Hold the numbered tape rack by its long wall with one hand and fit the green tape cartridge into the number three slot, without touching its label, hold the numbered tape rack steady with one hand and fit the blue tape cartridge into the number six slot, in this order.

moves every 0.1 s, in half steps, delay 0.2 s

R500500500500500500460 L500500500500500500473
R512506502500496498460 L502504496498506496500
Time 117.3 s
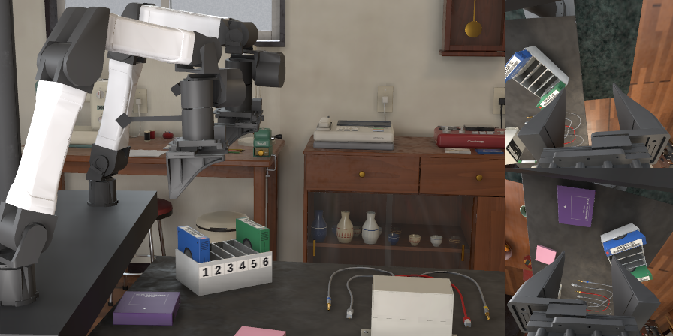C511 R464580595501600500503500600075 L480575662501600501504499600075

R532514507502492494462 L504508488496514490500
R559530514502484490500 L509520478489526482500
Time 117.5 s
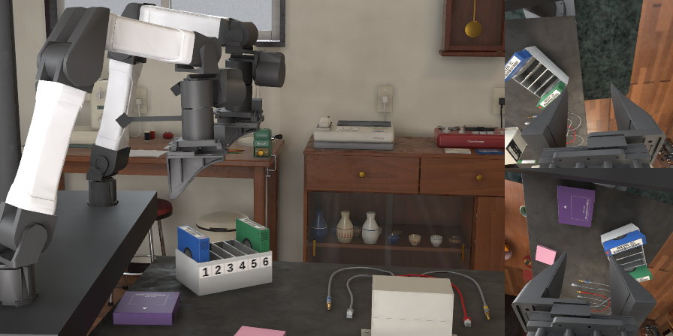C511 R464580595501600500503500600069 L480575662501600501504499600068

R587544519504478486500 L515530467485540475500
R607554522506472486500 L521538459481550471500
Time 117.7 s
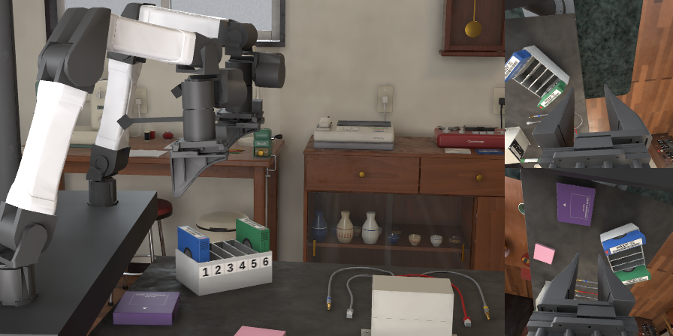C511 R466581595502600501500499600031 L481576661504600499508500600048

R619560522507468484500 L526542455477556467500
R623562524507466484500 L528546451475558465500
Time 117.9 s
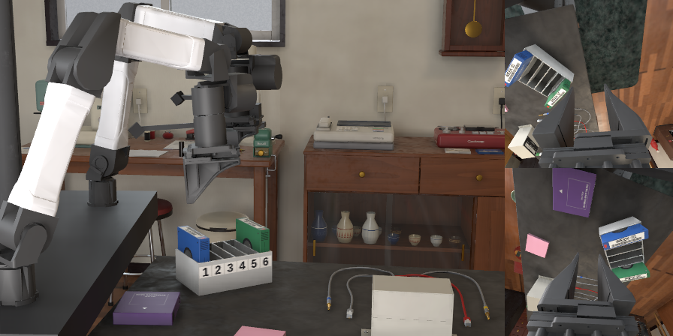C511 R473585597506600502493498600031 L483579659510599494519504598048

R619560524507466484500 L528546449475560463500
R617560524508466486500 L526546449477560463500
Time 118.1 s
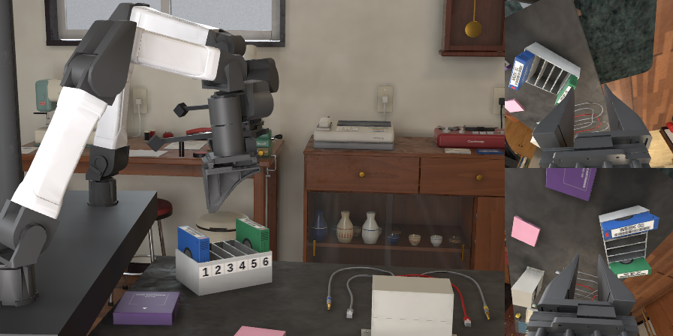C511 R483590599510599505484496599031 L485583655518597485535508593048

R615560524508468486500 L524546449477560463500
R611560522508470486500 L524550453477558465500
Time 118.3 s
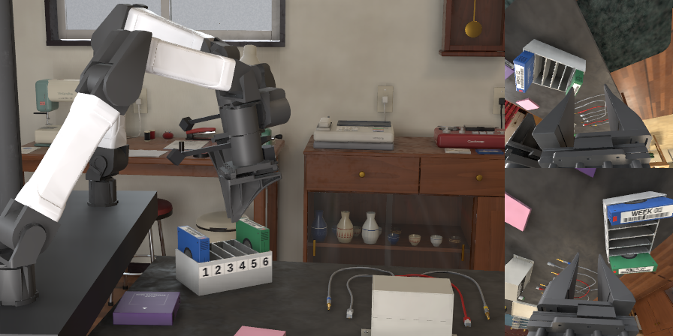C511 R493594601514599509474495596031 L488587651524594475551510585048

R605556522508470486500 L523556459477556469500
R589548517506474490500 L519548465481548473500
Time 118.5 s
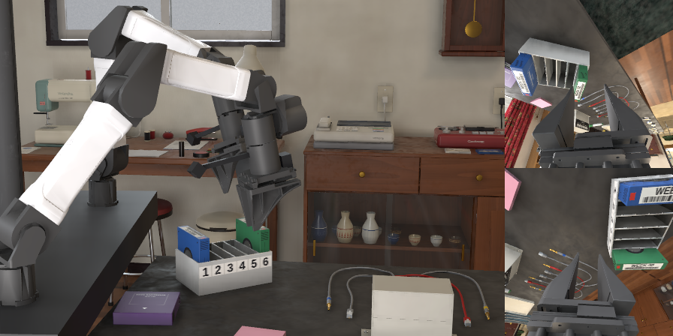C511 R502599603518598512465495593031 L490591647529589464566509575048

R569540514504480492500 L515538471485538479500
R544528506502488496500 L509530482490524488500
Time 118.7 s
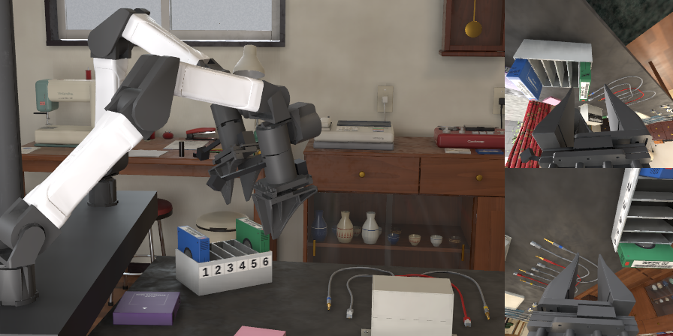C511 R510603605521596516457495590031 L492595643530584454578507563048

hold
L498516498498506500500
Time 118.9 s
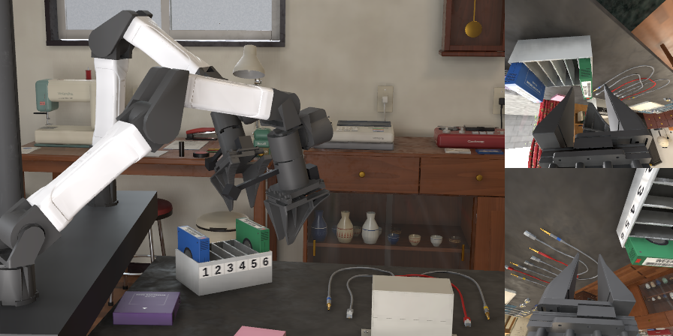C511 R516606606523596518452495587031 L494598641531579447584503554048

R504510498
hold
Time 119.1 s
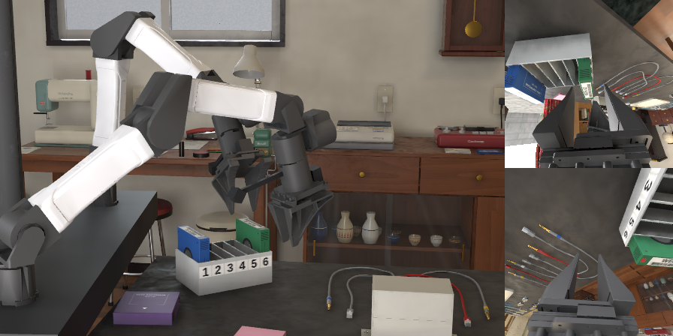C511 R517606606523595519450495587031 L494599640530578445586503551048

hold
L494514498
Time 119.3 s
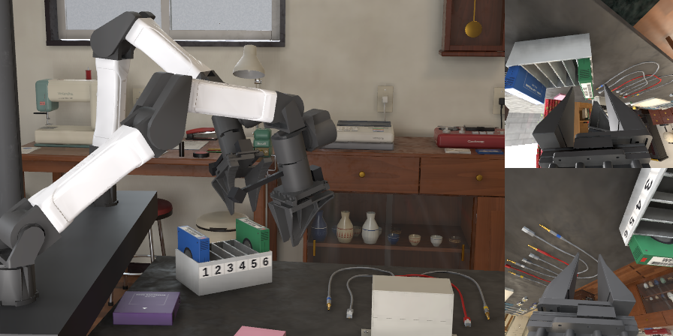C511 R518606606523595519450495587031 L494599640530578445586503551048

L492522492498502502500
L492532488
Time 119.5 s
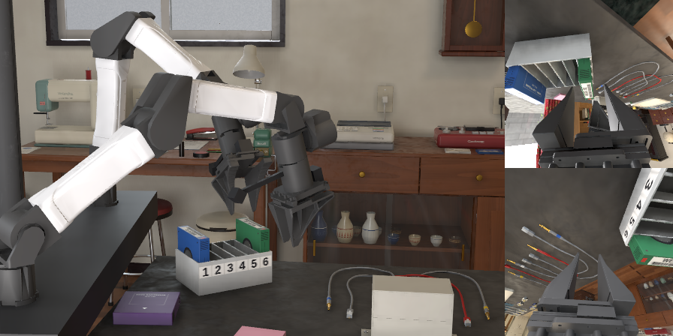C511 R518606606523595519450495587031 L494599640530578445586503551048

L495542484496500502500
L497546484
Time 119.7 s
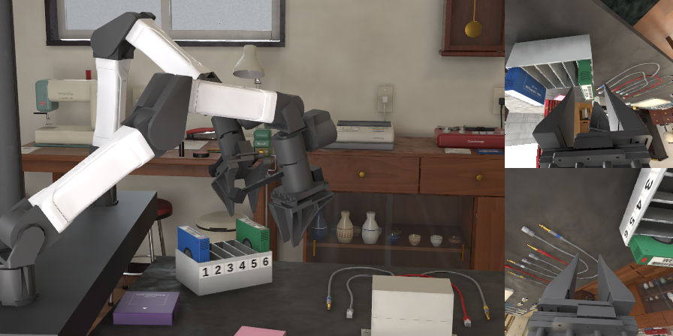C511 R518606606523595519450495587031 L494600640530578445586503551048

L502550486500500502500
L502546488
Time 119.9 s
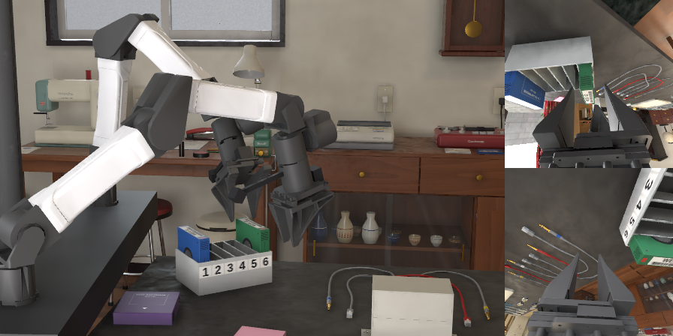C511 R518606606523595519450495587031 L494603638530577444586503551048

L502540490
L500530494
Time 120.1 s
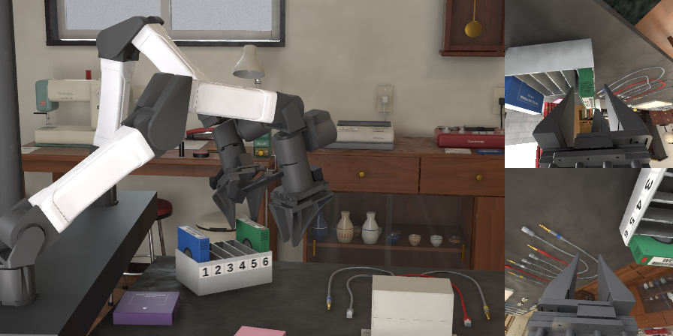C511 R518606606523595519450495587031 L494606637530577444586503551048

hold
hold
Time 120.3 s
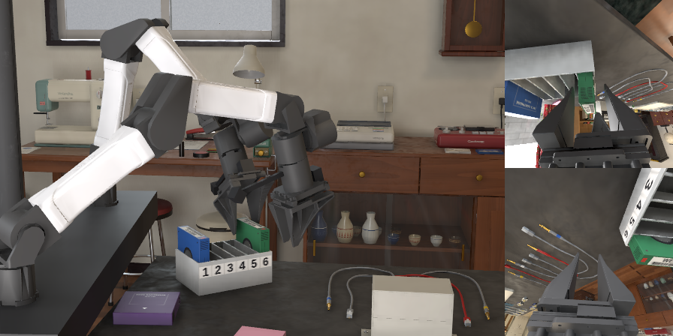C511 R518606606523595519450495587031 L495609636530577444586503551048

hold
L494512500502498502468
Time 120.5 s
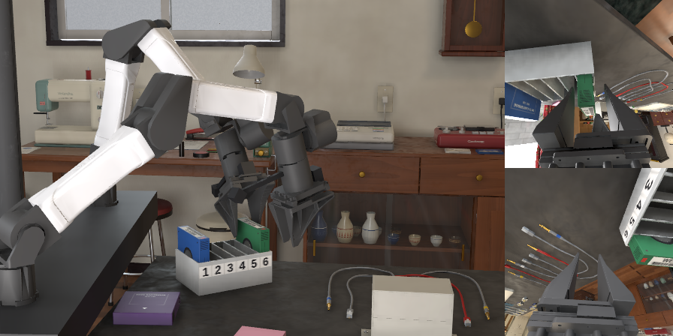C511 R518606606523595519450495587031 L495610636530577444586503551048

hold
hold
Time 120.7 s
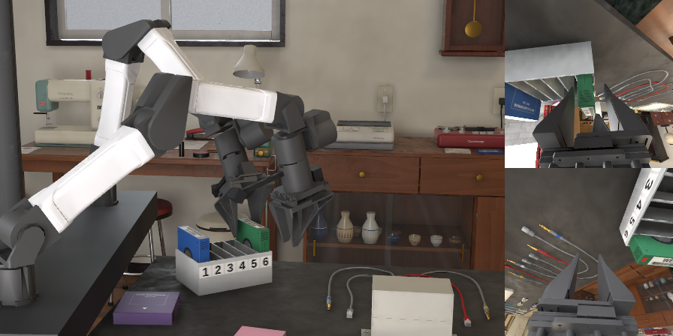C511 R518606606523595519450495587031 L495610636530577444586503551046

L496512504
hold
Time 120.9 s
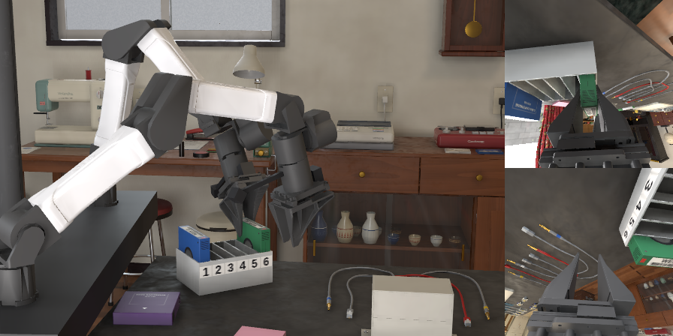C511 R518606606523595519450495587031 L495610636530577444586503551022

hold
L510484498498500494490
L522456491496500488500
L524434489496500486500
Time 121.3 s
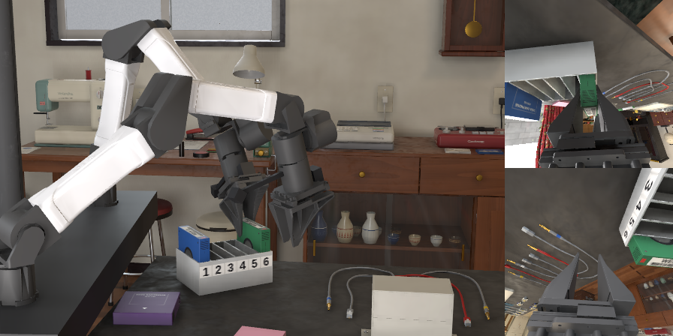C511 R518606606523595519450495587031 L495610636530577444586503551022

L524414491
L524398491
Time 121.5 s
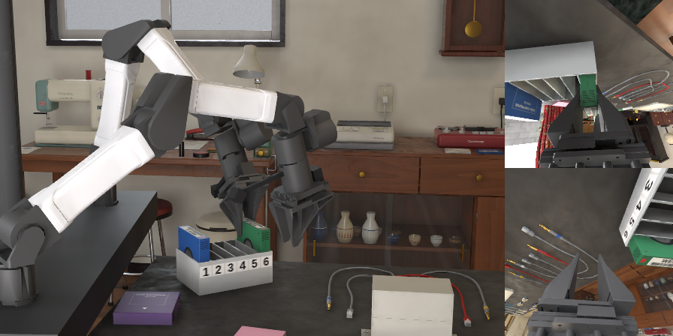C511 R518606606523595519450495587031 L495609636530577444586503551022

L522392489
L514394486493500484500
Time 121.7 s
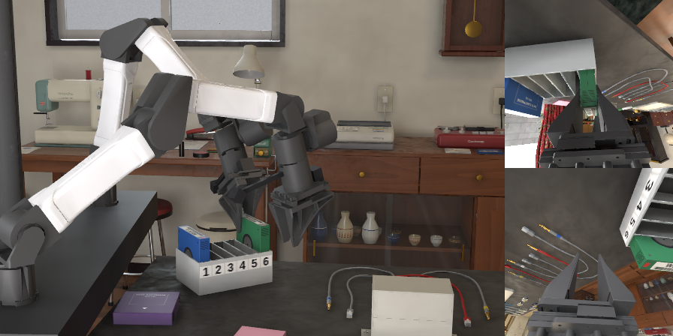C511 R518606606523595519450495587031 L495606636530577444586503551022

R500508498500498502497 L503400482493500480500
R494502508500500500500 L473422473489500472500
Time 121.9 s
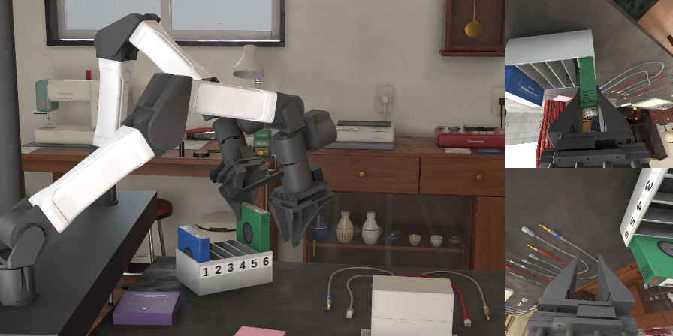C511 R518606606523595519450495587031 L495599636531577444586503551022

R487496520500500496500 L447444462485498465500
R473502535500502496500 L422470457483496461500
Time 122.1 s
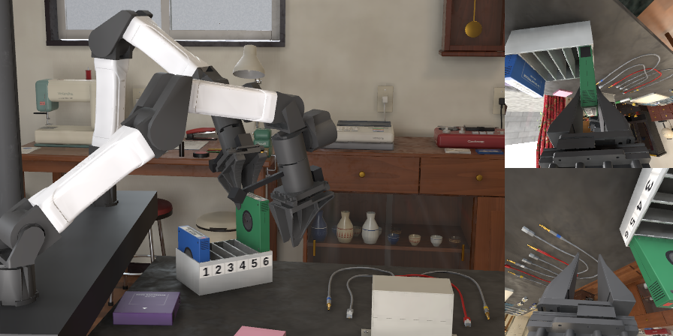C511 R518606606523595519450495587028 L494593636532576444586501551022

R456508550500502498500 L417486459483494463500
R448508560500502500500 L433490464483496467500
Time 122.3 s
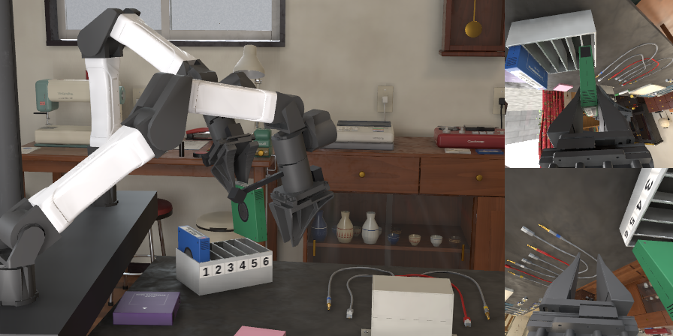C511 R517606608524595519450495587028 L490589633539572442586495552022

R448508560 L453488470483496471500
R460508549502502498500 L479480475485498477500
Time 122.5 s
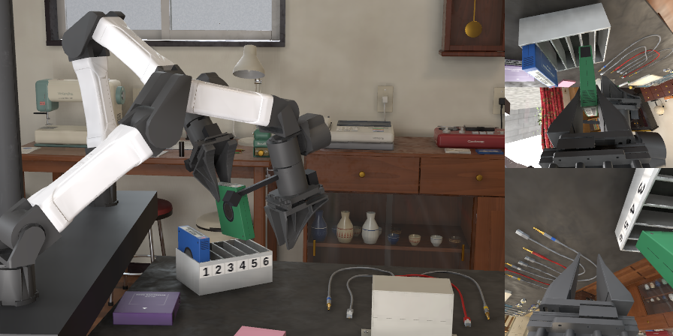C511 R514609611523596517451496587028 L482589630545567441584490553022

R467516533498502500500
R483508519 L509470482
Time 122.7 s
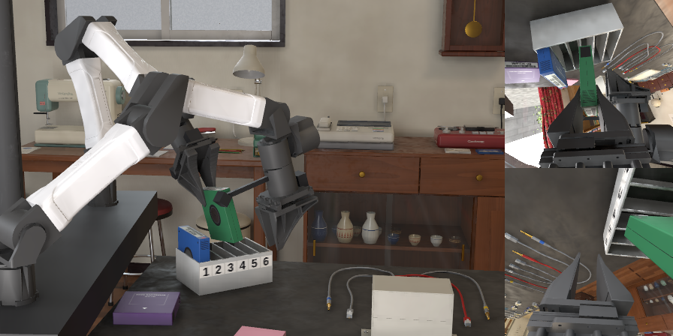C511 R509610616523596518451496587028 L476591629549563440583486554022

hold
hold
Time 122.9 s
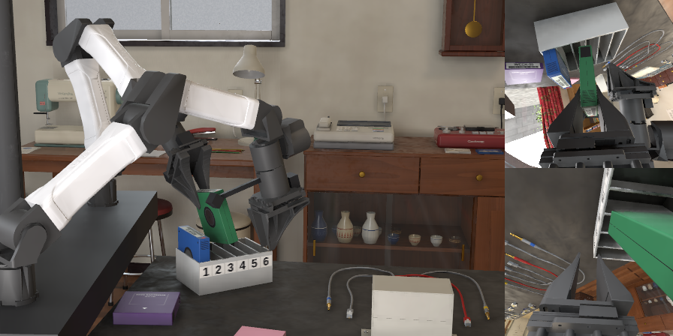C511 R506612619523596517452496587028 L474591628551562440582485555022

hold
R496516504500500502492
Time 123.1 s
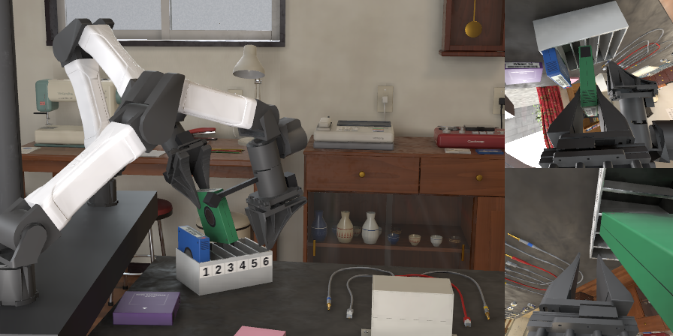C511 R505612620523596517452496587028 L474591628551561440582484554022

R494526508500498502500
R492536510
R492544506
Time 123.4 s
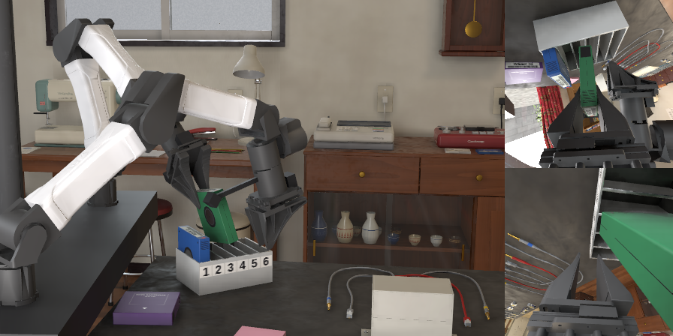C511 R505612620523596517451496587020 L474591628551561440582484554022

R490546502498498504500
R490542500
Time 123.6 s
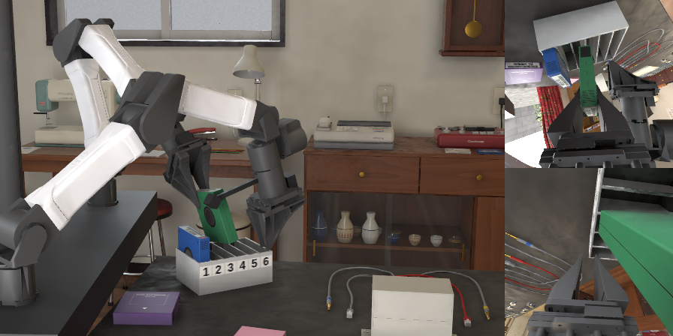C511 R505613621523596518451495587020 L474591628551561440582484554022

hold
hold
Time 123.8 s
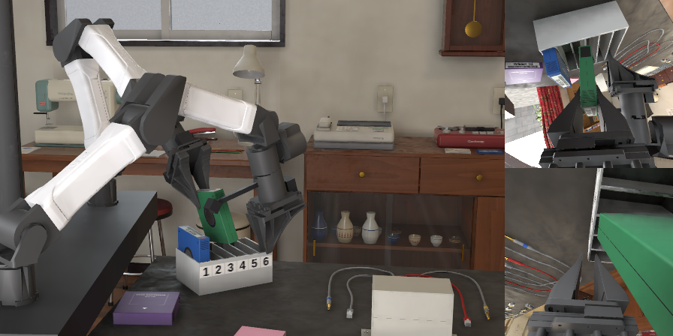C511 R505615621523596518451495587020 L474591628551561440582484554022

R492518502
R492518502500498504481
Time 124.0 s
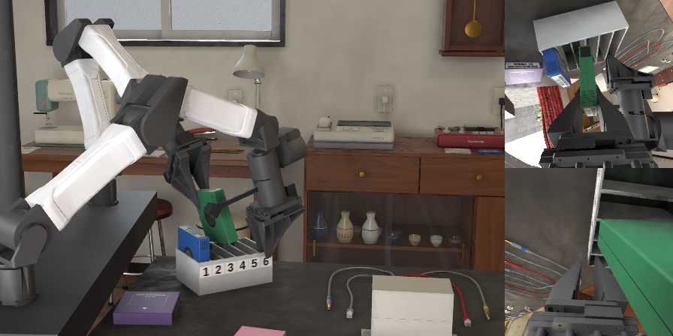C511 R505617621523596518451495587020 L474591628551561440582484554022

hold
hold
hold
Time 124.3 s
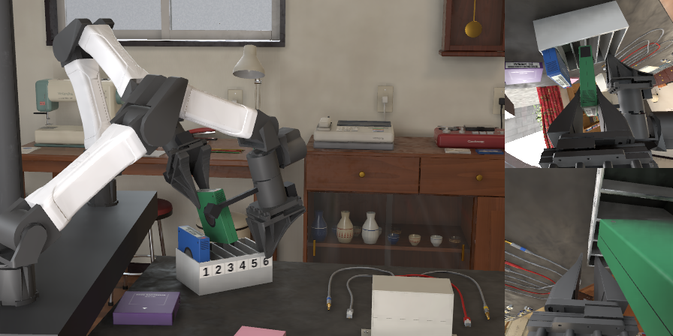C511 R505617621523596518451495587020 L474591628551561440582484554022

hold
hold
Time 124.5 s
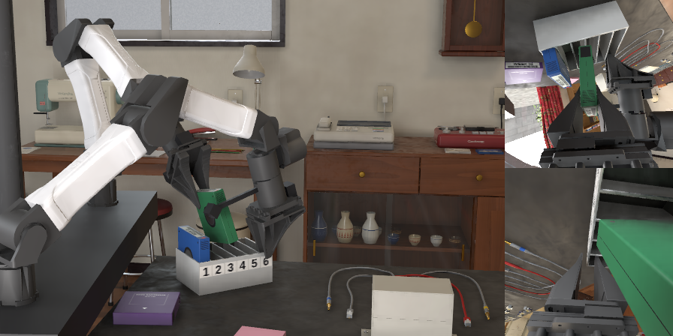C511 R505617622522596519451495587009 L474591628551561440582484554022

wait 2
L510484486490498490500
L508496486492498492500
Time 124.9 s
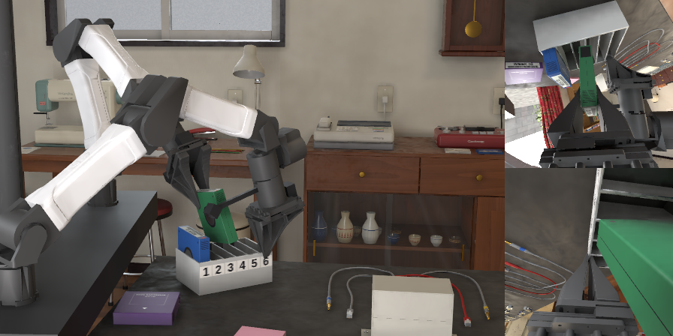C511 R505617621523596519451495587003 L474591628551561440582484554022

L508502486
L510502486492498492500
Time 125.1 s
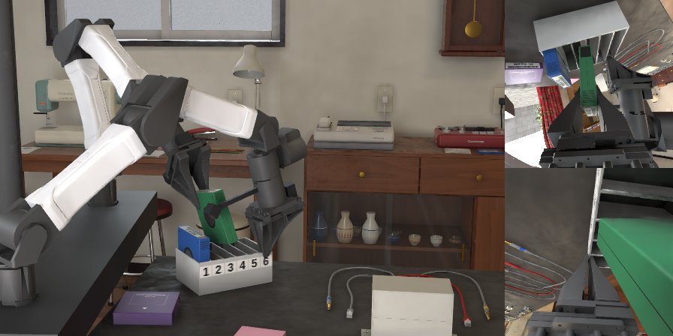C511 R505617621523596519451495587003 L473592628551561440582485555022

L506494488488500494500
L500488490486502500500
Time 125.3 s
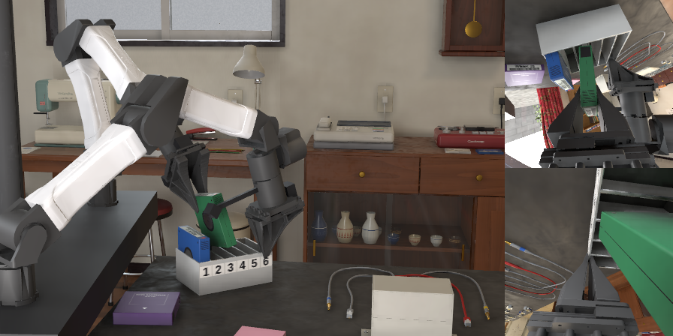C511 R505617621523596519451495587003 L473594628551561440582485555022

L500488494484506507500
L506490498484510513500
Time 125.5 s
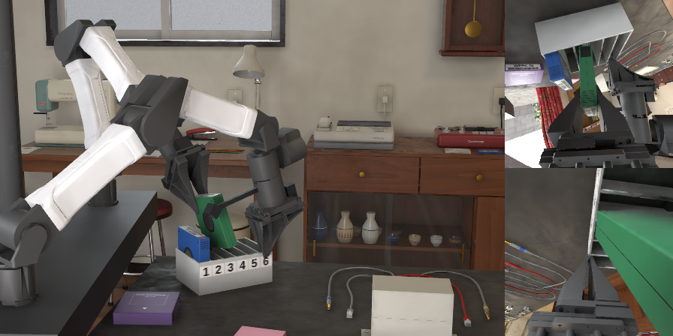C511 R505617621523596519451495587003 L473594627552560439582485555022

L516492505487510516500
L520492505491512518500
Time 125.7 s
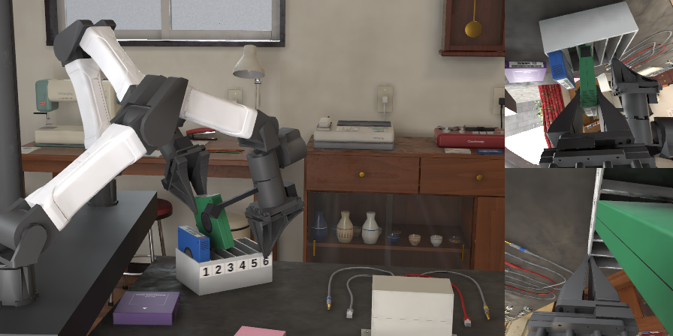C511 R505617622522596519451495587003 L472594627549560436583490554022

L526494495501508518500
L527500485513504520500
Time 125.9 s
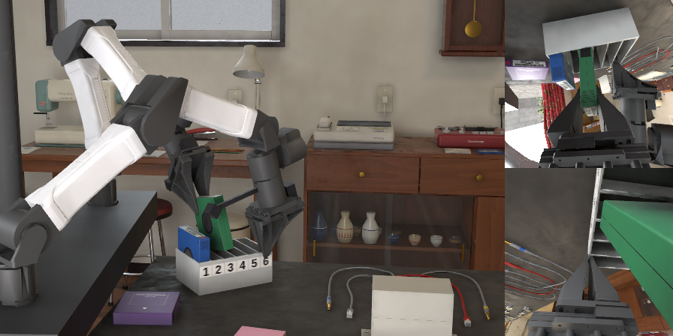C511 R505617622522596519451495587003 L473595629544561434585496553022

L525512479521500517500
L523518477523498515500
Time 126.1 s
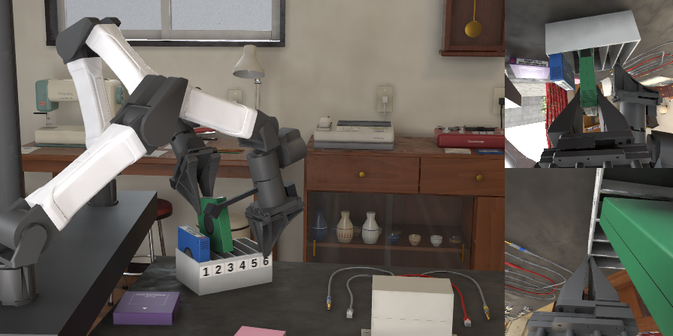C511 R505617622522596519451495587003 L475596629538565434586500550022

L519514481516498507500
hold
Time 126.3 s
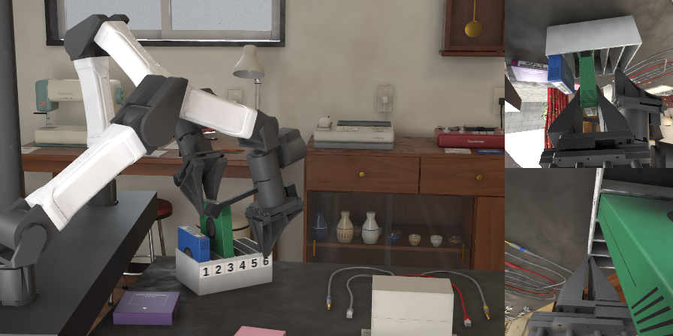C511 R505617622522596519451495587003 L476598627533571438586503550022

hold
hold
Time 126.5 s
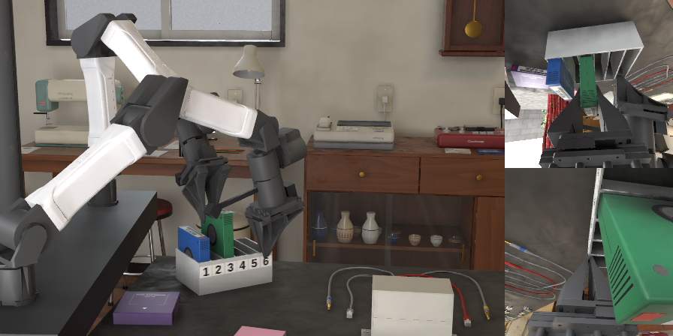C511 R505617622522596519451495587003 L476600627531576443586503551022

L514502492
L516516491
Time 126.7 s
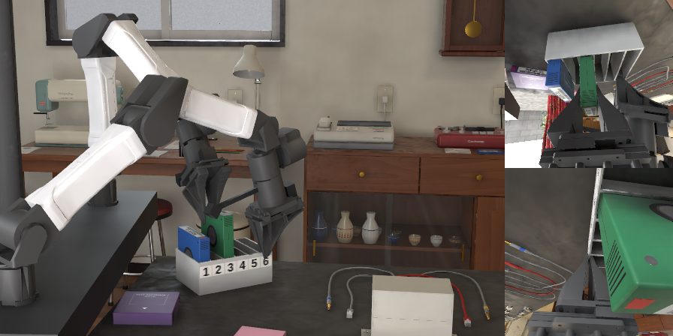C511 R505617622522596519451495587003 L476600626531576443586503551022

L516530491498498496500
L516536491498498496500
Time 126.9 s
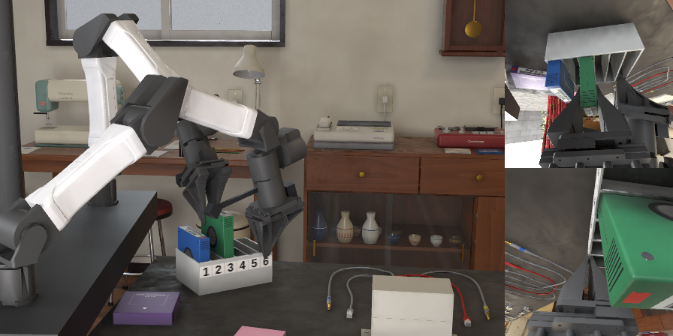C511 R505617622522596519451495587003 L477601626530576443586504551022

L514534492
L514530494
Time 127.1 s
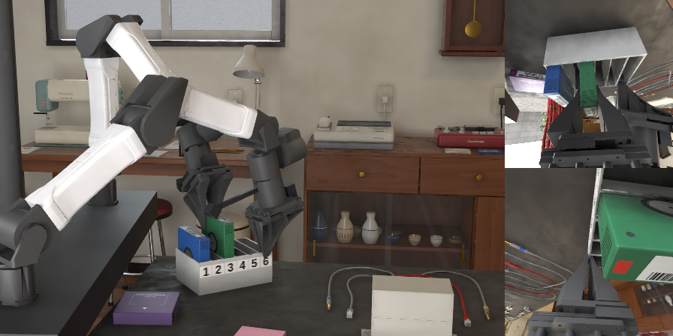C511 R505617622522596519451495587003 L477605626530577444586504551022

L514522494
L514514492
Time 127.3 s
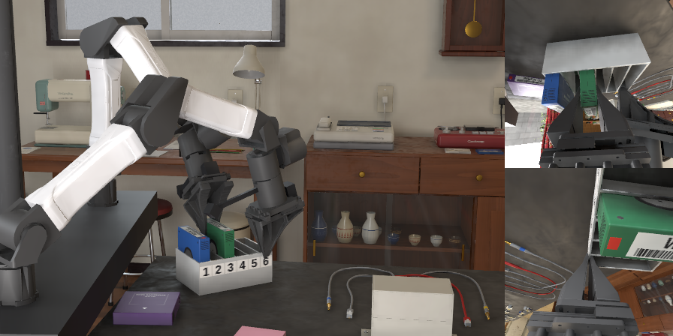C511 R505617622522596519451495587003 L477608626530577444586505551022

L514512496
hold
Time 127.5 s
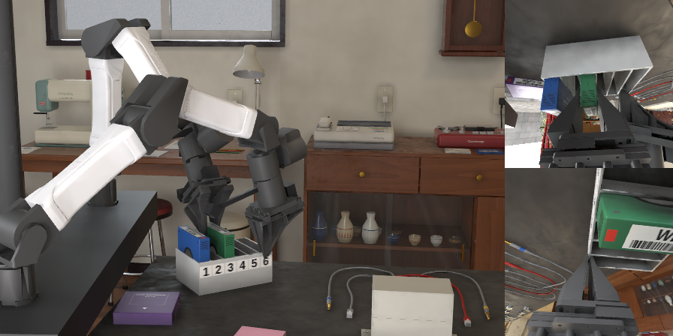C511 R505617622522596519451495587003 L477610626530577444586505552022

hold
L512512494498498494514
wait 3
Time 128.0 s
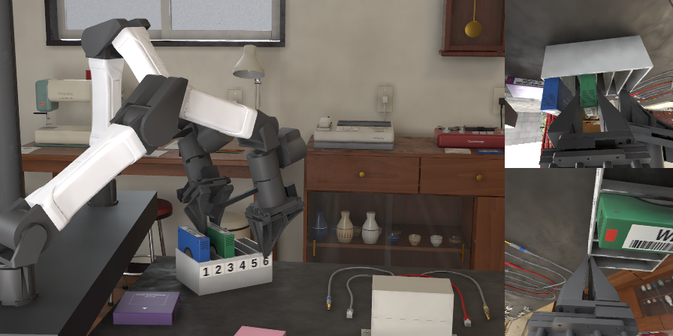C511 R505617622522596519451495587003 L477610626530577444586504551026

L502494504
L494470512502500500500
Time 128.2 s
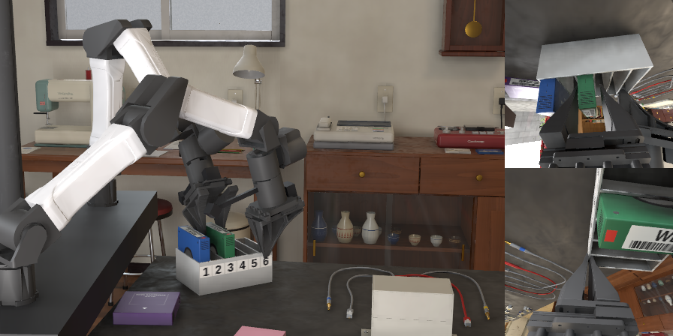C511 R505617622522596519451495587003 L478610625532576443586503552036

R492518500498500502514 L491440518
L491410520500502498500
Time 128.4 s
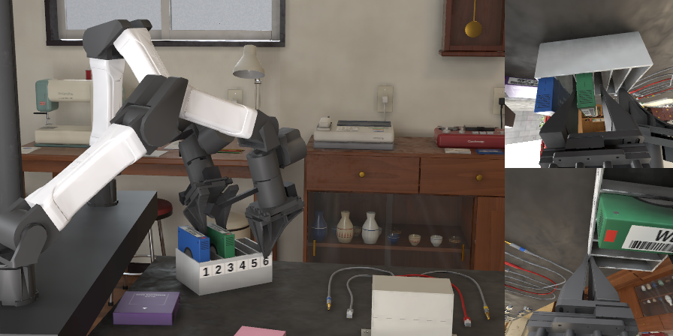C511 R505617622522596519451495587003 L479610625532575443585503552036

L499394522498500496500
L499396530500500496500
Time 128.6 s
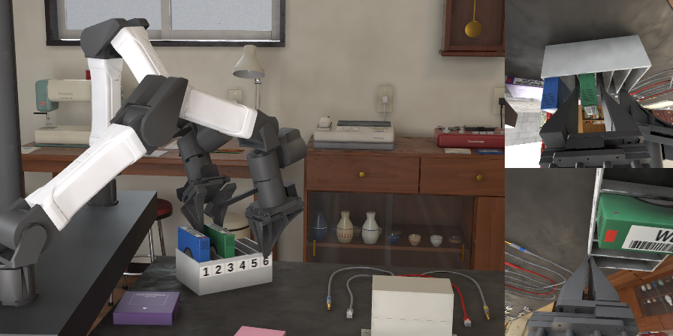C511 R505617622523596519451495587012 L477607627530577444586504552036

R496498502 L498416554506500500505
R500468506502498498500 L497442582514500504500
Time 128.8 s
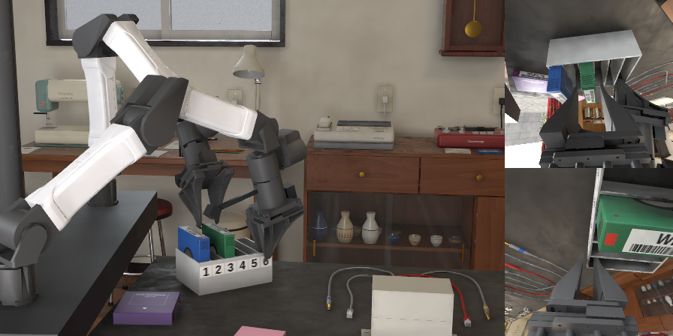C511 R505617621522596518451495587017 L476600629531577444586504552036

R502448500504498496500 L495470584524500513500
R499442484 L490494558535498521500
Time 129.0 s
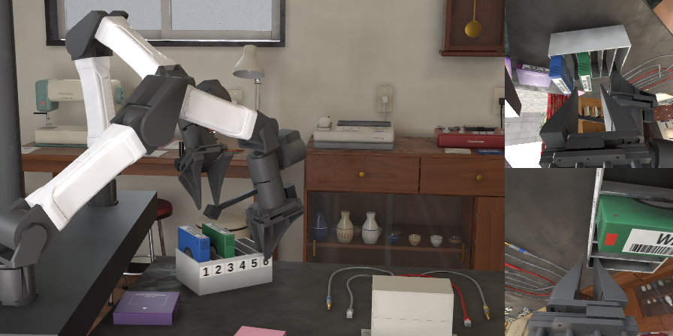C511 R505617621522596518451495587017 L476592633531578445585503552040

R490442454504498496513 L486508512543498527500
R479452419504498494500 L485518475547498530500
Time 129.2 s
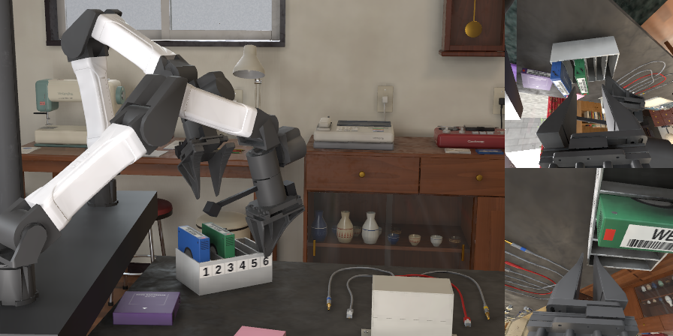C511 R505615621522596518451495587017 L475590641528582451585502552041

R474466389 L478526441543500531500
R469480371504500492500 L477532417537500525500
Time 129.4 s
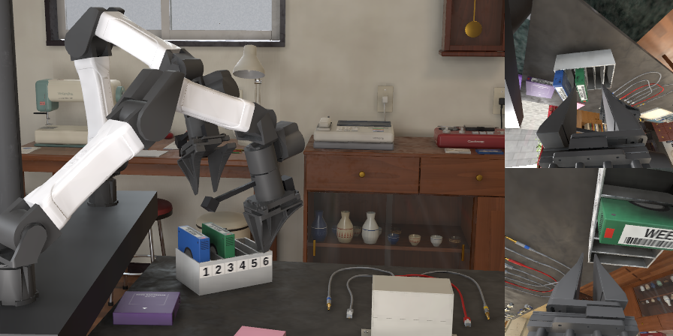C511 R504612619522596519450495586026 L474590643522589461585502553041

R463490365504500494500 L477536403531500521500
R459496367 L478538397525500517500
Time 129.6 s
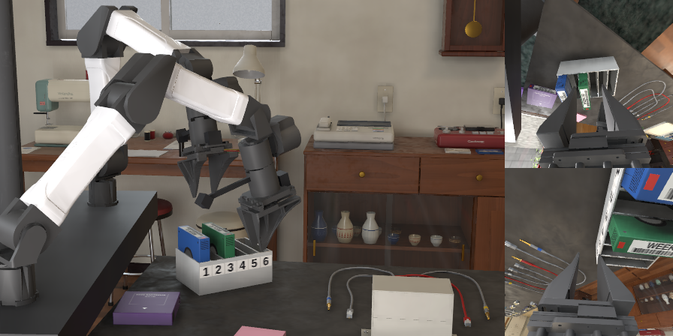C511 R502609610524595519450495586030 L473592639514595472584503554041

R453494372504498496500 L481536403521500515500
R450492378504498494500 L485532418518500513500
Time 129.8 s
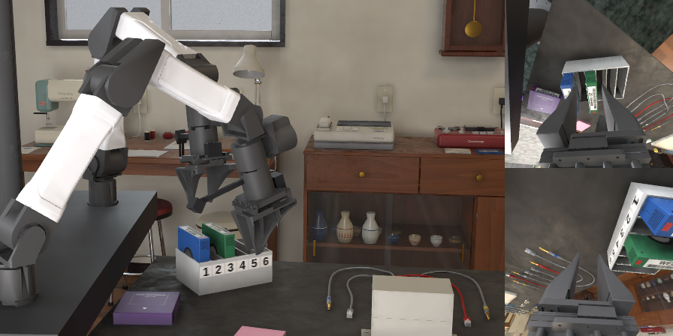C511 R500608599526595520450496587030 L471595631508598481584503554041

R436488386 L488524442514500510500
R418488401504500492500 L493514468
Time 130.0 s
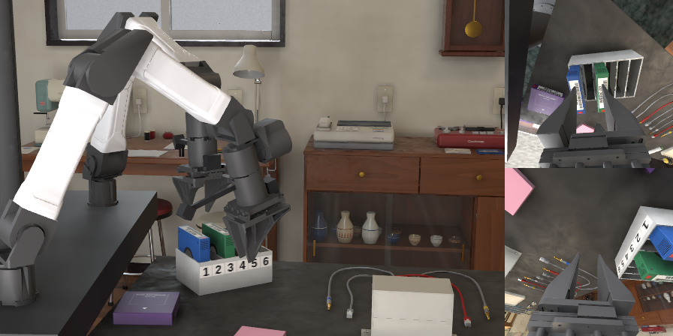C511 R496608588526594520450496587030 L469598622504599486584504554041

R411490417506500492500
R420494435
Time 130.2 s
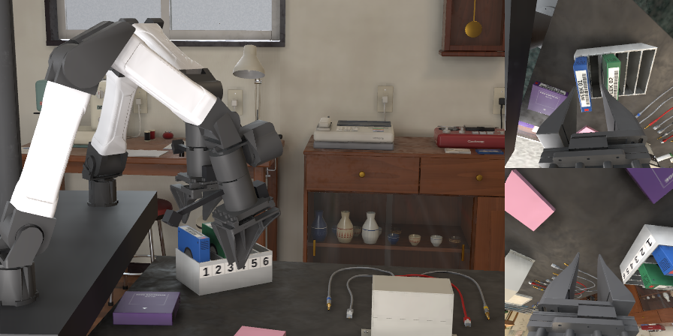C511 R491608578528594521450496586030 L468600617501600491584504554041

R442498456504498494500
R469500475
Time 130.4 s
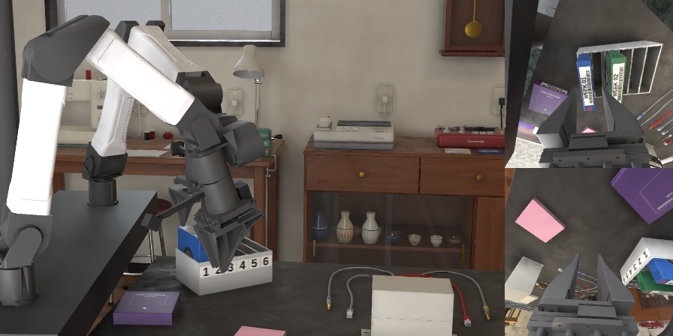C511 R484607570530593521450496587030 L468601615500600492584505554041

hold
hold
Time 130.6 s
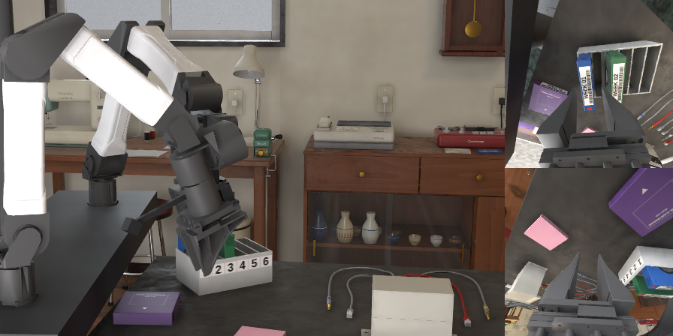C511 R478606565531593522450496587030 L468601615500600491584505554041

hold
R500496500 L498518500502498502500
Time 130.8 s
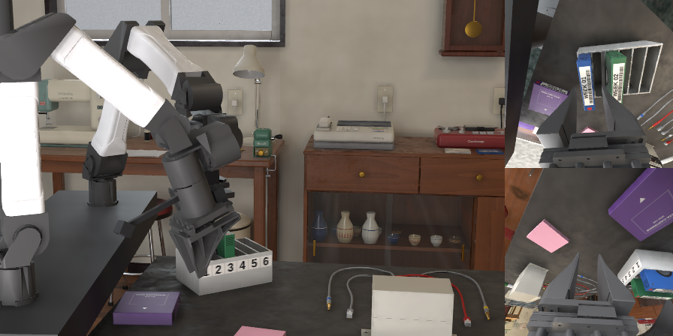C511 R476607564531592522450496586030 L468601615500600491584505554041

L496534502502498504500
L494546502
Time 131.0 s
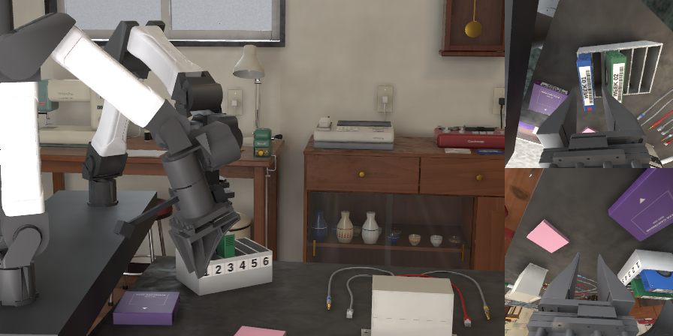C511 R476607564531592522450497586030 L468601615500600491584505554041

L492552502502500506492
L492554504
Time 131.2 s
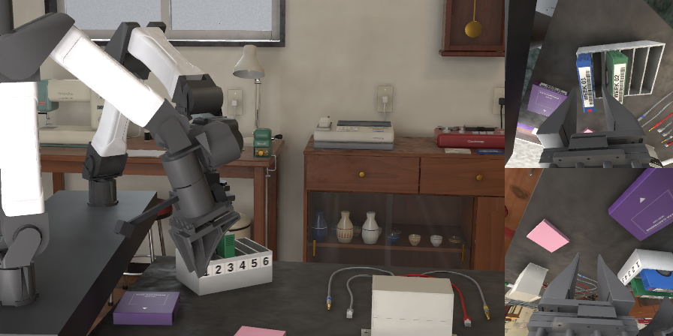C511 R476606564532592522450497586030 L468603615500600491584505554041

L492554502
L494548504
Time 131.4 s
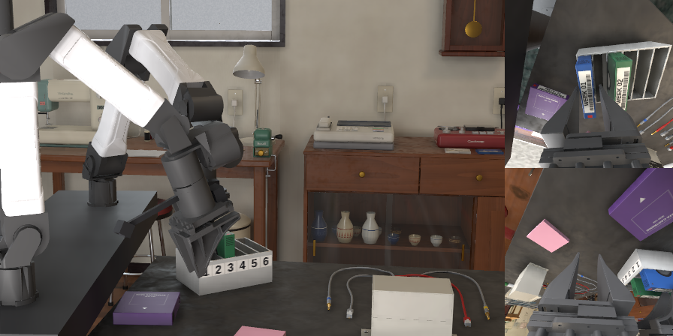C511 R476606564532592522450497586030 L468607615499600491584506555033

L496540502
L496528502
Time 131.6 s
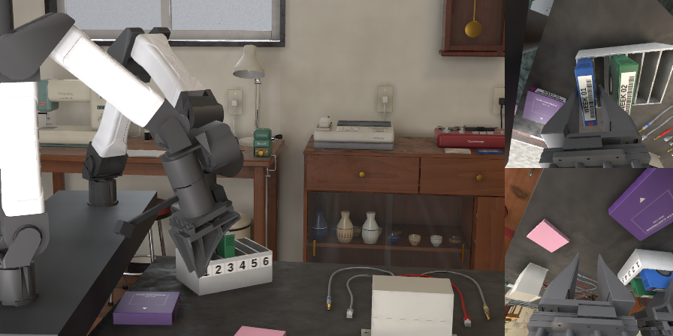C511 R476606564532592522450497586030 L467610615499600492584506554033

hold
hold
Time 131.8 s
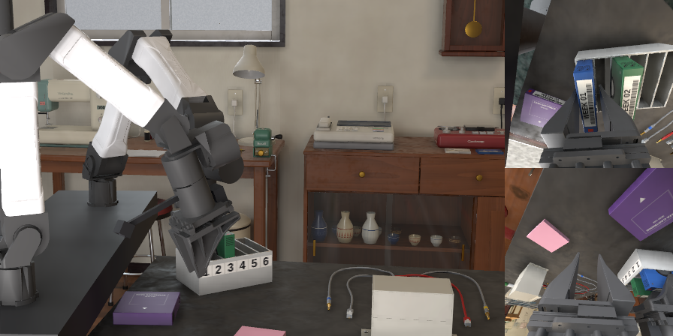C511 R476606564532592522450497586030 L468613615499600492584506555033

L494512504502500504483
hold
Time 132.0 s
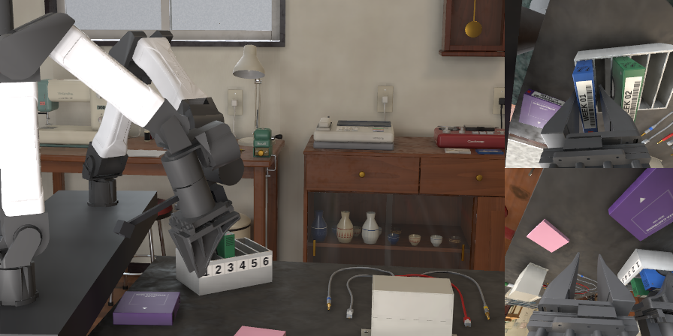C511 R476606564532592522450497586030 L468614615499600492584506555033

L494510502502500502500
hold
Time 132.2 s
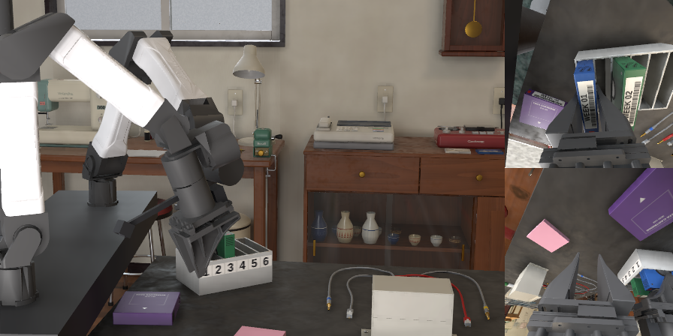C511 R476606564532592522450497586030 L467614615498600491584506555022

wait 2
L502490498498500498490
L506468492496500496500
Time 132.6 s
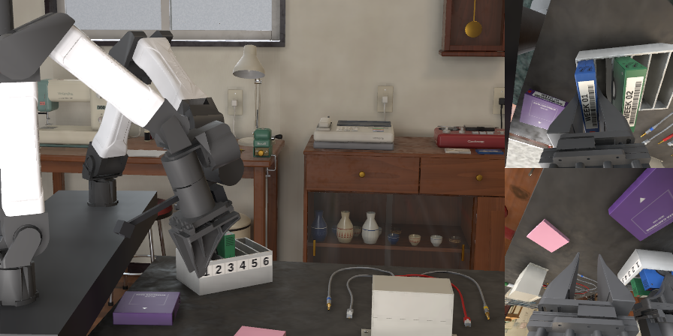C511 R476606564532592522450497586030 L467614615498600491584506554022

L506448490494500496500
L508428490
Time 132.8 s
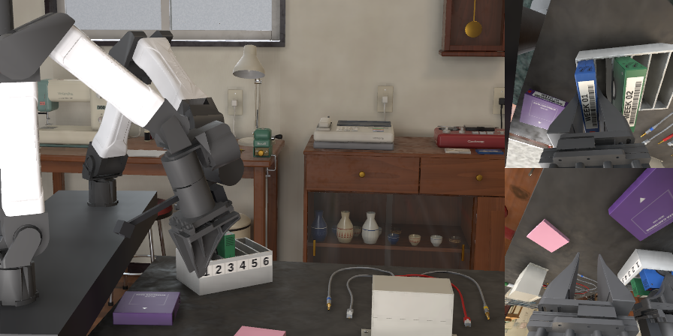C511 R476606564532592522450497586030 L467613615498600492584506554022

L508408490
L508398490
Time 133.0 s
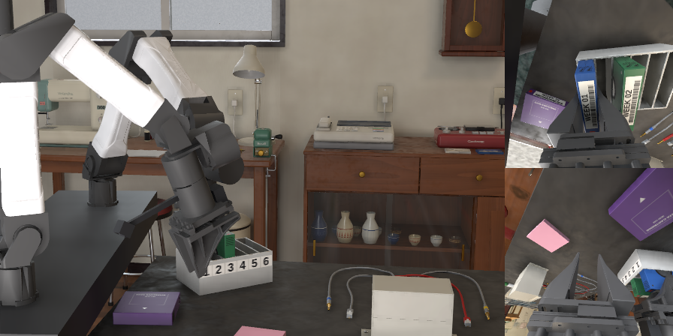C511 R476606564532592522450497586030 L467611615498600492584506555022

L508394494494500494500
R500498502502500500497 L510392498
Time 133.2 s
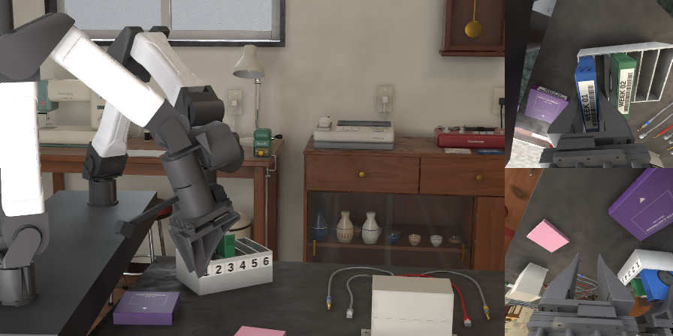C511 R476606564532592522450497586030 L468605615498600491584506555022

R502500512500500498500 L518388503
R507504526 L528390511494502494500
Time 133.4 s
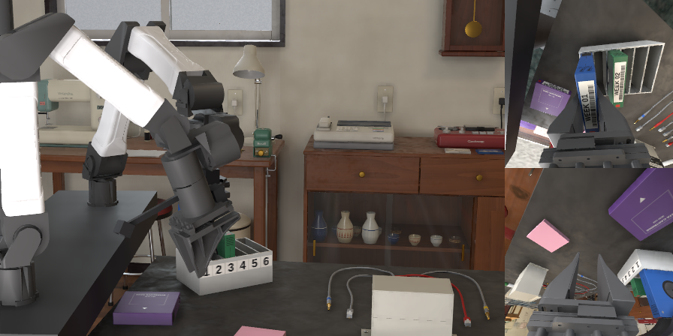C511 R476606564532592522450497586030 L468598615498600491584506555022

R508506548 L549414526492502498500
R506508568500500502500 L569442540488502500500
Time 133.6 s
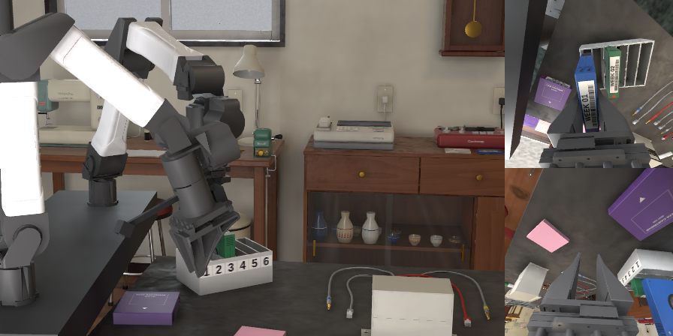C511 R476607565532592522450497586027 L469591615499600491584506554022

R505508584 L586466549484502503500
R505508590 L594482553482502503500
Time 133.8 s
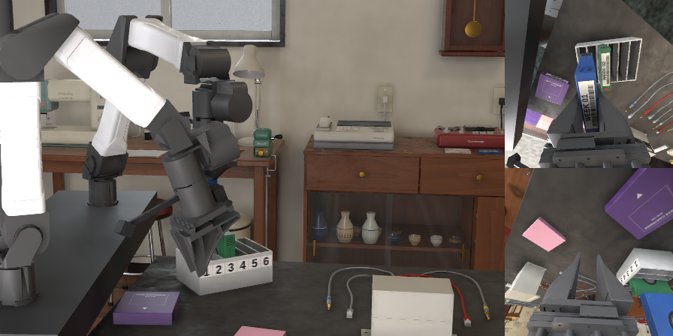C511 R476607569532592522450497586027 L473585617499599489584507554022

R503508590500500500500 L590504549482504503500
R501510590498500502500 L582522545482504505500
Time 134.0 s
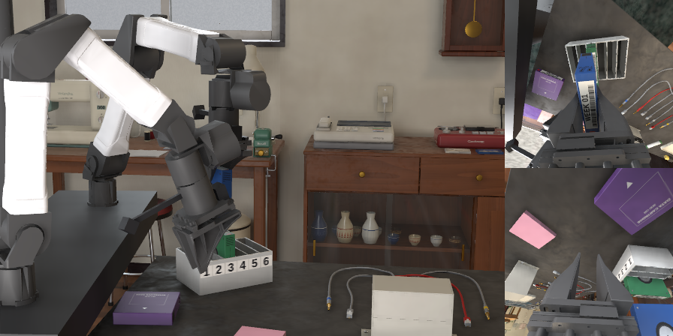C511 R477608576531593522450496586027 L481582622498599484584510553022

R499512590 L568542542482504507500
R499512588498502502500 L555552536480504507500
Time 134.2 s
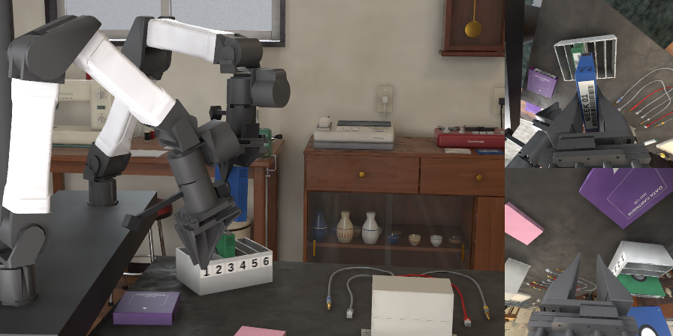C511 R476609583530593522449496586027 L488583626497598480585513552022

R497514584 L543548529482502507500
R499512580 L529540523486502506500
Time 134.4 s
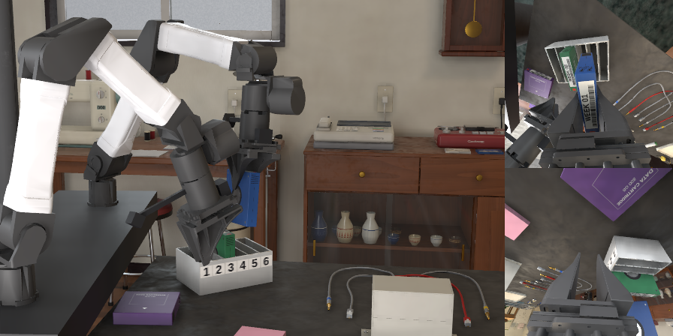C511 R477609589530593522449496586027 L492586629495597477585516550022

R498512566498500502500 L517526515
R500508548
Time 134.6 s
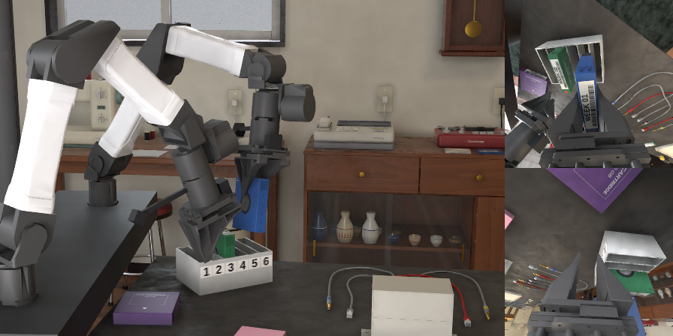C511 R476611597530593522450496587027 L497591632494595471585521548022

R499506528
hold
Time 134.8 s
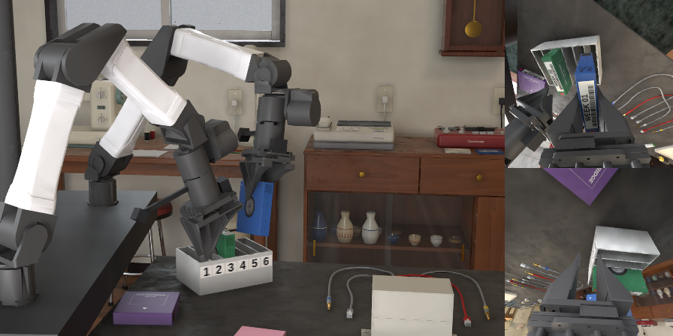C511 R476611603529593522450495586027 L499593633493595469585522548022

hold
hold
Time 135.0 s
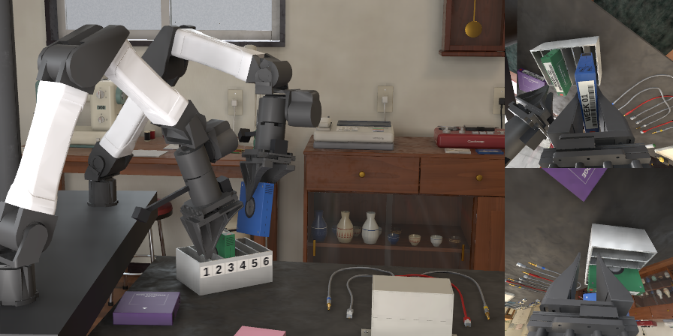C511 R476611605529593522450495586027 L499593633493595469585522548022

R500512506500500500493
R502522508
R500532508500500502500
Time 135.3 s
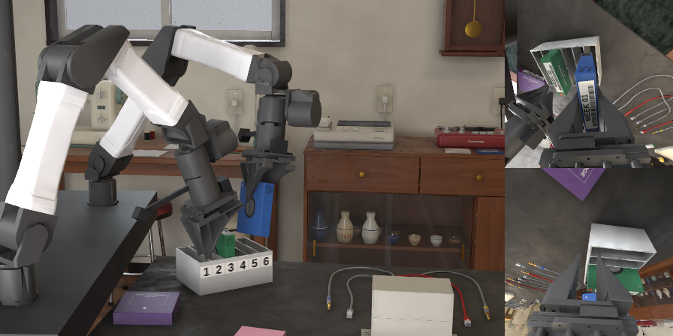C511 R476611605529593522450495586027 L499593633493595469585522548022

R496540502
R492540498
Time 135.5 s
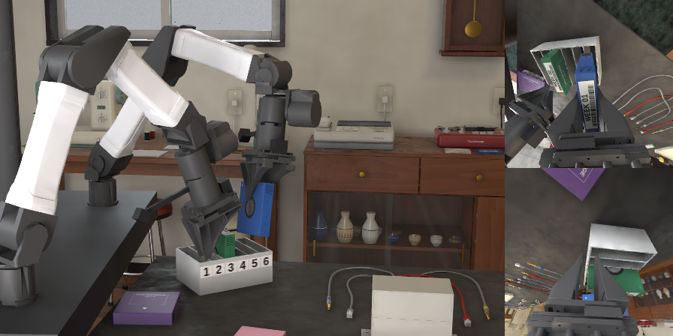C511 R477612606529593522449495586020 L499593633493595469585522548022

R492536498
R492526498
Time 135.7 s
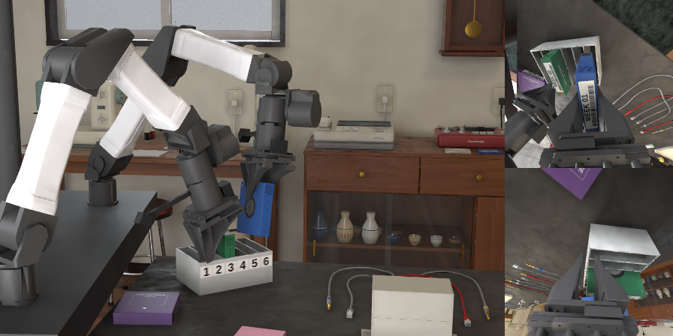C511 R477615606529593523450495586020 L499593633493595469585522548022

hold
hold
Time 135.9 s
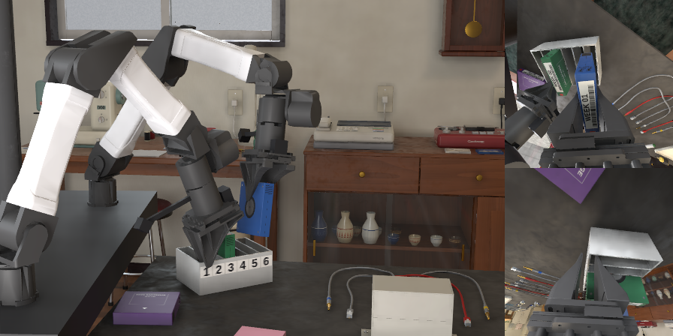C511 R477617606529593523450495586020 L499593633493595469585522548022

R492512498498502504480
hold
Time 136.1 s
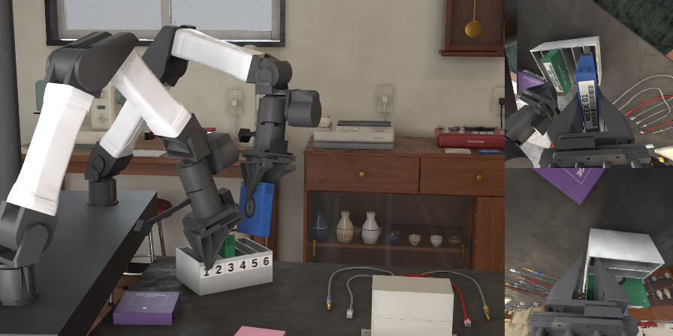C511 R477617606529593523450495586020 L499593633493595469585522548022

R492512498
hold
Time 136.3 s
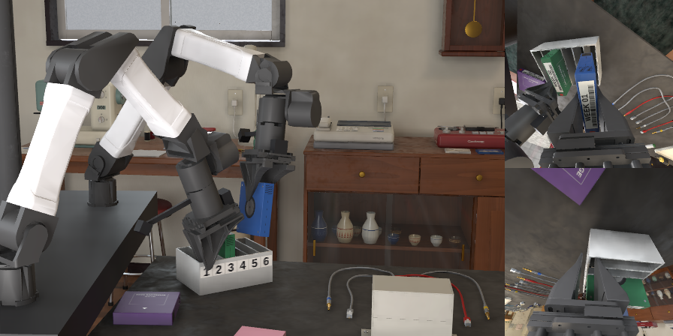C511 R477618606529593522450495586009 L499593633493595469585522548022

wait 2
L496518500498498502500
L496530504498496502500
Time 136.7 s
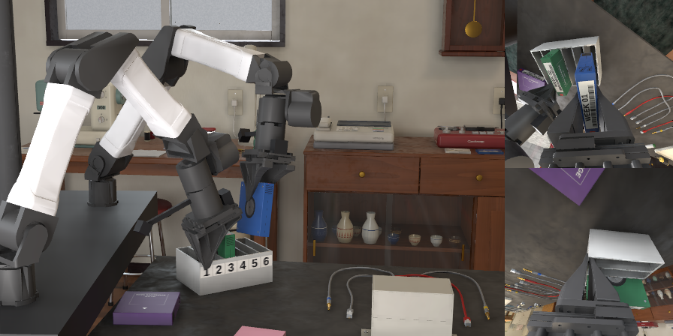C511 R477618606529593523450495586003 L499593633493595469585522548022

L496534504
L500522506498498500500
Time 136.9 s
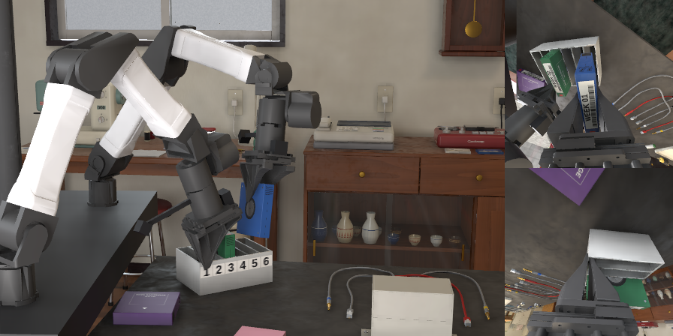C511 R477618606529593523450495586003 L499594634493595469585522548022

L506504508500498494500
L510498514502496488500
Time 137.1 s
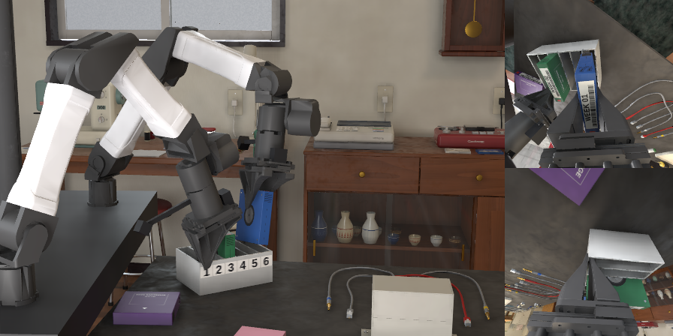C511 R477618606529593523450495587003 L499597634492595469584522549022

L510498514507494480500
L504500508511494476500
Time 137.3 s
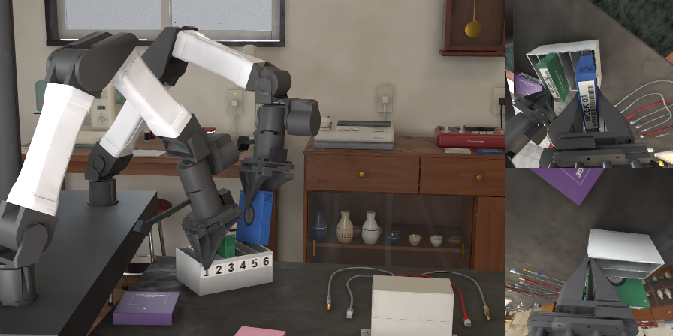C511 R477618606529593523450495587003 L499597634493595469584522549022

L498500502513492474500
L494496500515492471500
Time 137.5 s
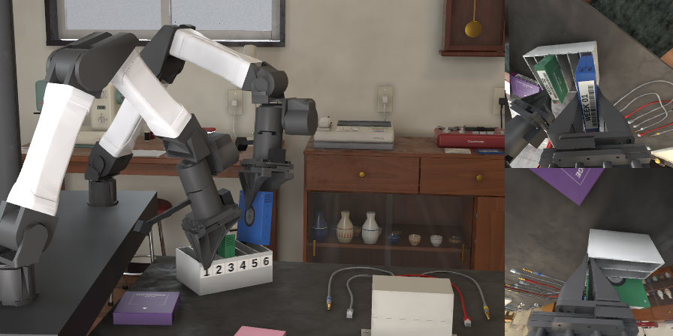C511 R477618606529593523450495587003 L499598635497596471584518551022

L496506498521494481500
L500514496528496495500
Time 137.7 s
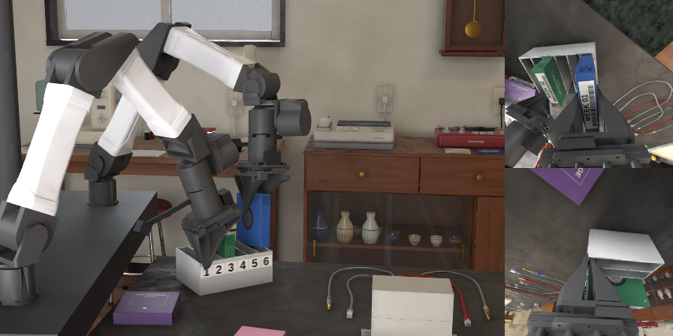C511 R477618606529593523450495587003 L498599634503596474584512553022

L504524494528498503500
L508534494526498509500
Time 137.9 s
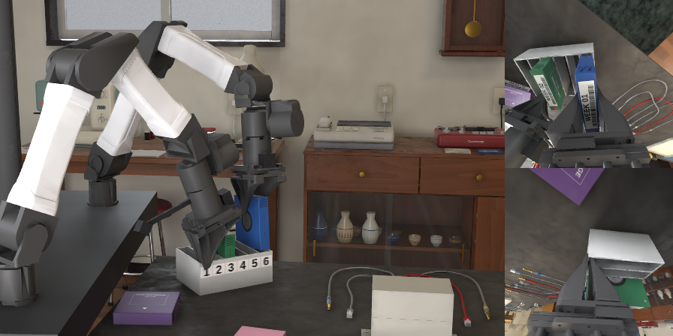C511 R477618606529593523450495587003 L497600634507597479584505554022

L508528498520498507500
hold
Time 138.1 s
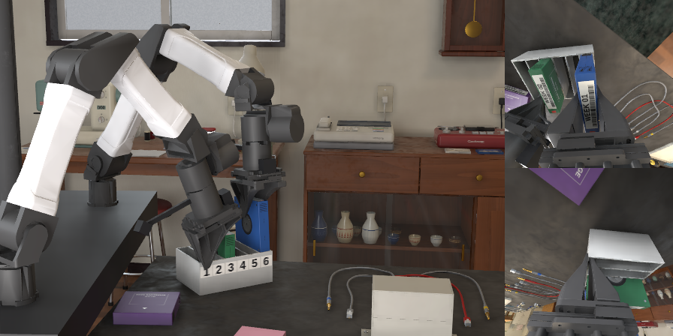C511 R477618606529593523450495587003 L497602632506599486584503555022

hold
hold
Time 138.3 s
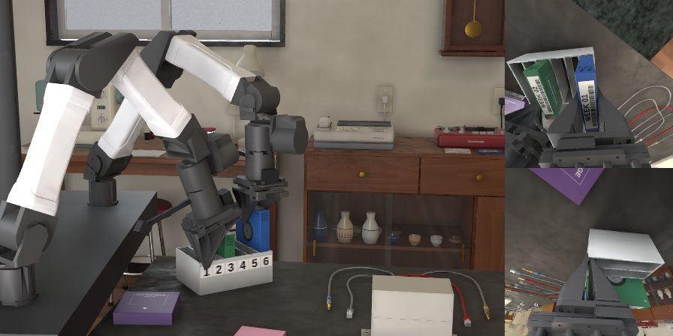C511 R477618606529593523450495587003 L497605632503600490583503555022

L504510502
L504524502
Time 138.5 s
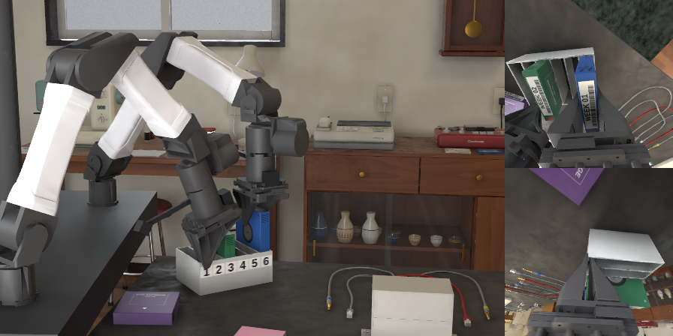C511 R477618606529593523450495587003 L497605632502600491583503555022

L502536504
L502542504506498498500
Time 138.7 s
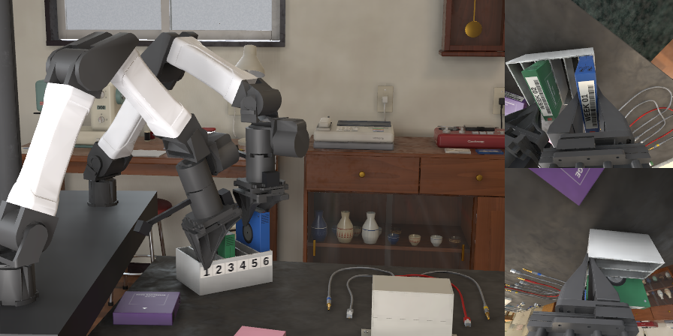C511 R477618606529593523450495587003 L497606631502600491583503555022

L502542506
L502538506
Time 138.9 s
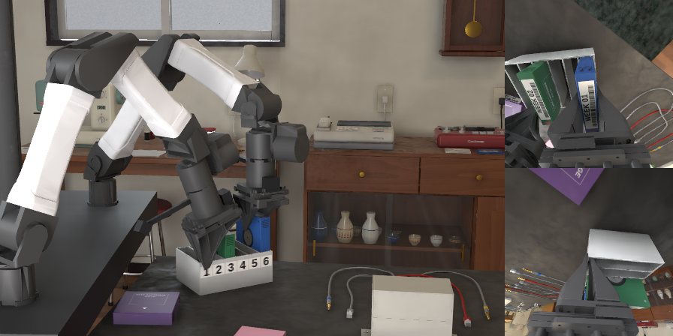C511 R477618606529593523450495587003 L497609631503600491583503555022

L502532504
L502524504
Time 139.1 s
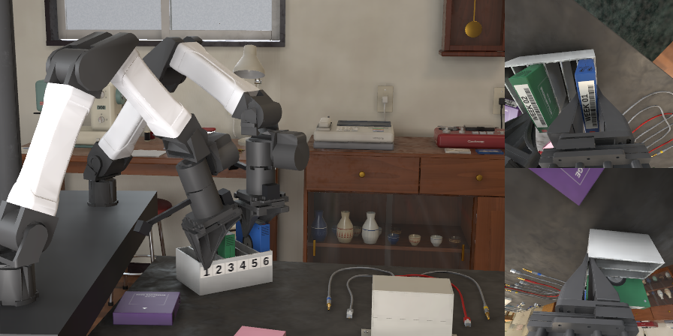C511 R477618606529593523450495587003 L497612631502600492583503555022

L502520506
hold
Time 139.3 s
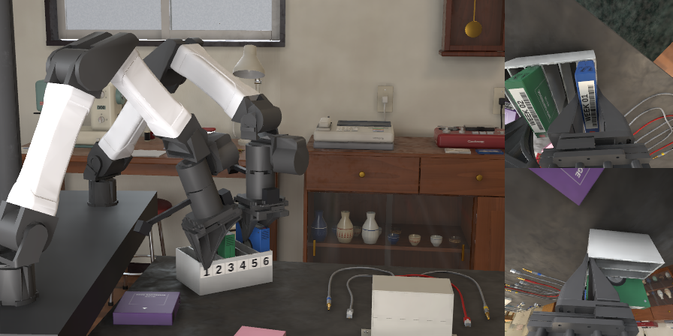C511 R477618606529593523450495587003 L497614631503600492583502555022

hold
L502520504504500500520
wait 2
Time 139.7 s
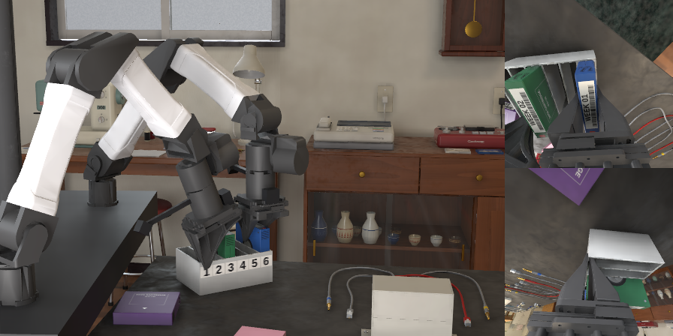C511 R477618606529593523450495587003 L497614631503600492583502555022

hold
L504496504502498496500
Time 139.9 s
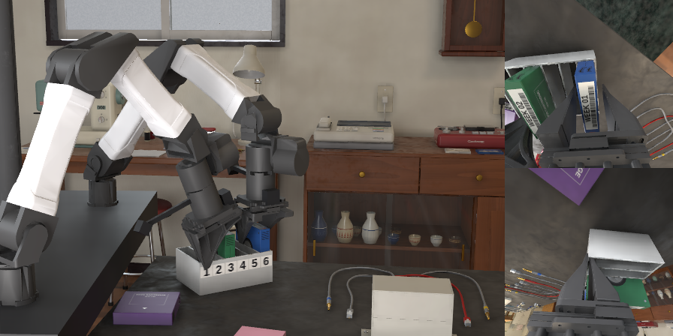C511 R477618606529593523450495587003 L497615631502600492583503555042

L504466502502500494500
R494510496498500502520 L504434498500500494500
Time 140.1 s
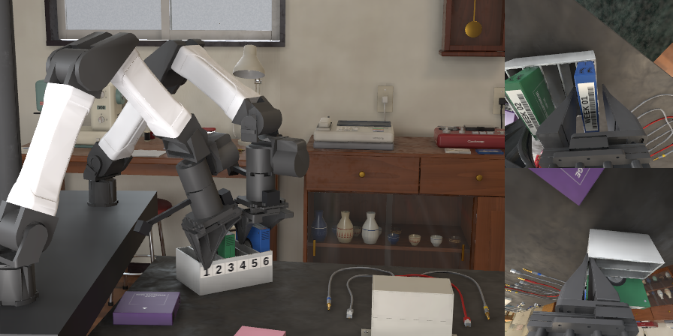C511 R477618606529593523450495587003 L497615631503600492583502555042

L506406498
L520392499498500494533
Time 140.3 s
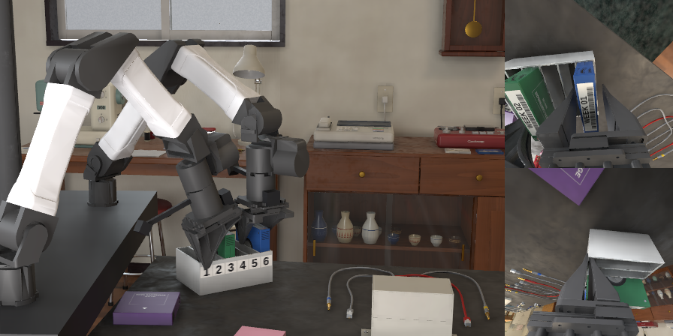C511 R477618606529593523450495587003 L497614632503600493583501555042

L532394509500500496500
R496498500 L539402519
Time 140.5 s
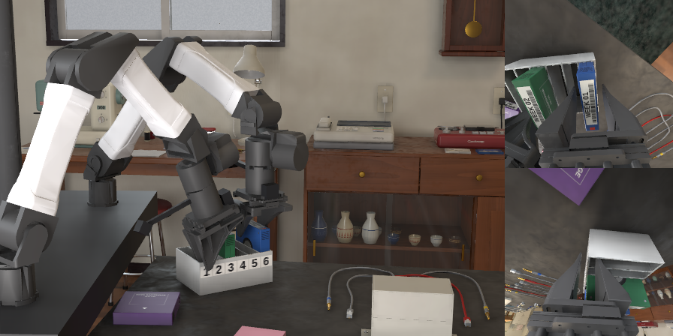C511 R477618606529593523450495587023 L496609632502600494583502555042

R500474506502500498500 L543412525
R500444506504500498500 L535442525
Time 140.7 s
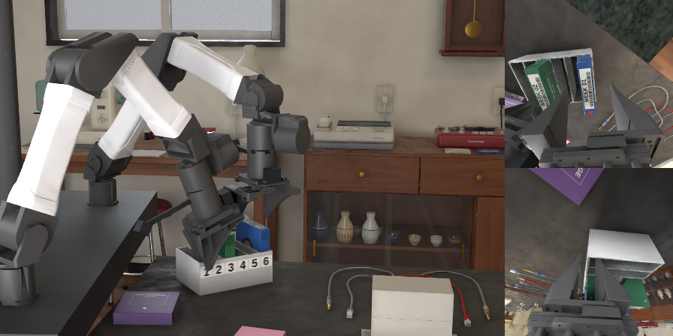C511 R477618606529593523450495587023 L498601633502600494583501555074

R496416506 L521474517
R484398499504500496500
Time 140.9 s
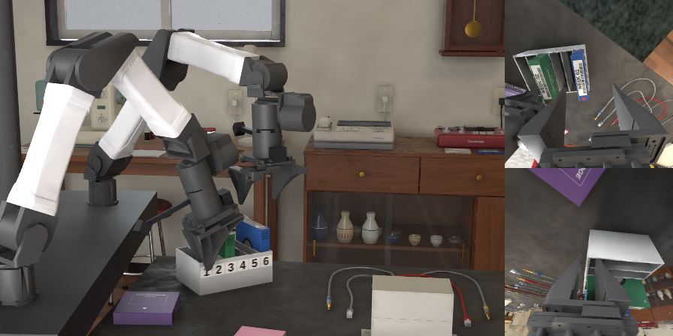C511 R477617606529593522450495587023 L502592634505600492583500555075

R463396485502500496500 L502504506
R451408472500500498540
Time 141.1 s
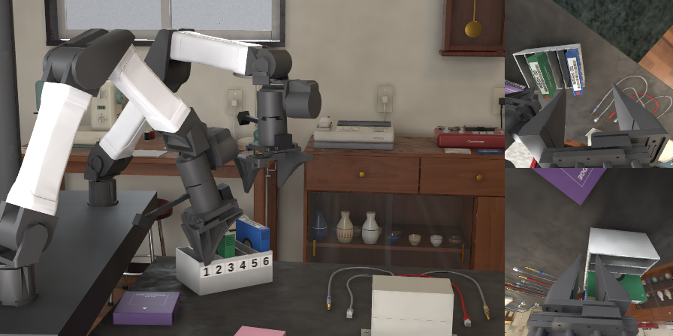C511 R476613605528593522450495587023 L504588635505600492583500556075

R449428470500500498540
R457456471500500498540
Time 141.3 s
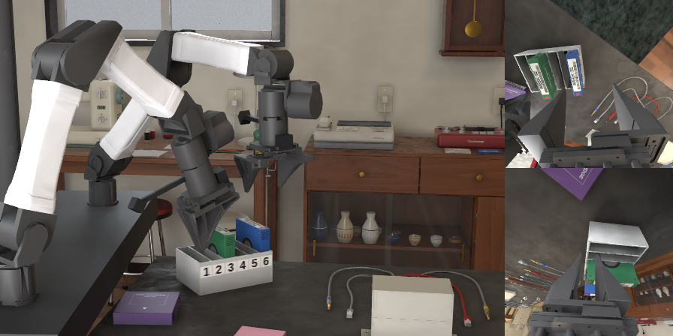C511 R474605605529593522450495586023 L504588636504600493583500556075

R471480479498500500522
hold
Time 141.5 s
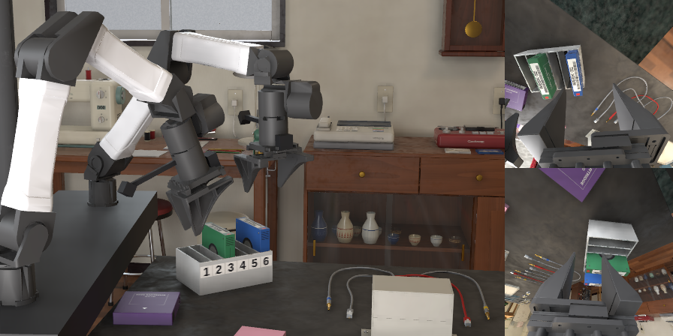C511 R470597603530593523450495586053 L504588636504600493583500556075

hold
hold
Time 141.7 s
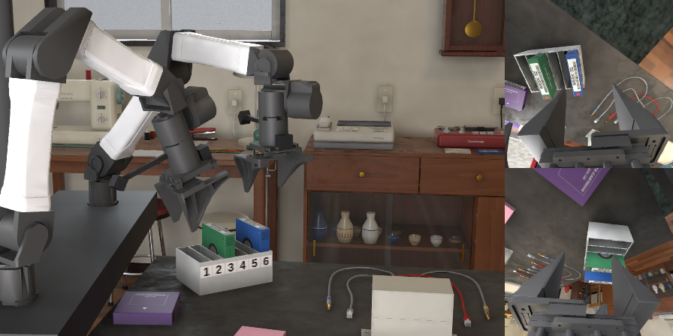C511 R467595601530593523449495586075 L504588636504600493583500556075

hold
hold
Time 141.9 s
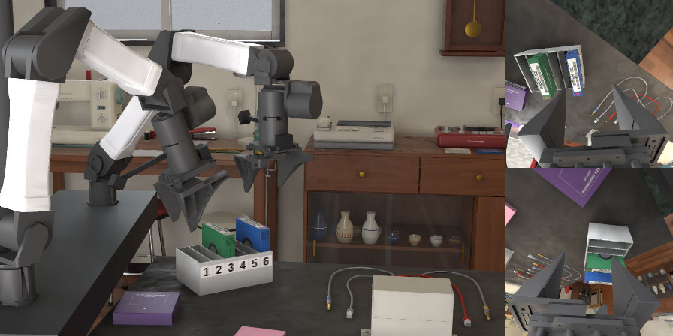C511 R467595601529593523449495586075 L504588636504600493583500556075

hold
hold
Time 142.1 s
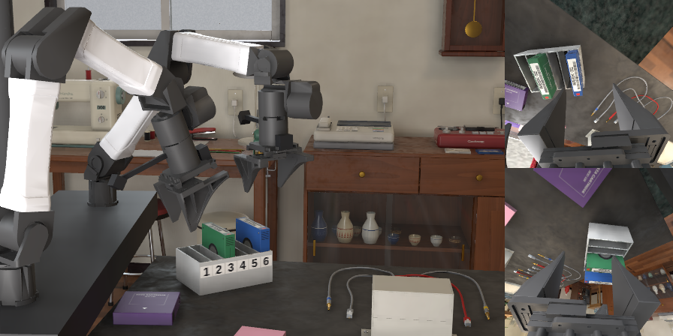C511 R467595601529593523449495586075 L504588636504600493583500556075

hold
hold
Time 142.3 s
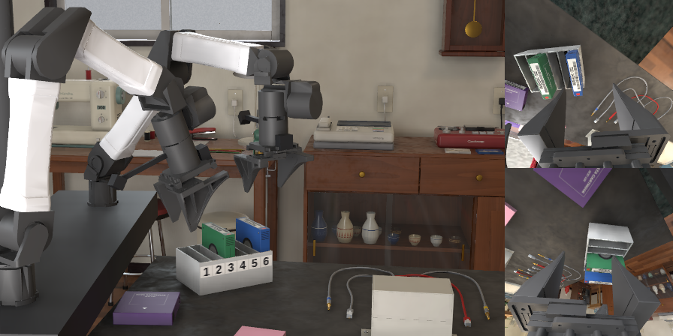C511 R467595601529593523449495586075 L504588636504600493583500556075

hold
hold
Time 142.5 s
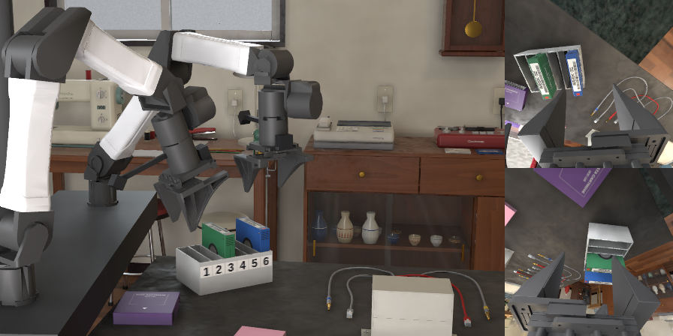C511 R467595601529593523449495586075 L504588636504600493583500556075

done
